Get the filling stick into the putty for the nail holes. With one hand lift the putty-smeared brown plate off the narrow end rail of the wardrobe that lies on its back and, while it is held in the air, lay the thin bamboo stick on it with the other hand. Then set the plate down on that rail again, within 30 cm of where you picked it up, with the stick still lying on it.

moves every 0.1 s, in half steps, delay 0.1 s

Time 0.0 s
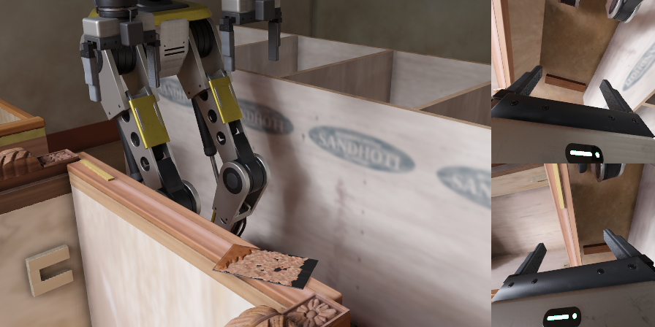C522 R447564491500600500570500571110e377494490 L502560522500600500570500571110e552497574

hold
R500506500 L500506500
R500518500e500518500 L500518500e500518500
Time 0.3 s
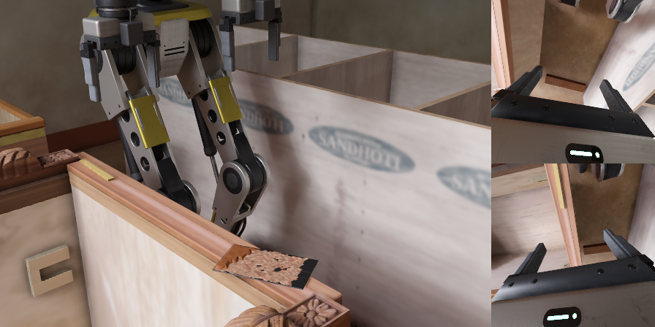C522 R447564491500600500570500571110e377494490 L502560522500600500570500571110e552497574

R500534500e500536500 L500534500e500536500
R500546500e500546500 L500548500e500546500
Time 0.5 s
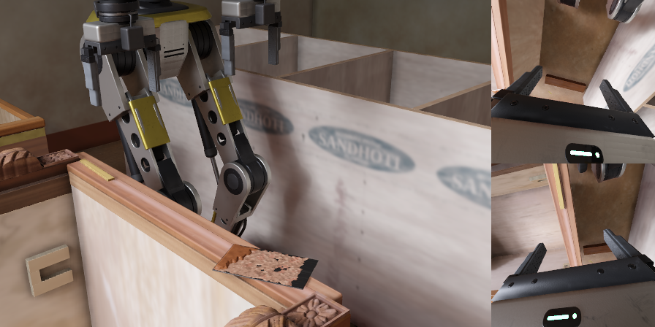C522 R447567491500600500570500571110e377495490 L502563523500600500570500571110e551499574

R500554500e502548501 L500554500e498548499
R500550500e502548501 L500550500e498546499
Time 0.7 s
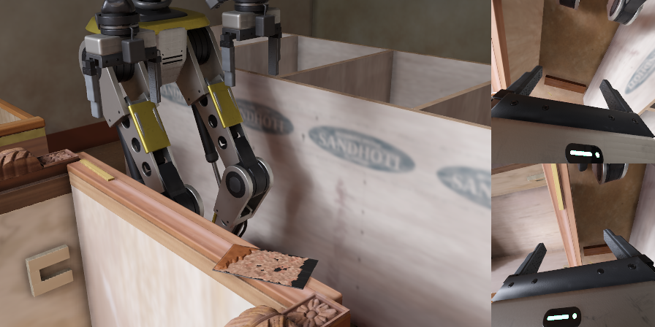C522 R447575491500600500570500571110e377503490 L502570522500600500570500571110e551507575

R500544500e500544500 L500544500e500544500
R500538500e500540500 L500538500e500540500
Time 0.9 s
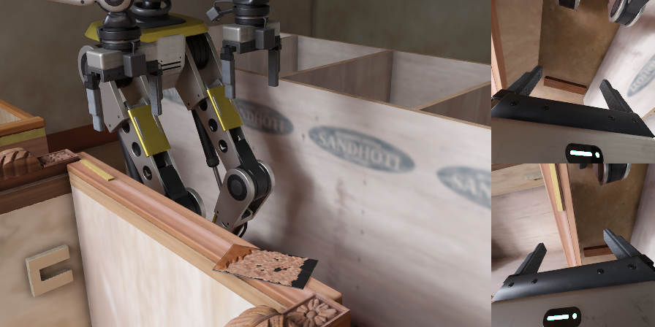C522 R447578491500600500570500571110e377506490 L502574522500600500570500571110e551509575

R500526500e499532498 L500526500e502534501
R500512500
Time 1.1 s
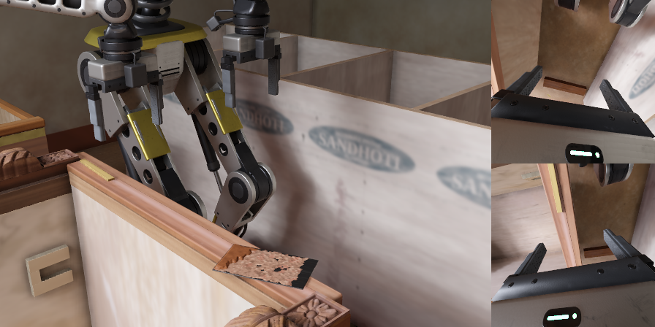C522 R447583491500600500570500571110e377512490 L502578522500600500570500571110e551516575

R500502500
hold
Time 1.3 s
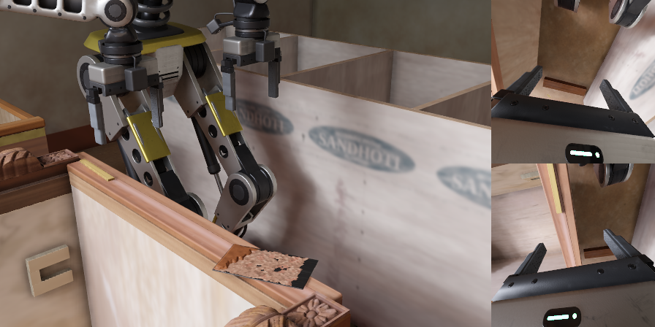C522 R447583491500600500570500571110e377513490 L502578522500600500570500571110e552516574

hold
L500502500
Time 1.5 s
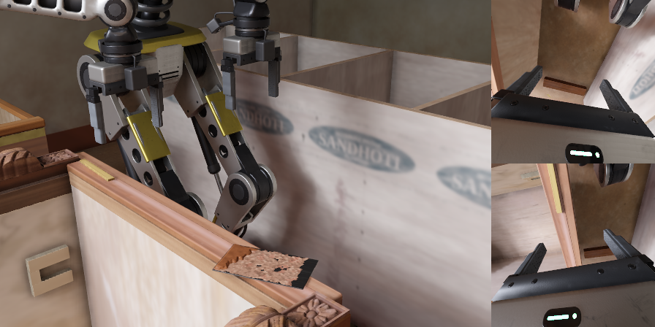C522 R447583491500600500570500571110e377512490 L502578522500600500570500571110e552516574

L500502500500496500500
R498500501 L500502500500482500500
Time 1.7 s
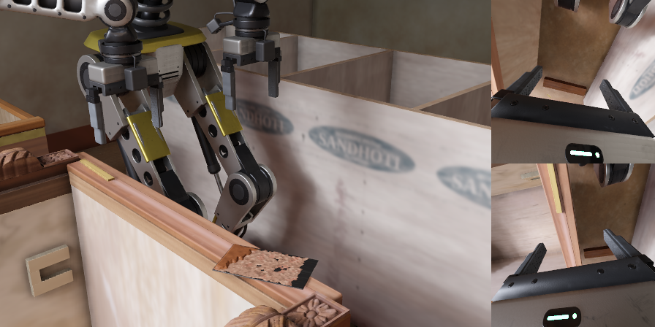C522 R447583491500600500570500571110e377512490 L502578522500600500570500572110e552516574

R493502502501502502460 L500500500500462500460
R489502503503502503460 L500500500500434500460
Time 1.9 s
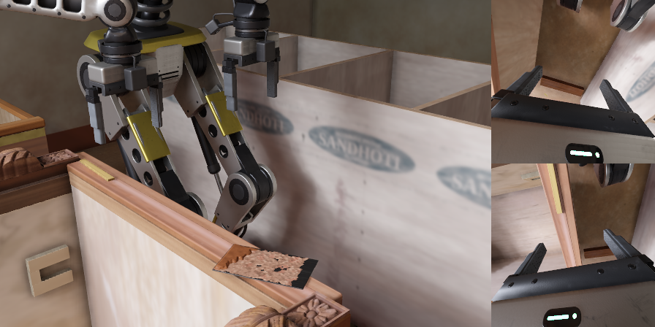C522 R446583492499600500571500571092e376512490 L502578522500600500559500581101e551517575

R484504506505502503460 L500500500500410500460
R477506508507504506461 L500500500500402500460
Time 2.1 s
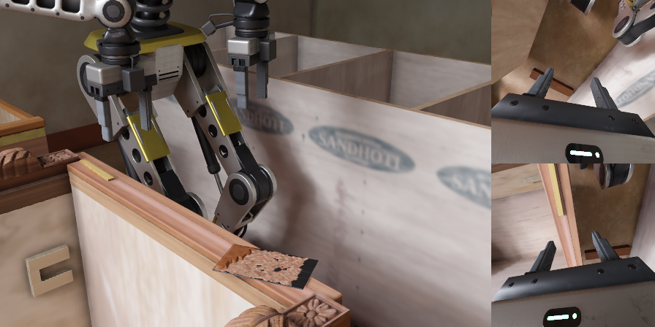C522 R445583492498600502571500570055e376511490 L502578522500600500539500592061e551518575

R472508511508506508500 L500500500500400500500
R468514512510506509500 L500502500500400500500
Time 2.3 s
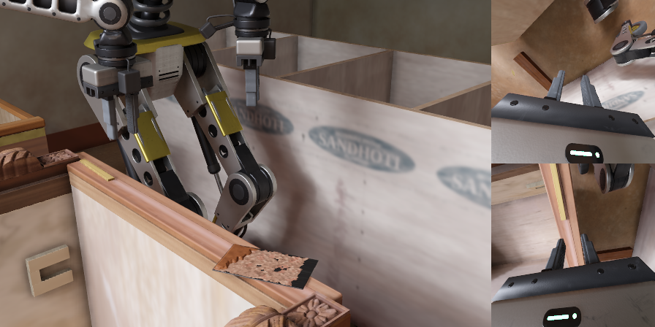C522 R442584494495600505573500568031e375509490 L502578522500600500493500600031e550521576

R465518514510506509500 L500500500500400500500e489530510
R466524512510506509500 L500500500500400500500
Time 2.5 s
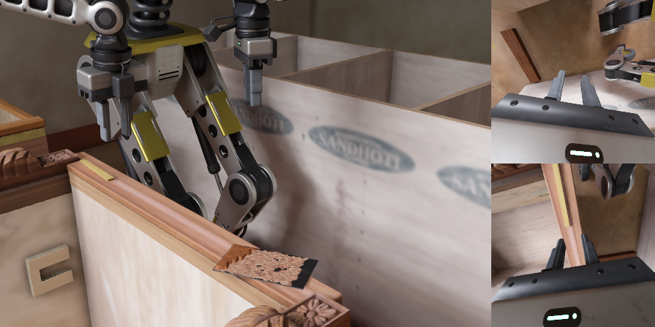C522 R438586495492599509574500567031e374507490 L502578522500600500456500590031e549524577

R470526511510506509500 L500500500500402500500
R479528509510506509500 L500500500501402498500
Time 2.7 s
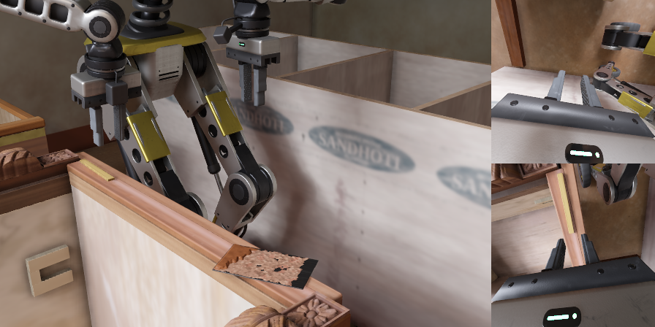C522 R435588496490599512576500565031e374507490 L502578522500600500433500574031e549526578

R488526507508504508500 L500500500500400500500
R493522504507504506500 L500500500500400500500
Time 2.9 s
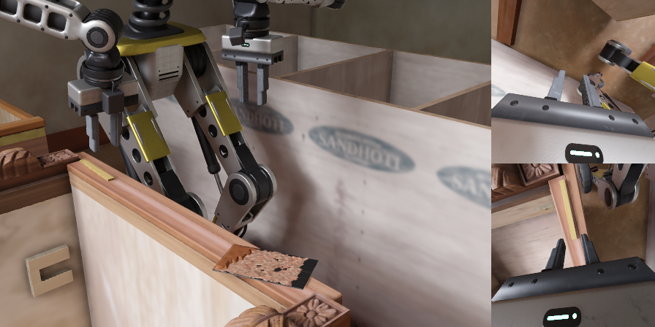C522 R433592497486598517577500564031e374510491 L502578522500600500407500536031e547529579

R495518503505504503500 L500500500500406500500e481530508
R498512501503502503500 L500500500500428500500
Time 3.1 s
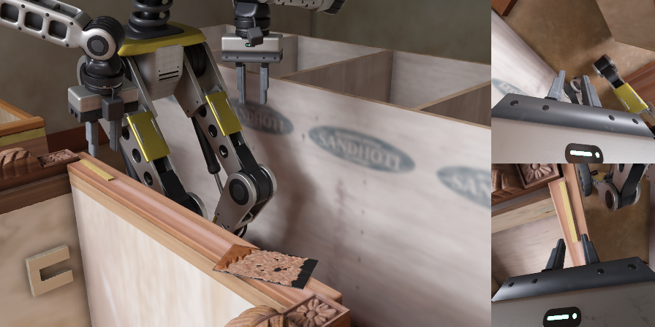C522 R433594497485597519578500563031e375511491 L502578522500600500400500509031e546531579

R500508500 L500502500500454500500
L500500500501478498500
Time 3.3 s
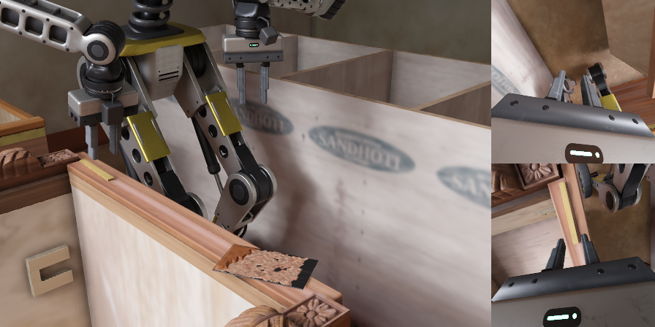C522 R432595497484597520578500562031e375512491 L502578522499600500401499485031e544534580

hold
L500500500500500500500
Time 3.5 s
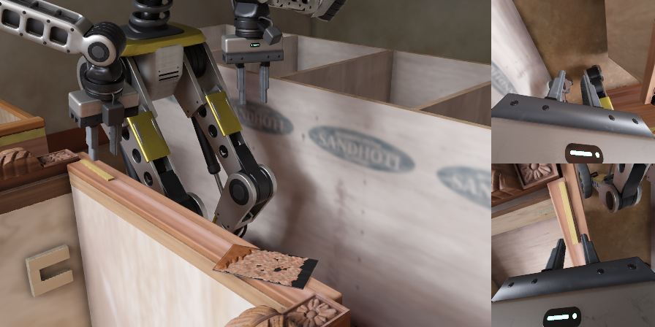C522 R432595497484597520578500562031e375513491 L502578522500600500402500479031e544534580

hold
R500502500
R500514500
R499528502
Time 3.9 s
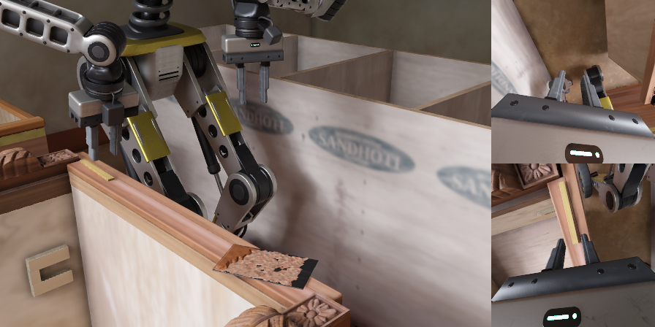C522 R433596497484597520578500562031e375514491 L502578522500600500402500479031e544534580

R498540501
R498546501
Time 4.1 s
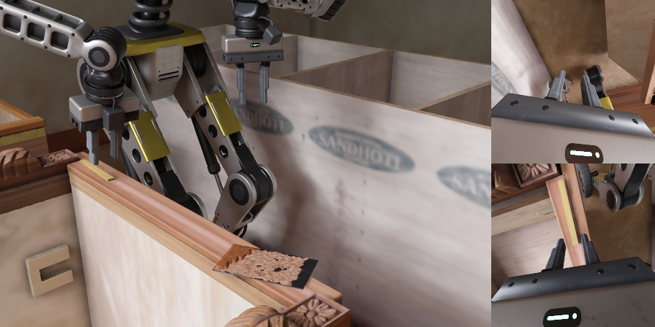C522 R432599497484597520578500562031e376517492 L502578522500600500402500479031e544534580

R499538502
R500522500
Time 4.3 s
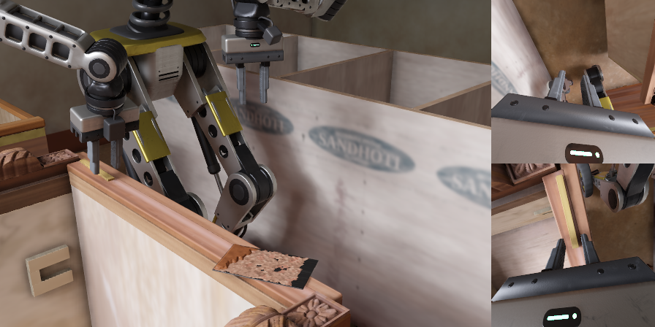C522 R432603498484597520578500562031e376519493 L502578522500600500402500479031e544534580

R500508500
R500504500
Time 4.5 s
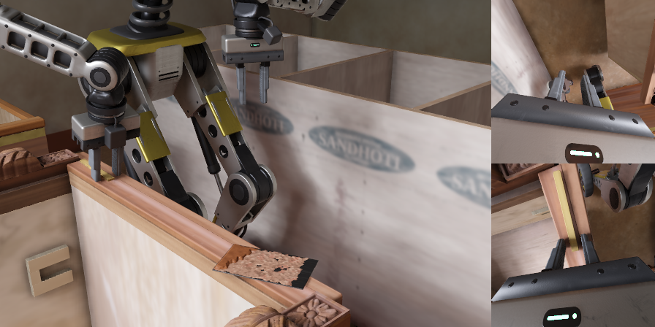C522 R432606498484597520578500562031e377520493 L502578522500600500402500479031e544534580

R500504500500500500469
hold
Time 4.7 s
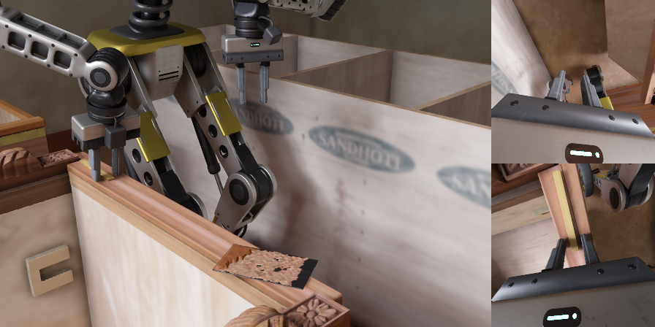C522 R432606498484597520578500562031e377520493 L502578523500600500402500479031e544534580

hold
hold
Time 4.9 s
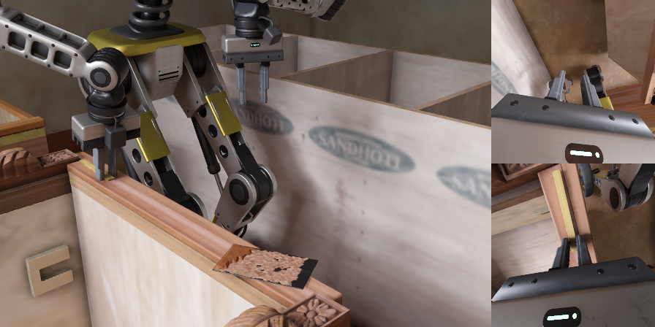C522 R432606498484597520578500562013e377520493 L502578522500600500402500479031e544534580

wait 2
R500498500502504501500 L501500498500496500500
R502490501502510501500 L503498495501492502500
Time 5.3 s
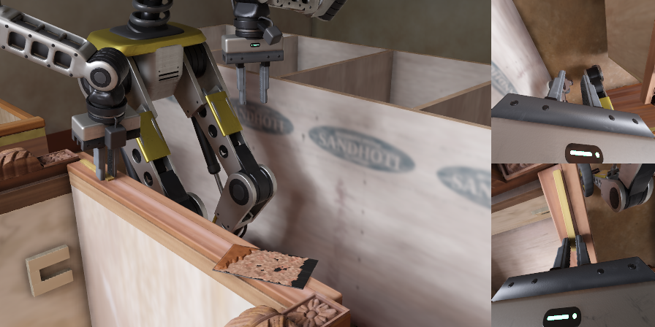C522 R432606498484597520578500562012e377520493 L502578522500600500402500479031e544534580

R504474501500520500500 L508496492501488502500
R508462500498528499500 L511494490503482505500
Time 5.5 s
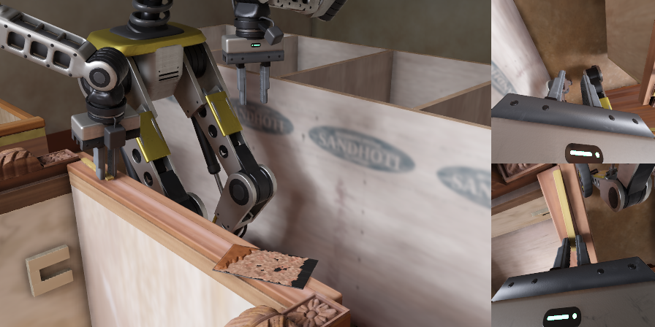C522 R432605498485597521580500560012e376520493 L503578522499600501403499476031e544534580

R517456498500534500500 L514494487504476507500
R525456498502536501500 L517494484504474507500
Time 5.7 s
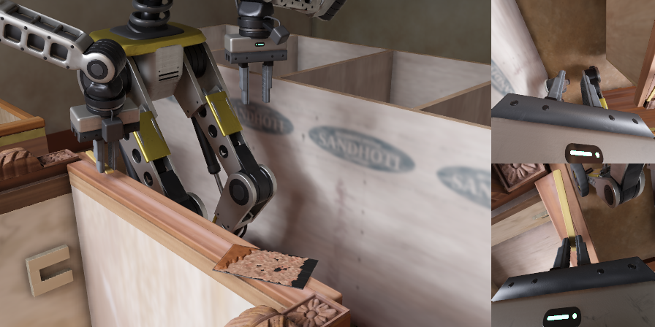C522 R433601498487597522586500551012e375517492 L504578521498600501405498470031e544534580

R532458498500536500500 L517492482504472507500e504490493
R536462497500538500500 L517492482504470507500e508482492
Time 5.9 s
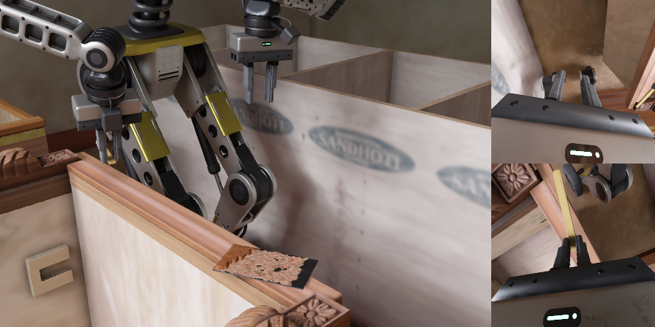C522 R436596497490597524592500538012e375515492 L506577519494600503408496461031e543534580

R540468496500538500500 L519492482504470507500e506486493
R545474495500536500500 L519492482506472508500
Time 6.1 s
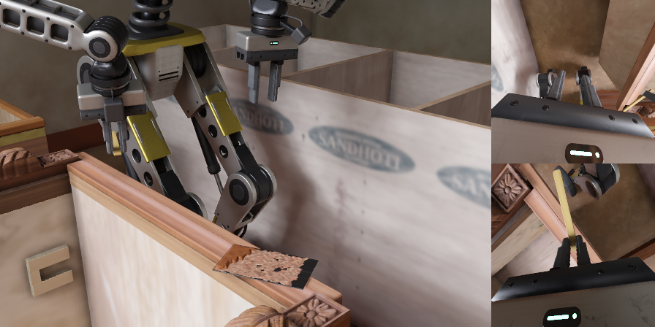C522 R440592497494597525597500525012e376514491 L507576517491600504413494450031e544532579

R547476494500536500500 L517492482506472508500
R549478494500538500500 L517492482504472507500
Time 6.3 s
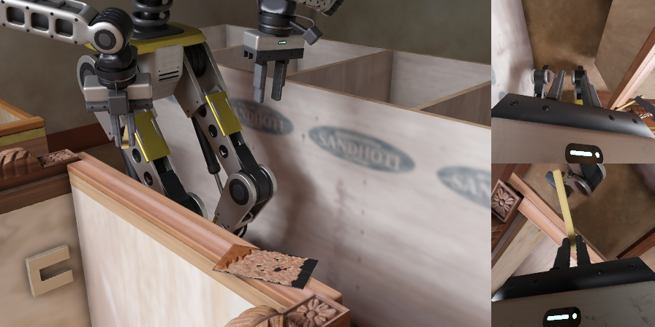C522 R445589497497597525599500511012e377516491 L509575515488599505420493441031e544531578

R549482494500538500500 L517492482504470507500
R552486493500538500500 L517492482504470507500
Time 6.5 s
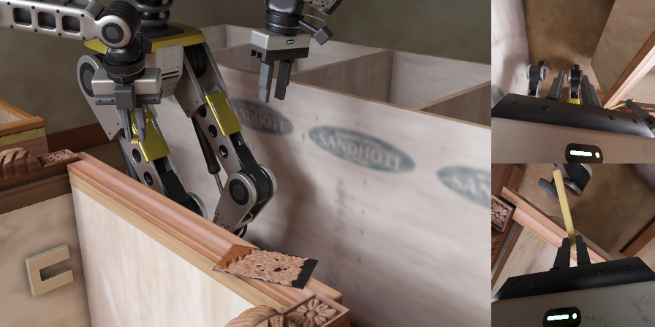C522 R450586496501597526600500497012e379520491 L511574513484599505427492432031e544531578

R552488493501538498500 L518494480504472507500
R552490493501536498500 L518494480504472507500
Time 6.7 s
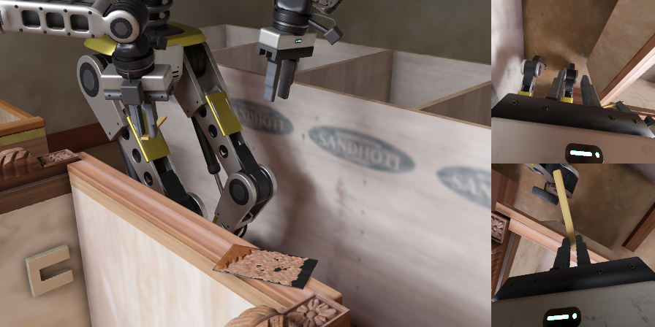C522 R456584495504597525598500482012e382523491 L513573511481598505435491424031e544530577

R552490493500536500500e534540505 L517492482504470507500
R552492493500538500500 L517494482504470507500
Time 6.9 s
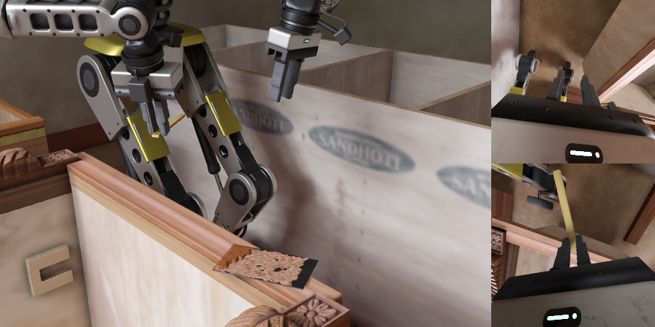C522 R461583494508597525595500469012e385527491 L515573509477597505444491418031e544530576

R553494493500538500500 L518494480506472508500
R553494493498536499500 L518494480506472508500
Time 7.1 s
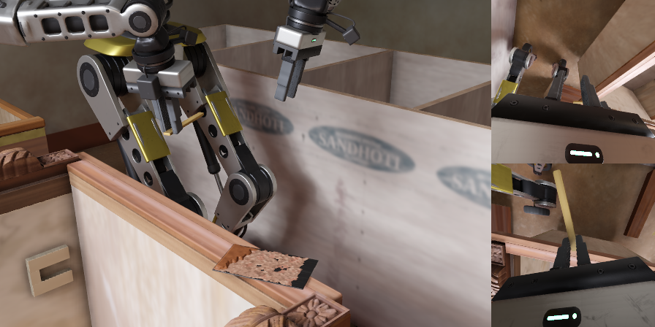C522 R467582494512597523589500455012e389531491 L517572507474596504454491412031e543529575

R552496493498536499500 L518494480504472507500
R552496491500538500500 L518494480504472507500
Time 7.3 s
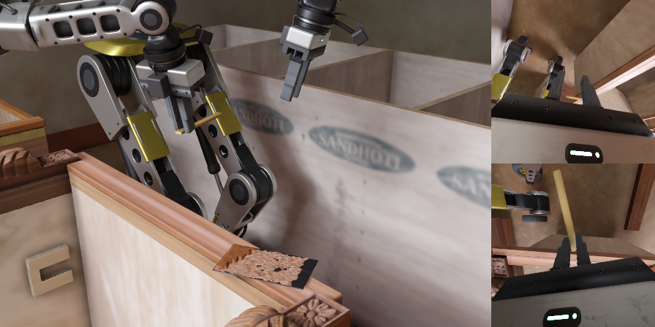C522 R473582493515597521582500443012e394535492 L519571505471596503464492407031e543528574

R552496491500538500500 L518496480504470507500
R552498491500538500500 L518496478504470507500
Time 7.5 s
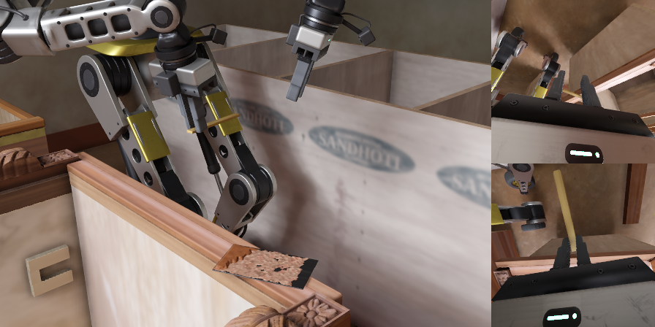C522 R479581492517597519573500432012e398538492 L521570503468595501475493404031e543527573

R552500493500538500500 L516496477504472507500
R552500491500538500500 L516496477504472507500
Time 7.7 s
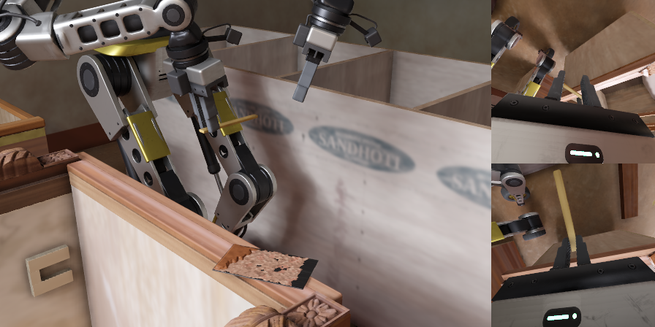C522 R486581491520597515560500420012e406541492 L523570500464593499489494401031e542526572

R552500491501536498500 L516500477504472507500
R552500493499536498500 L514502477504472507500
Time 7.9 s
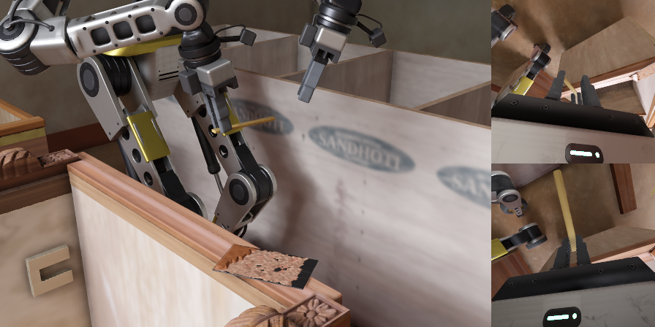C522 R490581490522597513551500414012e408543493 L525570498462593497497496400031e542525571

R548500492498534499500e546520512 L509506480505474505500
R543500493500530500500 L506510485503478505500
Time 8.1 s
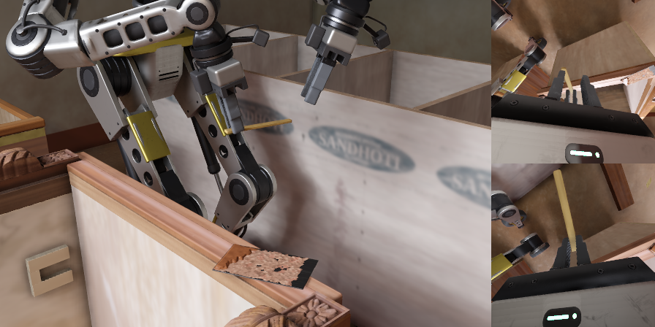C522 R496581489524597510538500408012e413544494 L526570495460591494508497400031e541524570

R530500496500522500500 L502510492503486505500
R518500496500514500500 L499508498501492502500
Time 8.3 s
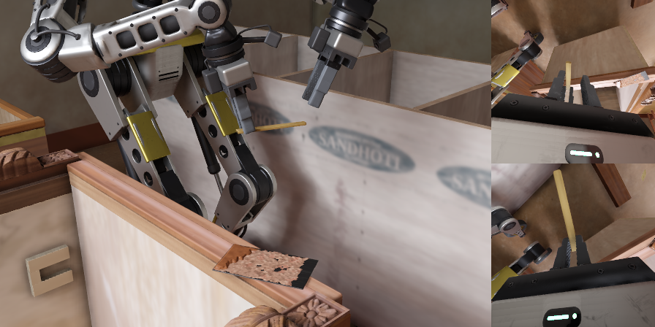C522 R501581488525597507527500404012e418546495 L527571493459591492517499401031e540524569

R509500498
R502500499500502500500
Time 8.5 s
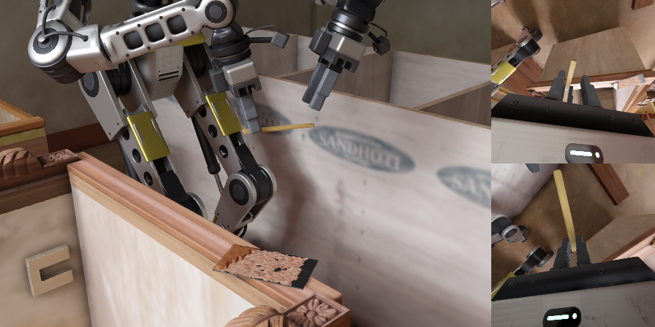C522 R503581488525597505521500402012e420547495 L527572493458590491520500402031e540524569

R500500500 L500500500
hold
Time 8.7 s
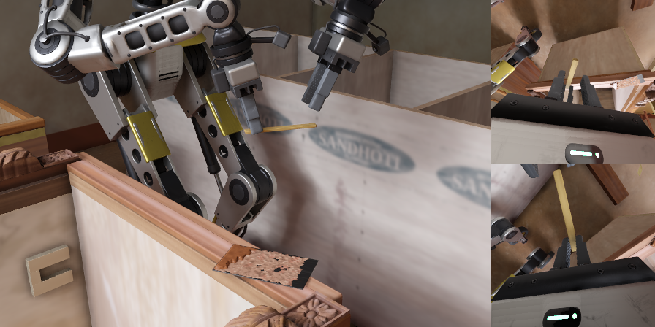C522 R503581488525597505521500402012e420547495 L527572493458590491520500402031e540524569

L498502499
L494508498
L490518497
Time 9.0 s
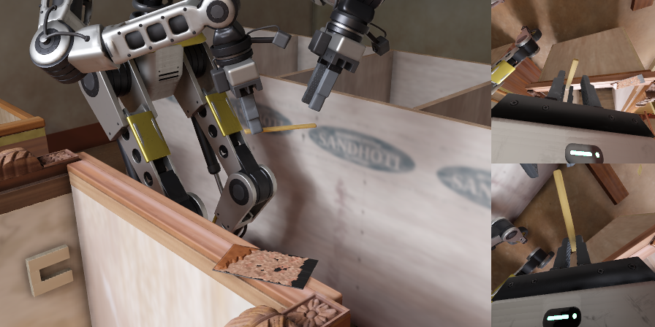C522 R503581488525597505521500402012e420547495 L527572493458590491520500402031e540525569

L486532496
L483538495
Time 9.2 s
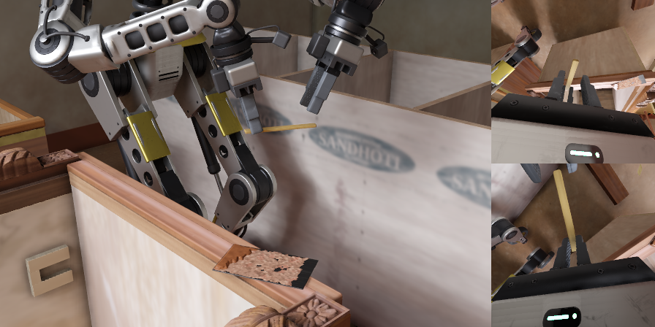C522 R503581488525597505521500402012e420547495 L526574493458590491520500402031e539525569

L486532498
L490520497
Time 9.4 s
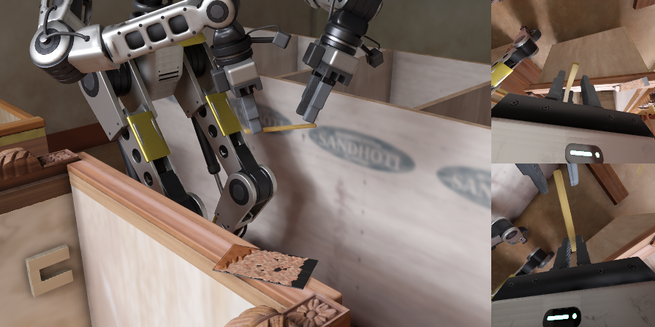C522 R503581488525597505521500402012e420547495 L524578492458590491520500402031e537526568

L496510499
L498504499
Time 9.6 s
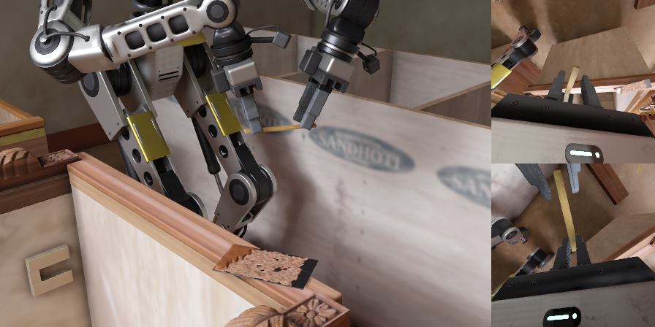C522 R503581488525597505521500402012e420547495 L523580492458590491520500402031e536527568

hold
hold
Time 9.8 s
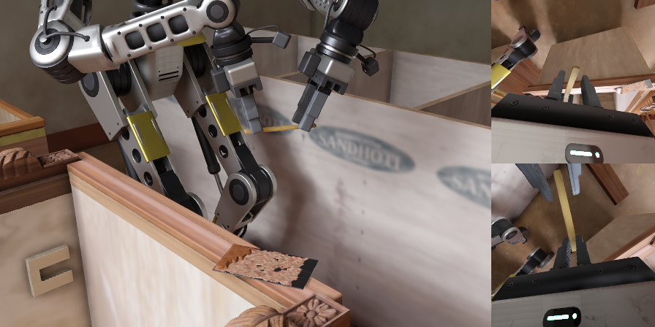C522 R503581488525597505521500402012e420547495 L523581492458590491520500402031e536527568

L500500500500500500469
hold
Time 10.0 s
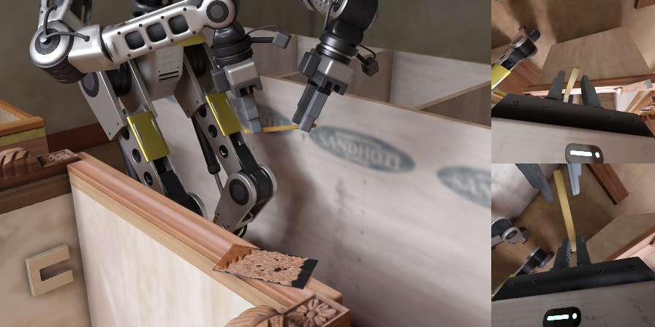C522 R503581488525597505521500402012e420547495 L523581492458590491520500402031e536527568

hold
hold
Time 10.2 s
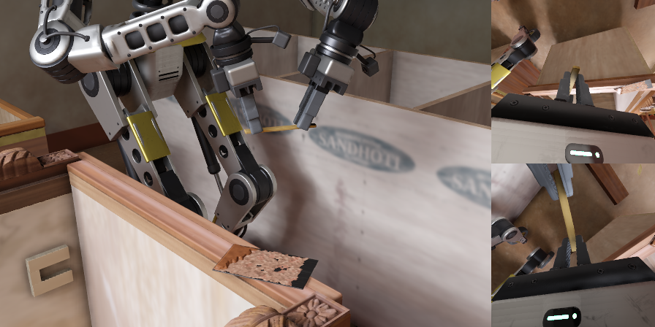C522 R503581488525597505521500402012e420547495 L523581492458590491520500402011e536527568

hold
hold
R500500500500500500524
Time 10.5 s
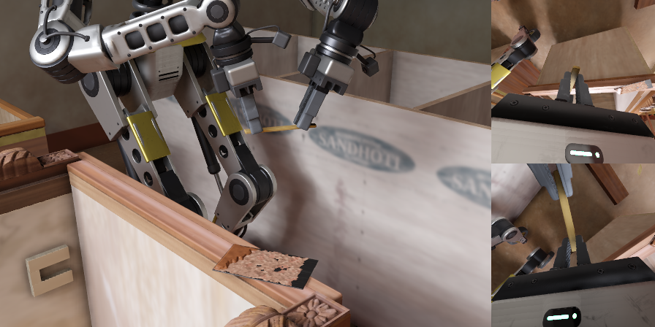C522 R503581488525597505521500402012e420547495 L523581492458590491520500402011e536527568

hold
hold
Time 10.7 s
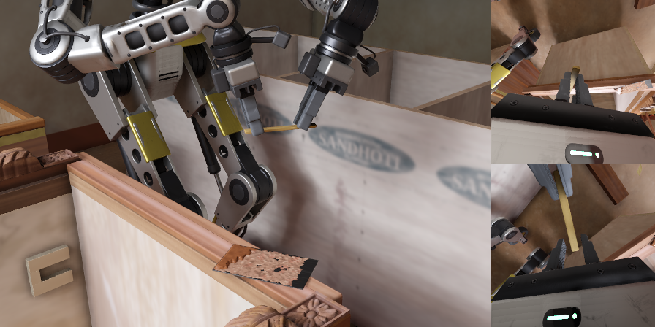C522 R503581488525597505521500402036e420547495 L523581492458590491520500402011e536527568

hold
R496494499500502500500 L502500501
R490482497501506498500 L506500502500498500500
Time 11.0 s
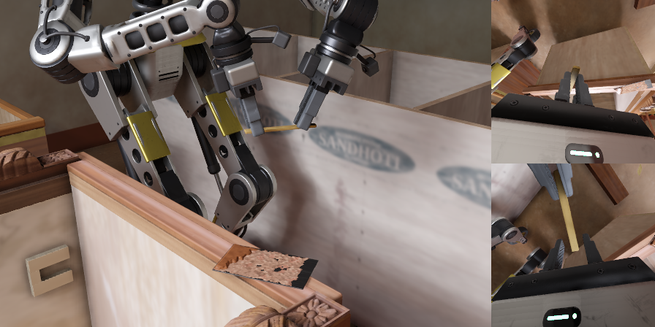C522 R503581488525597505521500402036e420547495 L523581492458590491520500402011e536527568

R483474479499514496500 L514500504500496500500
R473472452498524493500 L520500503500494500500
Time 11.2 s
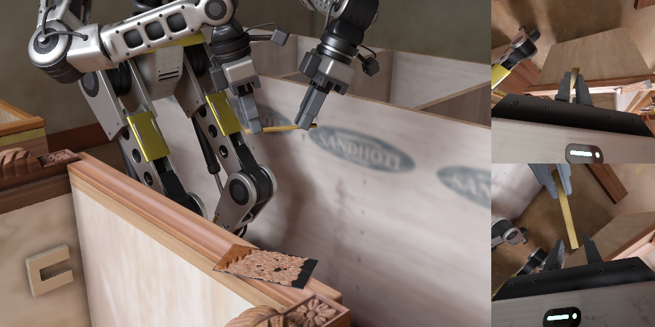C522 R502579488526596505518500402036e419547495 L523581492458590491521500402011e537527568

R479484424498530491540 L526498503500492500500
R492506405499534489540 L534498503500492500500
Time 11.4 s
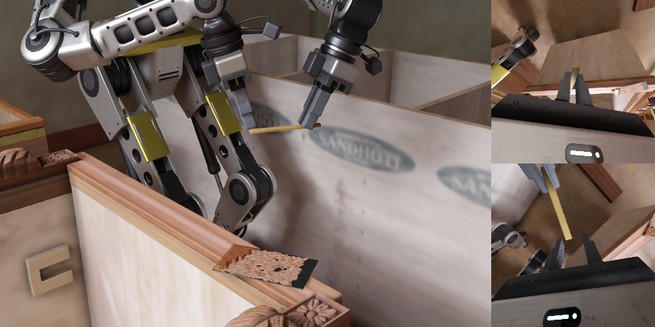C522 R499576483529596501510499400036e416545494 L525581493458590490523500403011e538527569

R503524393497536489540e499502502 L531498500500492500500
R508534392497538489540 L517496492500492500500
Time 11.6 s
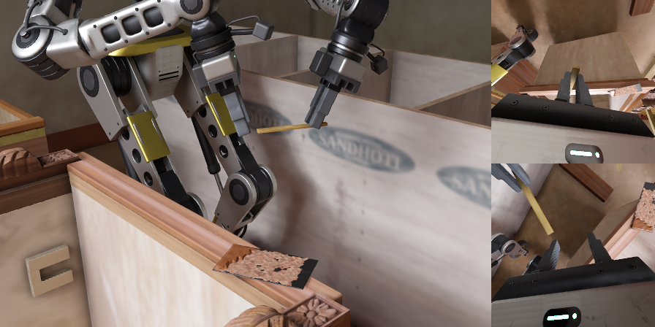C522 R498576473532595497497498400070e414544493 L529581493459590489526500403011e539527570

R507538394497538489500 L504496486500494500500
R507540394495536488500 L495496488500496500500
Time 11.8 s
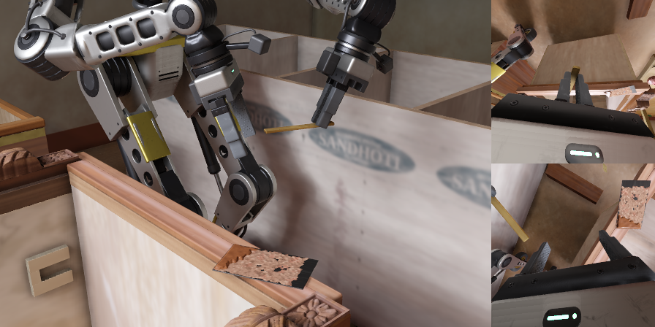C522 R499581458536593490479498402110e416545493 L531580492459590487529500404011e539525569

R507542394495536488500 L495498495
R503542395497538489500 L499500498
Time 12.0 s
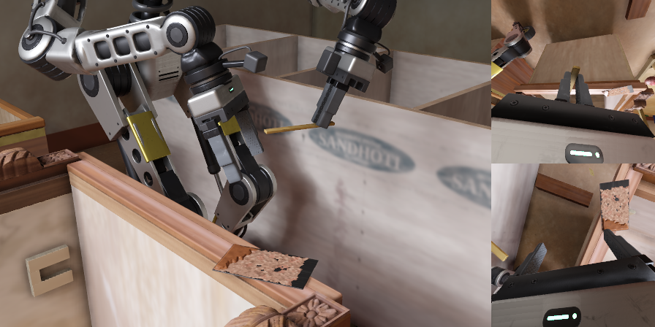C522 R500584449538592486469498405110e417545493 L531580491459590487530500405011e539525569

R497542400497536489500
R493540407496534491500
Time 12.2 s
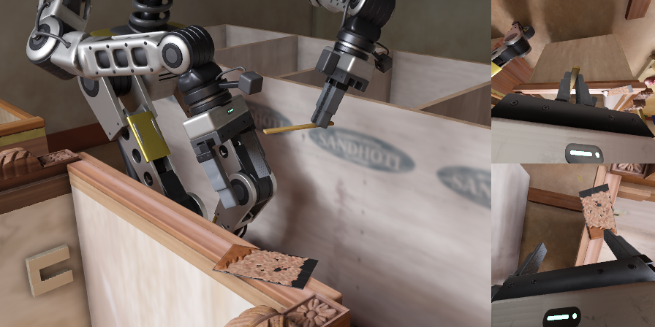C522 R500590435539589478453499412110e423544492 L530580491459590487531500405011e538525568

R495530426496526493500
R495520449497518495500
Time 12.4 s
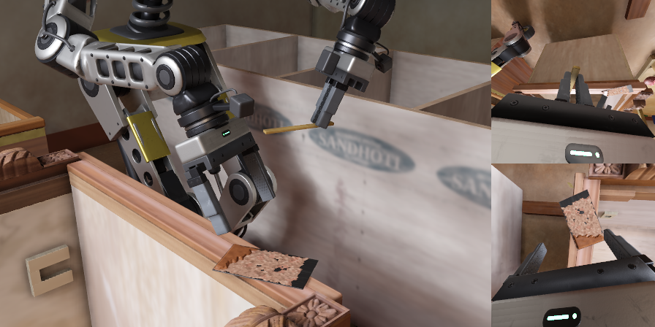C522 R499594427539588474445500417110e425543492 L530580491459590487531500405011e538525568

R497512472497510495500
R501504490499504498500
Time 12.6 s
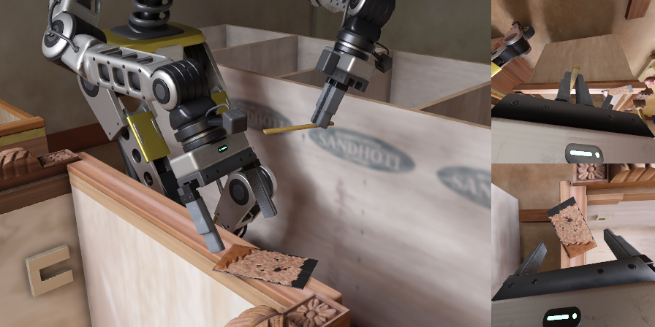C522 R498596421539587470438500421110e429542491 L530580491459590487531500405011e538525568

hold
hold
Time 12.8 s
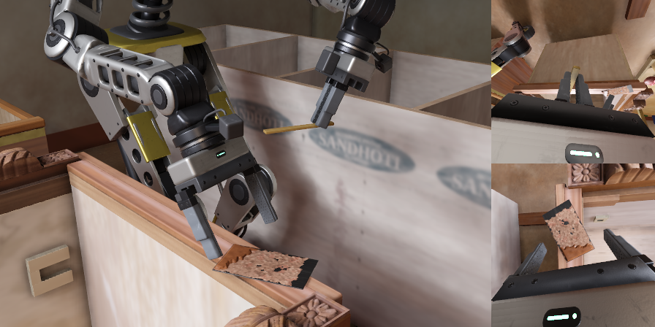C522 R498597420539587469438500422110e429542491 L530580491459590487531500405011e538525568

hold
R500510500
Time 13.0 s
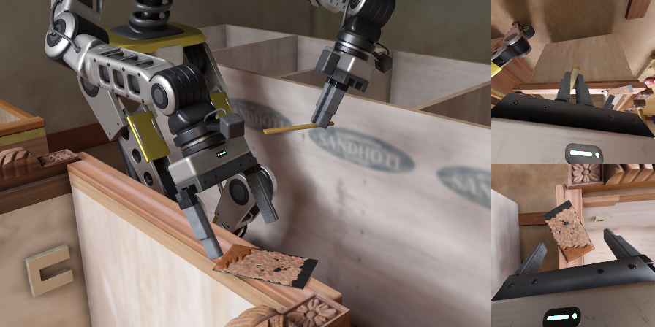C522 R498596420539587469438500422110e429542491 L530580491459590487531500405011e538525568

R500522500
R502538501
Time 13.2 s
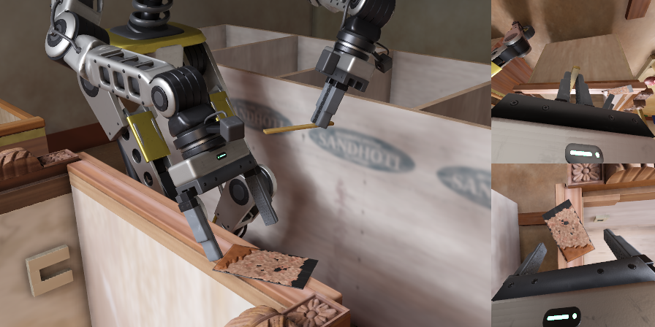C522 R498598420539587469438500422110e429542491 L530580491459590487531500405011e538525568

R504552501
R505554503
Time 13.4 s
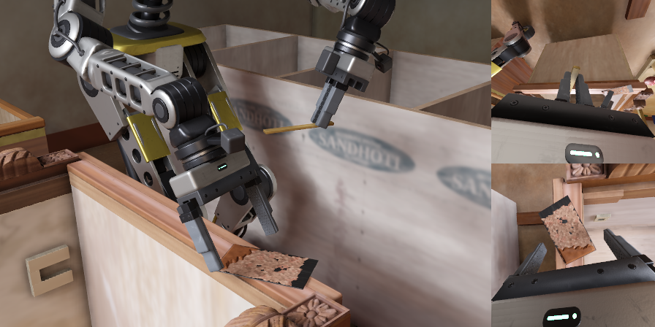C522 R499604420539587469438500422110e432542491 L530580491459590487531500405011e538525568

R507544506
R510528509
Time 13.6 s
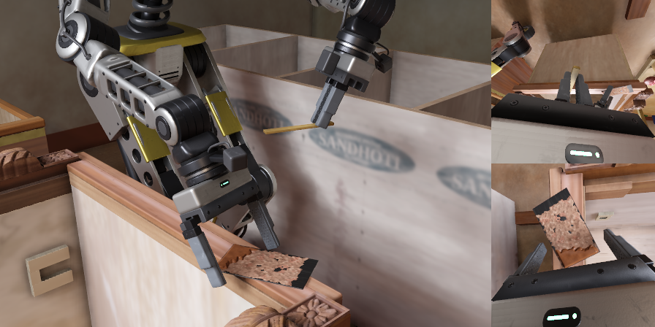C522 R499608420539587469438500422110e433543492 L530580491459590487531500405011e538525568

R510514509
R507506506
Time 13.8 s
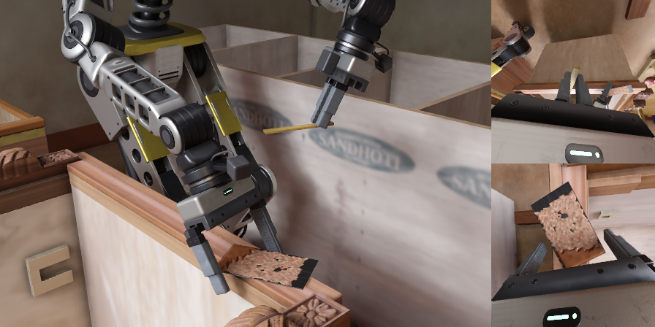C522 R500611421539587469438500422110e435543492 L530580491459590487530500405011e538525568

hold
hold
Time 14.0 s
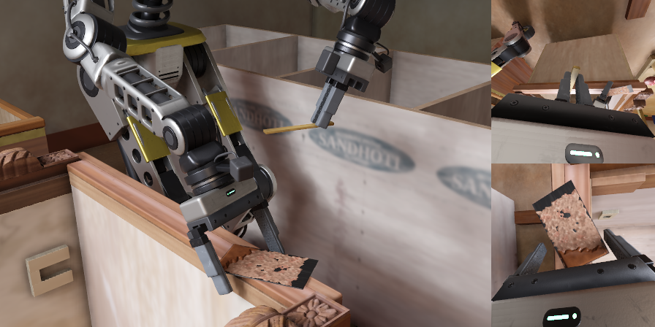C522 R501611422539587469438500422110e436543493 L530580491459590487531500405011e538525568

R500500500500500500460
R500500500500500500460
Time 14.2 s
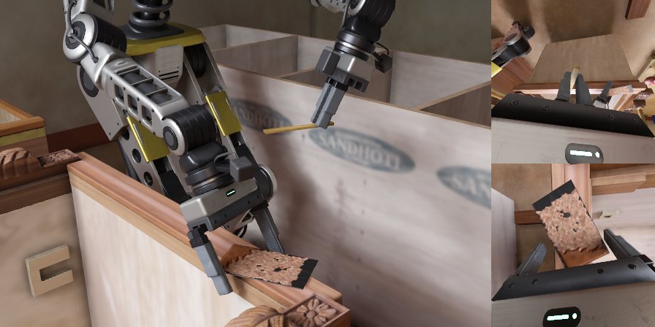C522 R501611422539587469438500422110e436543493 L530580491459590487531500405011e538525568

R500500500500500500460
R500500500500500500490
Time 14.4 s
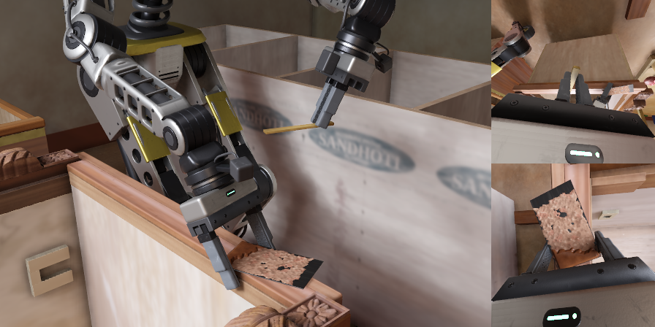C522 R501612422539587469438500422078e436543493 L530580491459590487531500405011e538525568

R500498500500500500490
R500498500500500500490
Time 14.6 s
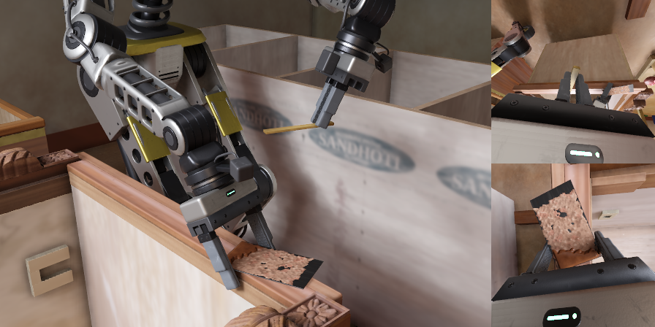C522 R501611422539587469438500422078e436543493 L530580491459590487531500405011e538525568

hold
R501500498
hold
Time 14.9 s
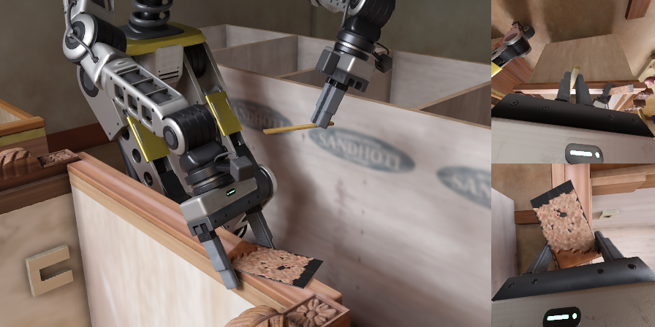C522 R501611422539587469438500422078e436543493 L530580491459590487531500405011e538525568

hold
hold
R498500499500514500500
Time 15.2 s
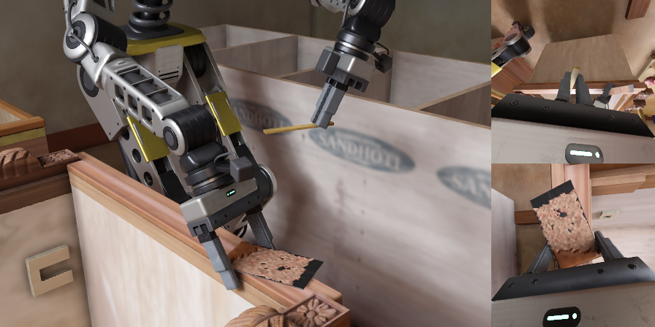C522 R501611422539587469438500422078e436543492 L530580491459590487530500405011e538525568

R499500498500526500500
R498500499500526500500
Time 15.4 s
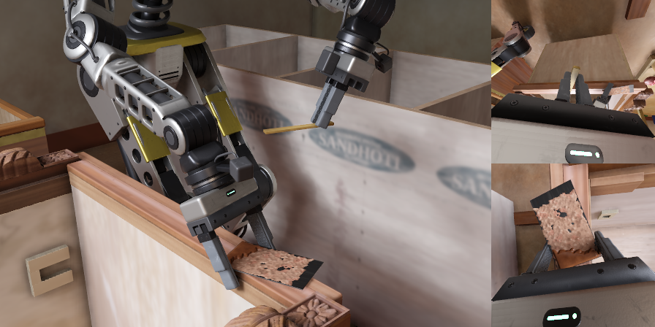C522 R501612422537587466432500426078e436543493 L530580491459590487530500405011e538525568

R498498499500520500500
R500500500500512500500
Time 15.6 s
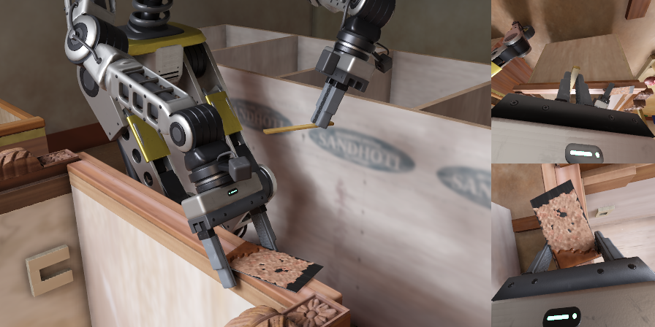C522 R501611421534587463426500433078e436544494 L530580491459590487530500405011e538525568

R502500501500504500510
R500500500500500500507
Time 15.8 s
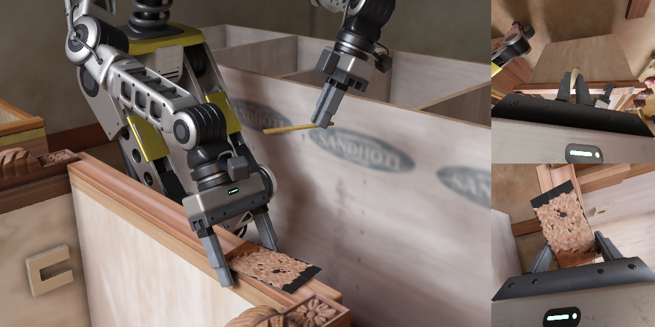C522 R501611421532587462424500435078e436544494 L530580491459590487530500405011e538525568

hold
hold
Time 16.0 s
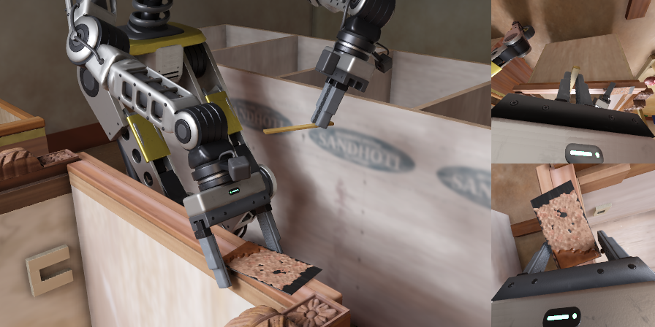C522 R501611421532587462424500435085e436544494 L530580491459590487530500405011e538525568

R500500500500498500500
R500500500500486500500
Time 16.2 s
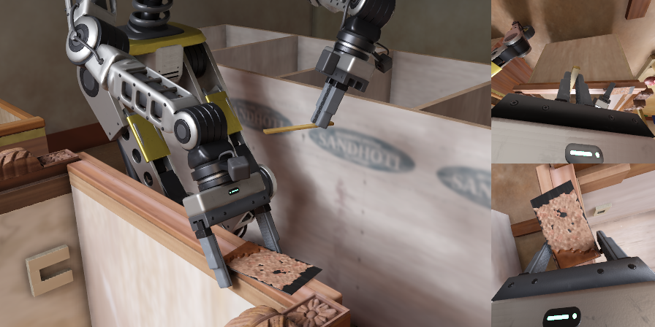C522 R501611421532587462424500435085e436544494 L530580491459590487530500405011e538525568

R502500501500474500500
R501500502500474500500
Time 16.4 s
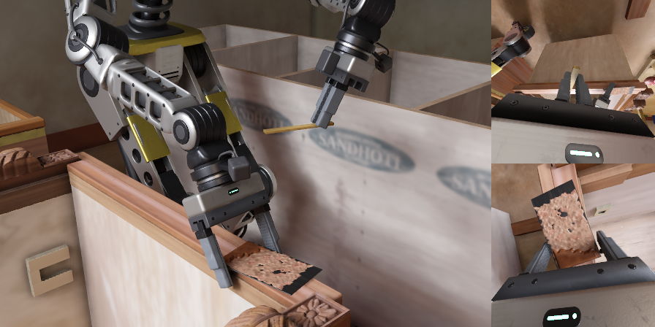C522 R501611422534587464427500432085e436544494 L530580491459590487530500405011e538525568

R501500502498480499500
hold
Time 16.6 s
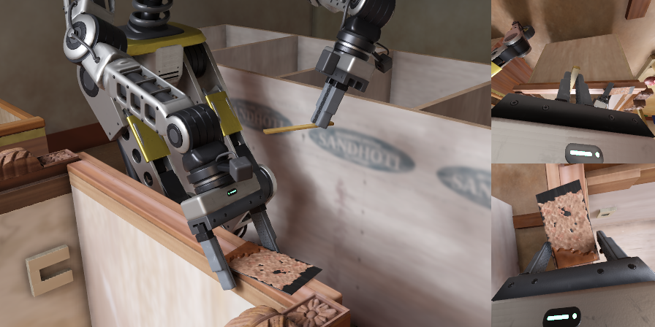C522 R501611422537587467434500425085e436543493 L530580491459590487531500405011e538525568

R500500500
hold
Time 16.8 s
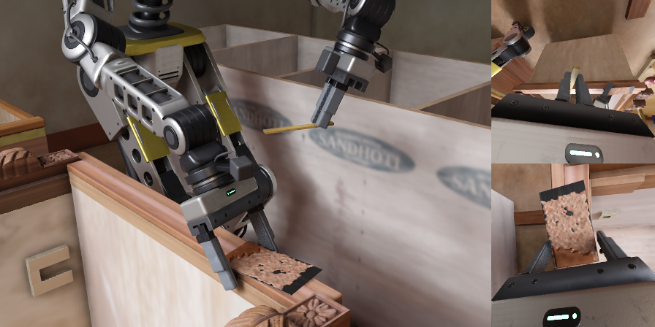C522 R501611422539586468437500422085e435543493 L530580491459590487531500405011e538525568

R500500500502500501460
R500500500502500501460
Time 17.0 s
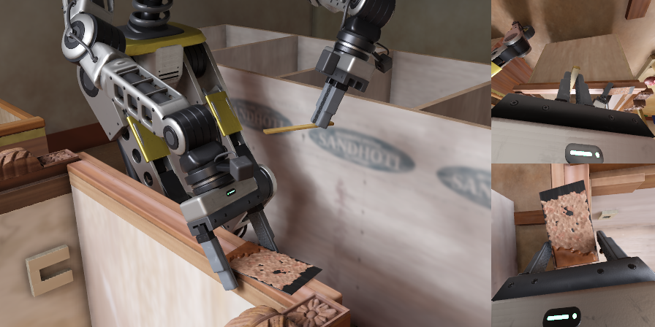C522 R501611422539586468437500422085e435543493 L530580491459590487531500405011e538525568

R500500500500500500460
R500500500500500500490
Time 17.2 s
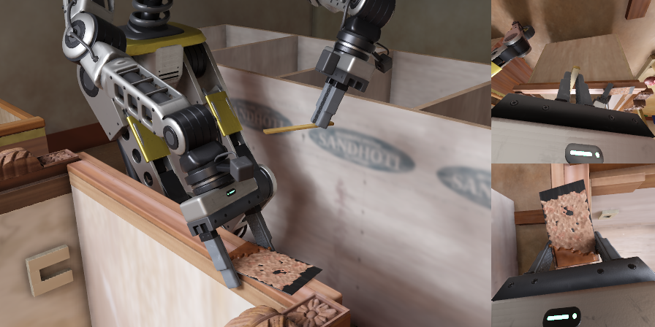C522 R501611422539587469437500422073e436543492 L530580491459590487531500405011e538525568

R500500500500500500490
R500500500500500500490
hold
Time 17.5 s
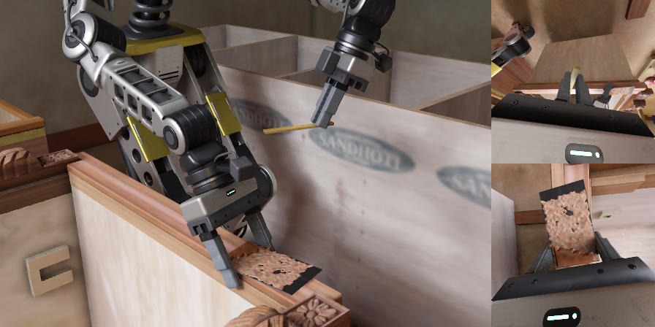C522 R501611422539587469437500422073e436543492 L530580491459590487531500405011e538525568

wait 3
R500488500
R499470502500498500500
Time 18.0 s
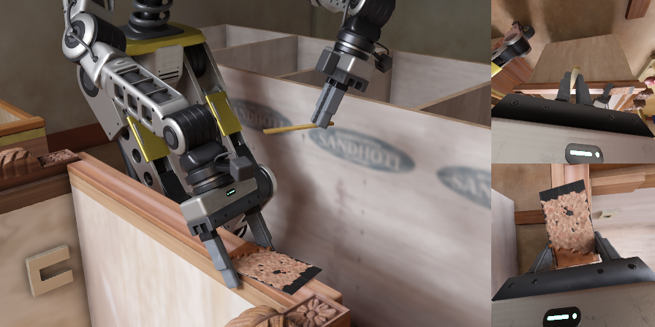C522 R501611422539587469437500422073e435543492 L530580491459590487530500405011e538525568

R502444507500490500500
R503428521500482500500
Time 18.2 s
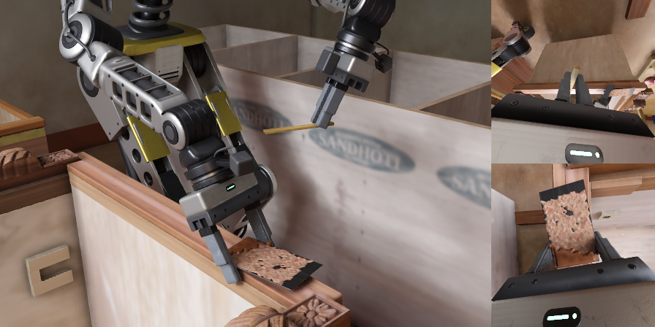C522 R501607422539587469438500421073e432543492 L530580491459590487530500405011e538525568

R508442556500472500500 L501500502
R512466590500466500500 L503500503
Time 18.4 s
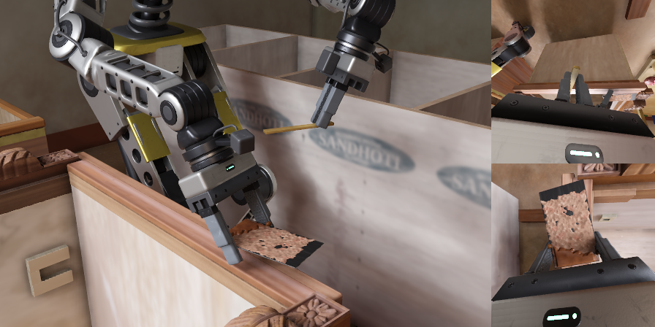C522 R501599425542587472445500417073e426543492 L530580491459590487530500405011e538525568

R513486609500462500500 L509502504
R512494611500460500500 L514502508
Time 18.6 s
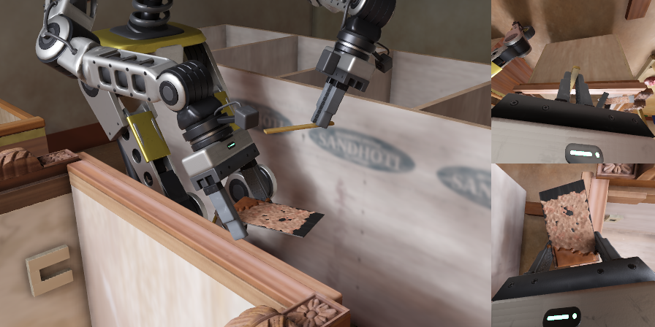C522 R503596436545587478457499410073e420546494 L531580491459590487530500405011e539525569

R512500613502460499500 L518502511500498500500
R512500613502462499500 L517502513
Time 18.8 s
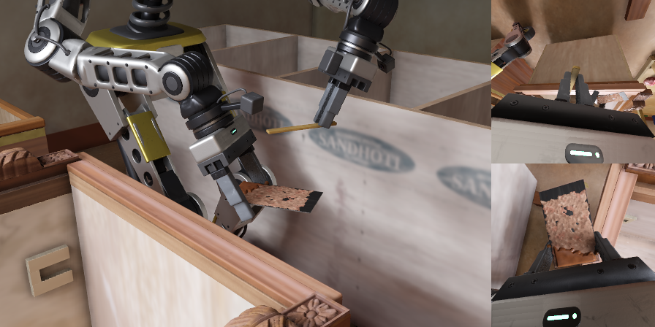C522 R504596445547587483467499406073e418546495 L532580492459590487530500405011e539525569

R510500612500462500500 L508504510
R510500610500462500500 L494506507
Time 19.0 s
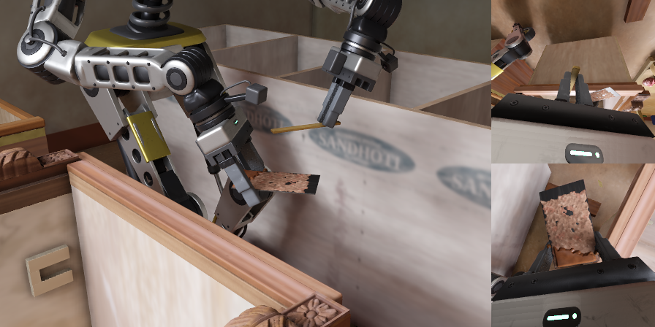C522 R505595461549587492485499401073e412548498 L535581493459590487531500405011e541526571

R510502604502464501500 L485506500
R509500593502470501500 L486504496
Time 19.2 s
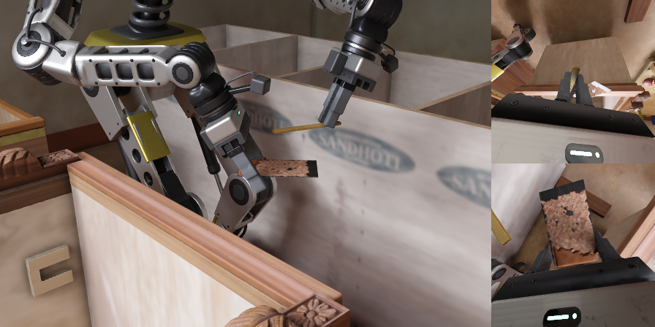C522 R506596470550587497496499400073e411548498 L534581494459590487531500405011e541527572

R505500567502480501500 L488502497
R504500540500488500500 L492502498
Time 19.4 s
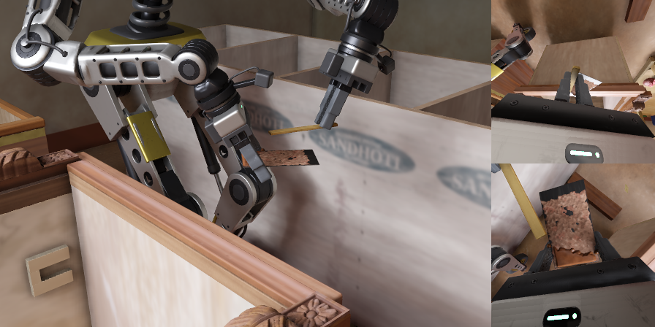C522 R507596480550587503507500400073e410549499 L532582494459590487531500405011e541527571

R501500519
R500500506
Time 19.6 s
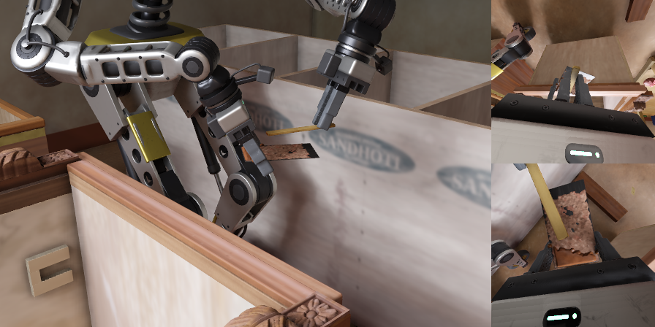C522 R507596486549587506513500401073e410550500 L531582493459590487531500405011e540527571

hold
hold
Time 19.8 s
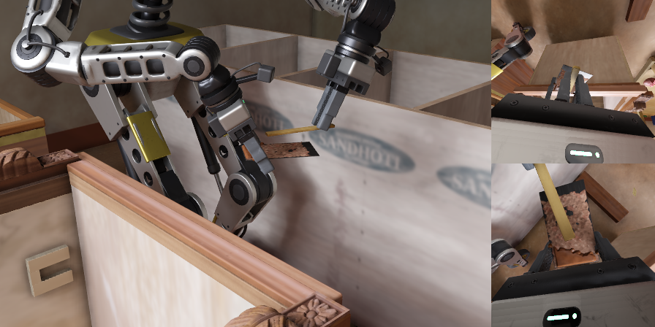C522 R507596486549587506513500401073e410550500 L531582493459590487531500405011e540527571

hold
L492502498
L483504495
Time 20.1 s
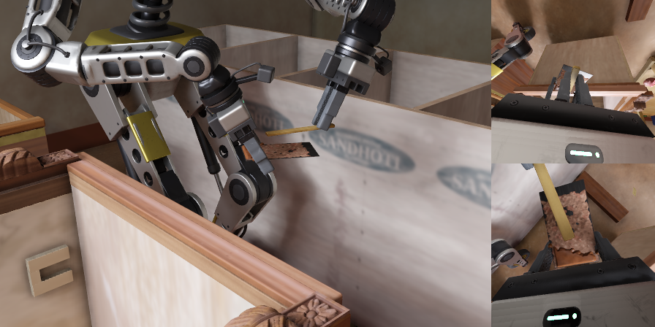C522 R507596486549587506513500401073e410550500 L531582493459590487531500405011e540527571

L470512490
L462518488
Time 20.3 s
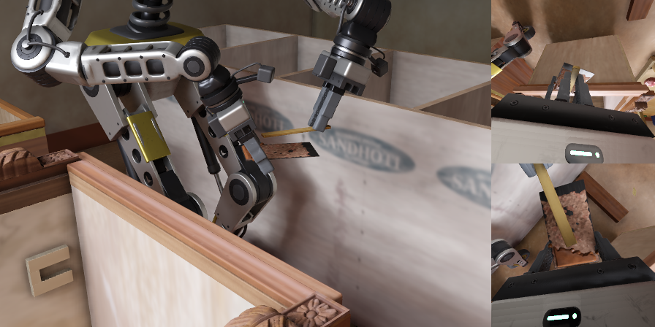C522 R507596486549587506513500401073e410550500 L528583492459590487531500405011e538528570

L464524488
L475526491
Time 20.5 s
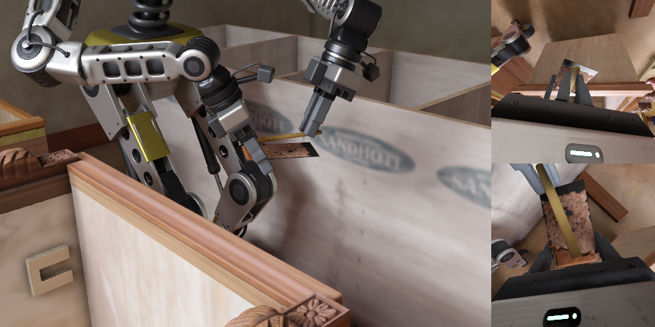C522 R507596486549587506513500401073e410550500 L524585491459590487531500405011e537528570

L486522496
L496514499
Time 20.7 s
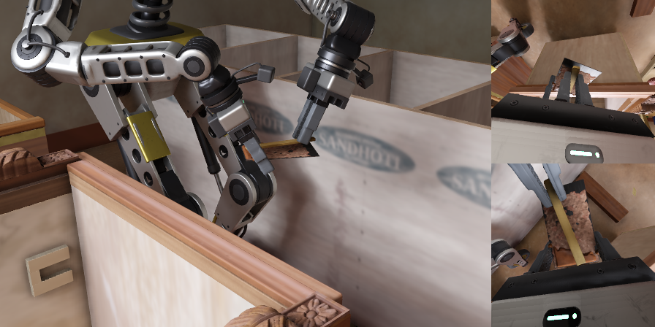C522 R507596486549587506513500401073e410550500 L522588490459590487531500405011e535529569

L500506500
L500502500500500500519
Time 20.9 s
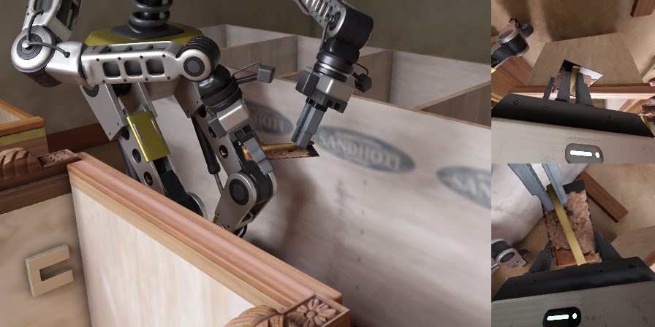C522 R507596486549587506513500401073e410550500 L522589490459590487531500405011e534529568

hold
hold
hold
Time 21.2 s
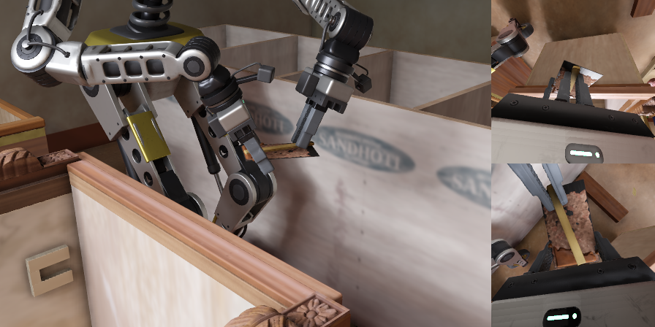C522 R507596486549587506513500401073e410550500 L522589490459590487531500405011e534529568

hold
hold
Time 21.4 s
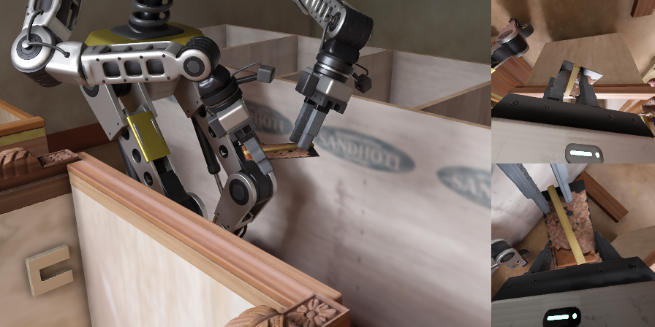C522 R507596486549587506513500401073e410550500 L522589490459590487531500405030e534529568

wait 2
L500496500
L500490500
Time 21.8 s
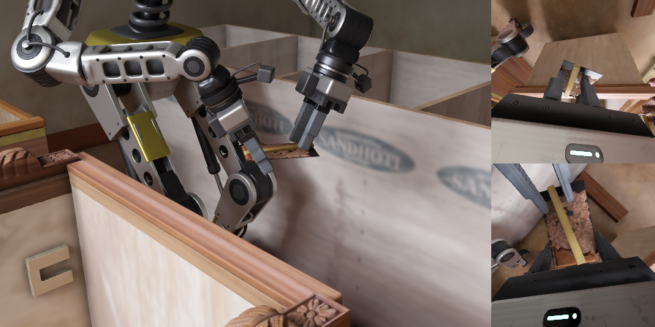C522 R507596486549587506513500401073e410550500 L522589490459590487531500405030e534529568

L502480501
R501500498 L502470501e505500503
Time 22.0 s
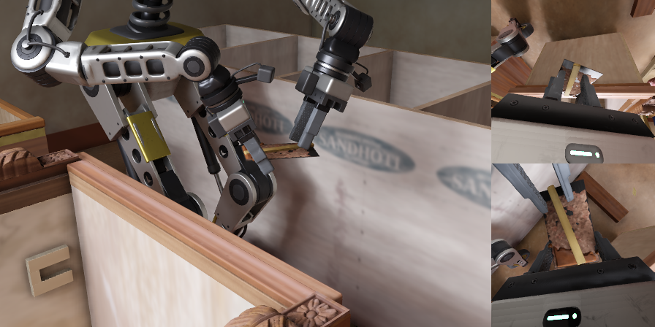C522 R507596486549587506513500401073e410550500 L522588490459590487531500405030e535529569

R499500489501502498500 L508458502e509500504
R498500475501506498500 L511452505e517494507
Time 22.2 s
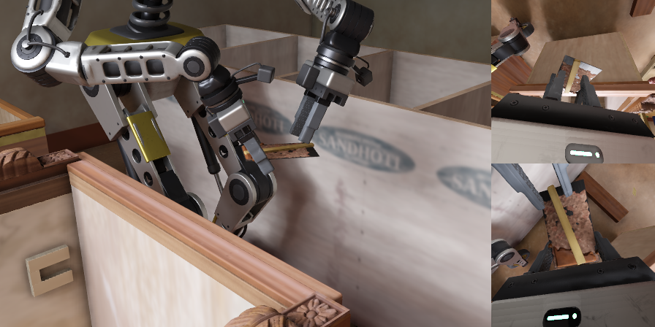C522 R507596486549587506513500401073e410549500 L522585490459590487531500405030e535529569

R496500451500514500500 L520452509
R494498428500522500500e510496494 L524458510
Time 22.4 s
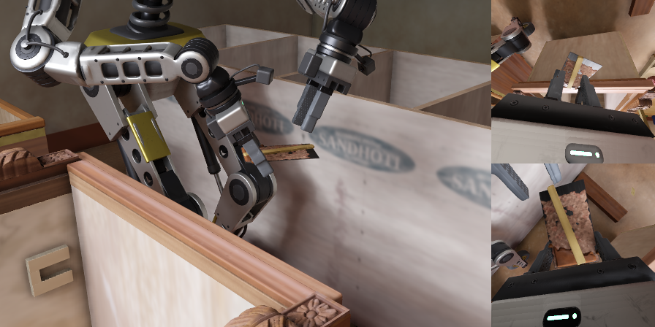C522 R507596483550587505511500401073e410549500 L523580491459590487531500405030e537529570

R493498409500530500500 L529470510
R492500399500534500500 L527480509
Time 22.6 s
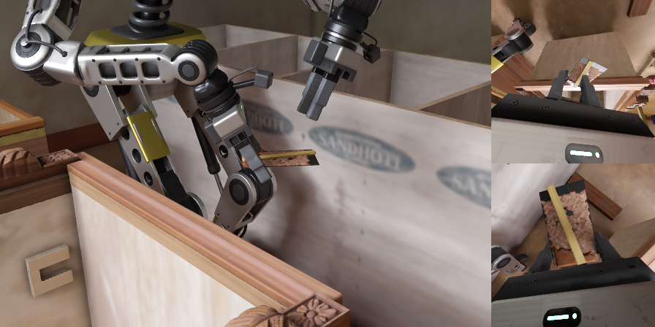C522 R506596473550587500500500400073e412548499 L527574492459590487531500405030e540527571

R491500392500538500500 L518490509
R490500390498538499500 L511494505
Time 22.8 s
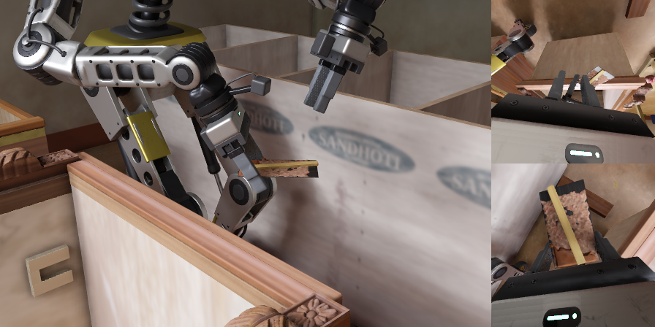C522 R505596465550587495490500401073e413548498 L529573493460590487531500405030e541527572

R490500390498538499500
R489502392500538500500 L502500501
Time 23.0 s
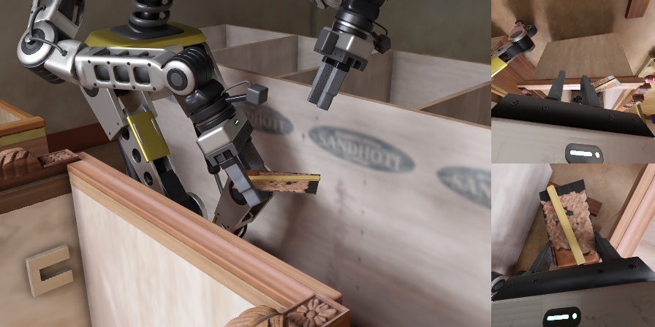C522 R504596452548587488475500403073e416547496 L530572494459590487531500405030e542526572

R489504392500538500500
R488512397498536499500
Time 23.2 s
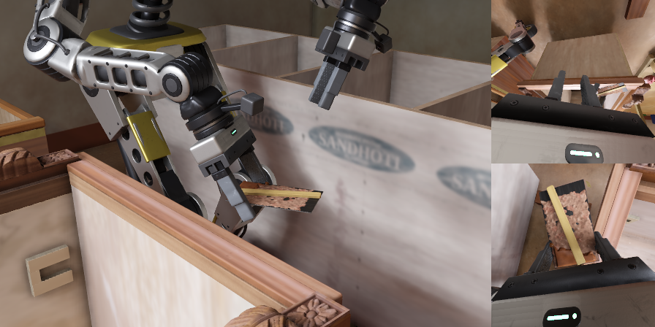C522 R503596437546587480458501409073e422544492 L531572494459590487531500405030e542526572

R490536421498534499500
R493558447498530499500
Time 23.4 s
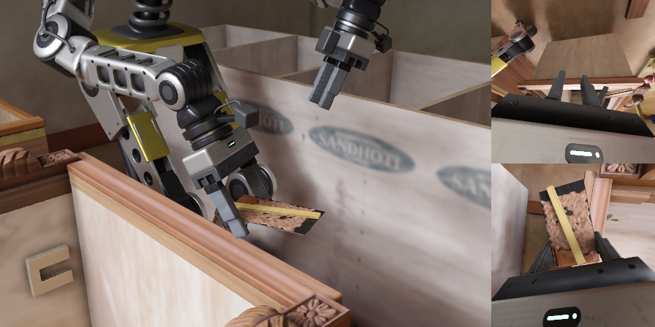C522 R502597429543587475449501414073e425543491 L531572494459590487531500405030e542526572

R496560474498518501500
R500548494
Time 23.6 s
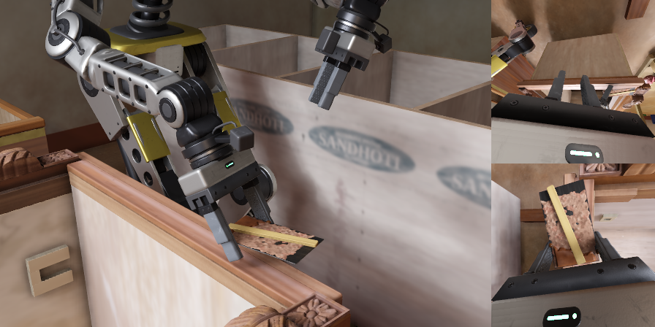C522 R501605422540587469438501421073e433542491 L531572494459590487531500405030e542526572

R499532502
R499518502500500500500
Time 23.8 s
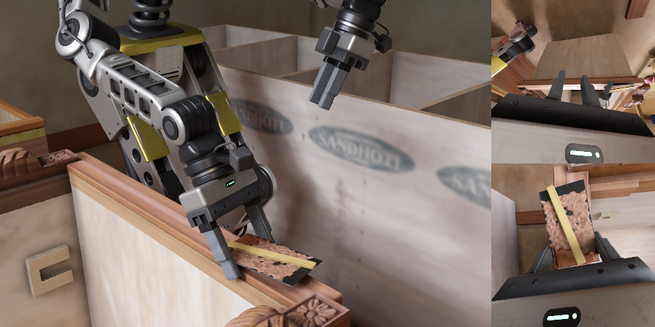C522 R501609422539587469437500422073e434542491 L531572494459590487531500405030e542526572

R500508500
hold
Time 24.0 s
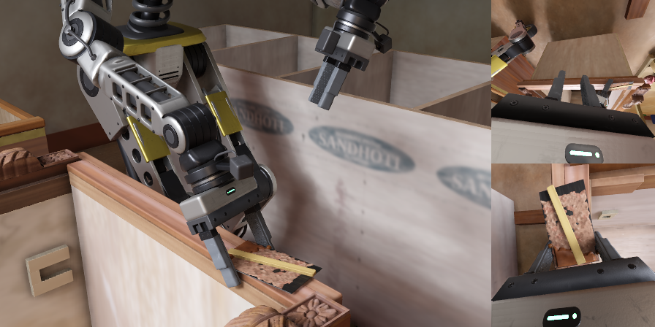C522 R501611422539587469437500422073e435542492 L531572494459590487531500405030e542526572

hold
hold
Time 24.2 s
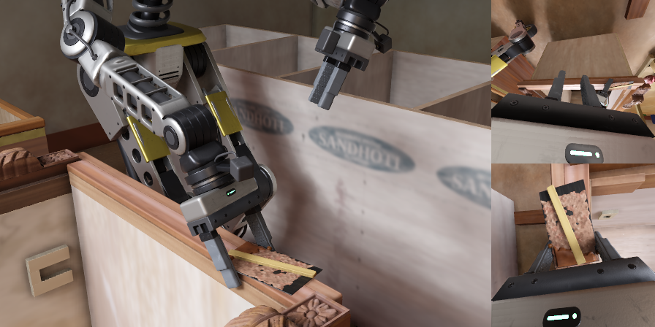C522 R501611422539587469437500422073e435542492 L531572494459590487531500405030e542526572

R500502500500500500525
hold
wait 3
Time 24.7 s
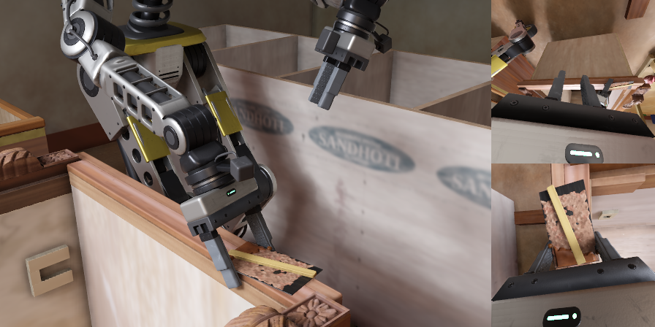C522 R501611422539587469437500422073e435542492 L531572494459590487531500405030e542526572

hold
R500500500
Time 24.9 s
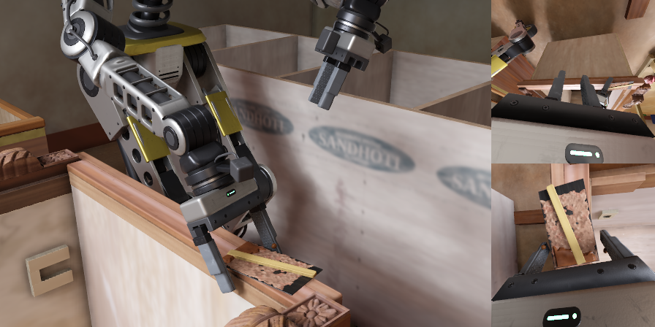C522 R501612422539587469437500422098e435542492 L531572494459590487531500405030e542526572

hold
R500492500
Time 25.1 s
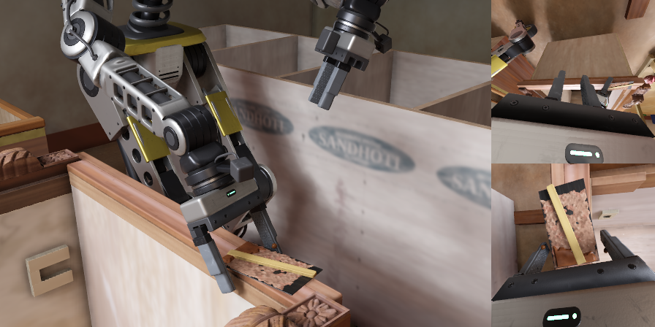C522 R501612422539587469437500422098e435542492 L531572494459590487531500405030e542526572

R500480500
R495458503e475508502
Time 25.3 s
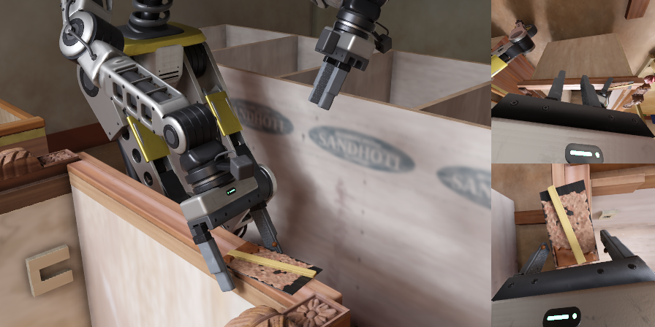C522 R501610422539587469437500422098e435542492 L531572494459590487531500405030e542526572

R490432508
R479420515
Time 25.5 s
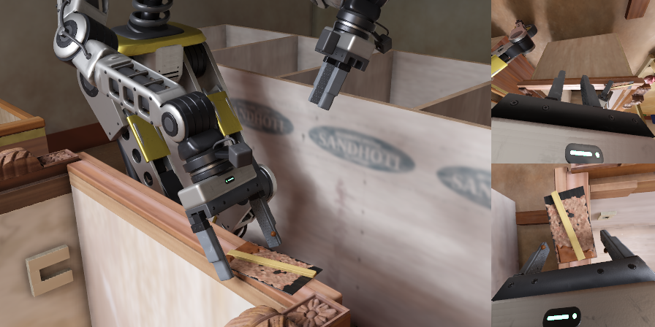C522 R500603423539587468437500422098e429543492 L531572494459590487531500405030e542526572

R469420523
R471436525
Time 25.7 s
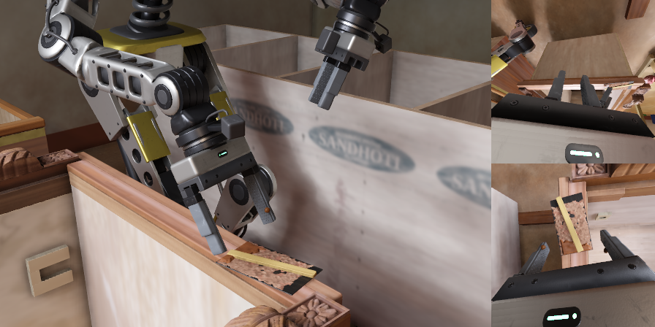C522 R497594425539586468437500422098e422543491 L531572494459590487531500405030e542526572

R476458521
R486480513
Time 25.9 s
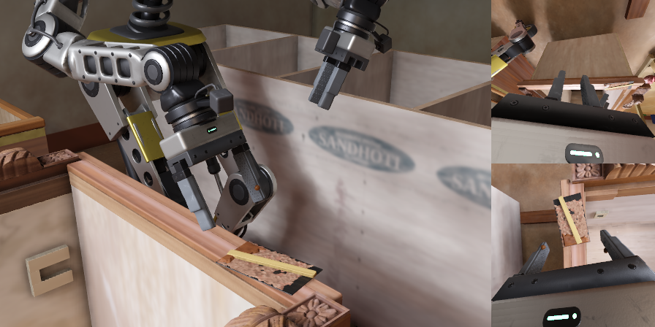C522 R494589428539586468437500422098e417543491 L531572494459590487531500405030e542526572

R495494505
hold
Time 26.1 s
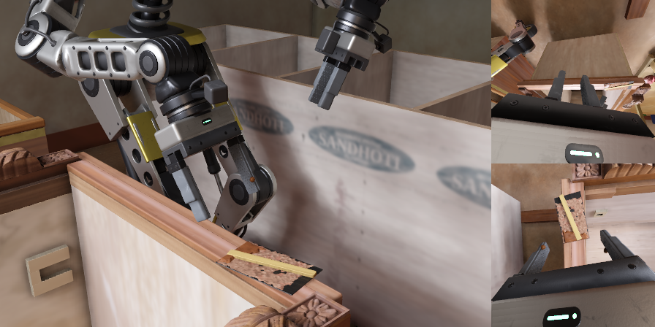C522 R493588428539586468437500422098e416543491 L531572494459590487531500405030e542526572

hold
hold
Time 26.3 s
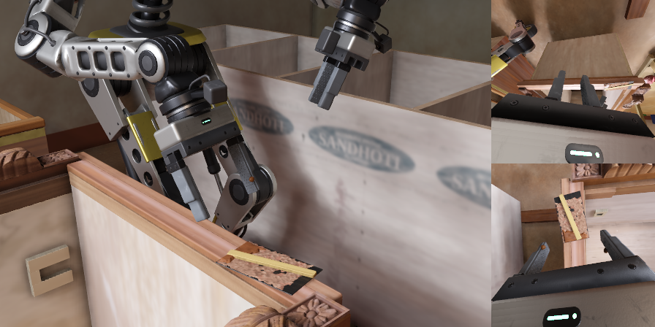C522 R493588428539587469437500422098e416543492 L531572494459590487531500405030e542526572

hold
hold
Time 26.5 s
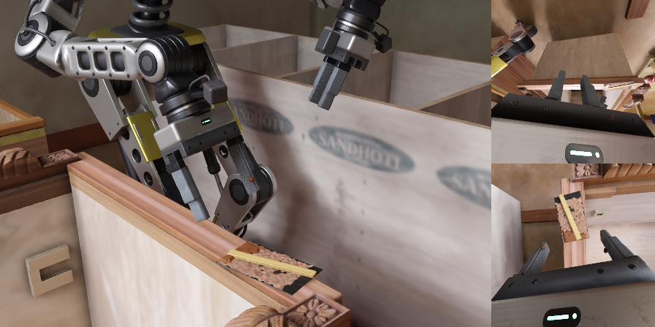C522 R493588428539587469437500422098e416543491 L531572494459590487531500405030e542526572

hold
hold
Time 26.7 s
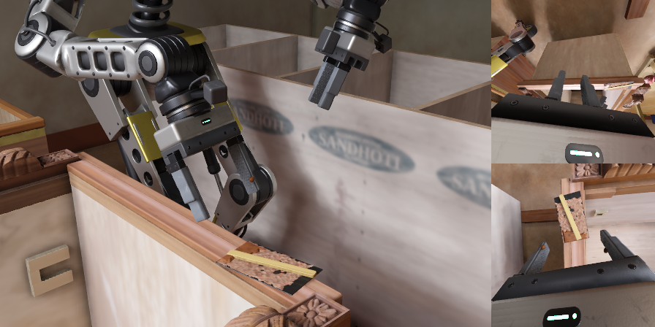C522 R493588428539587469437500422098e416543491 L531572494459590487531500405030e542526572

hold
hold
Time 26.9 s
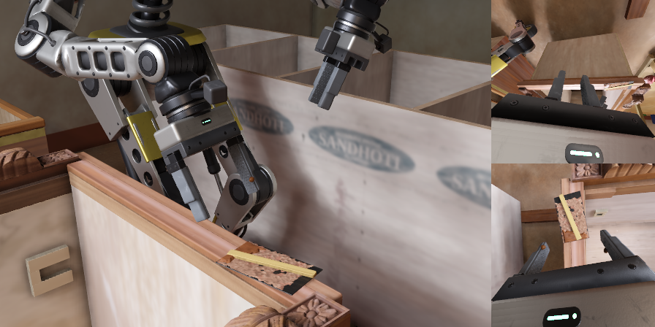C522 R493588428539587469437500422098e416543491 L531572494459590487531500405030e542526572

done
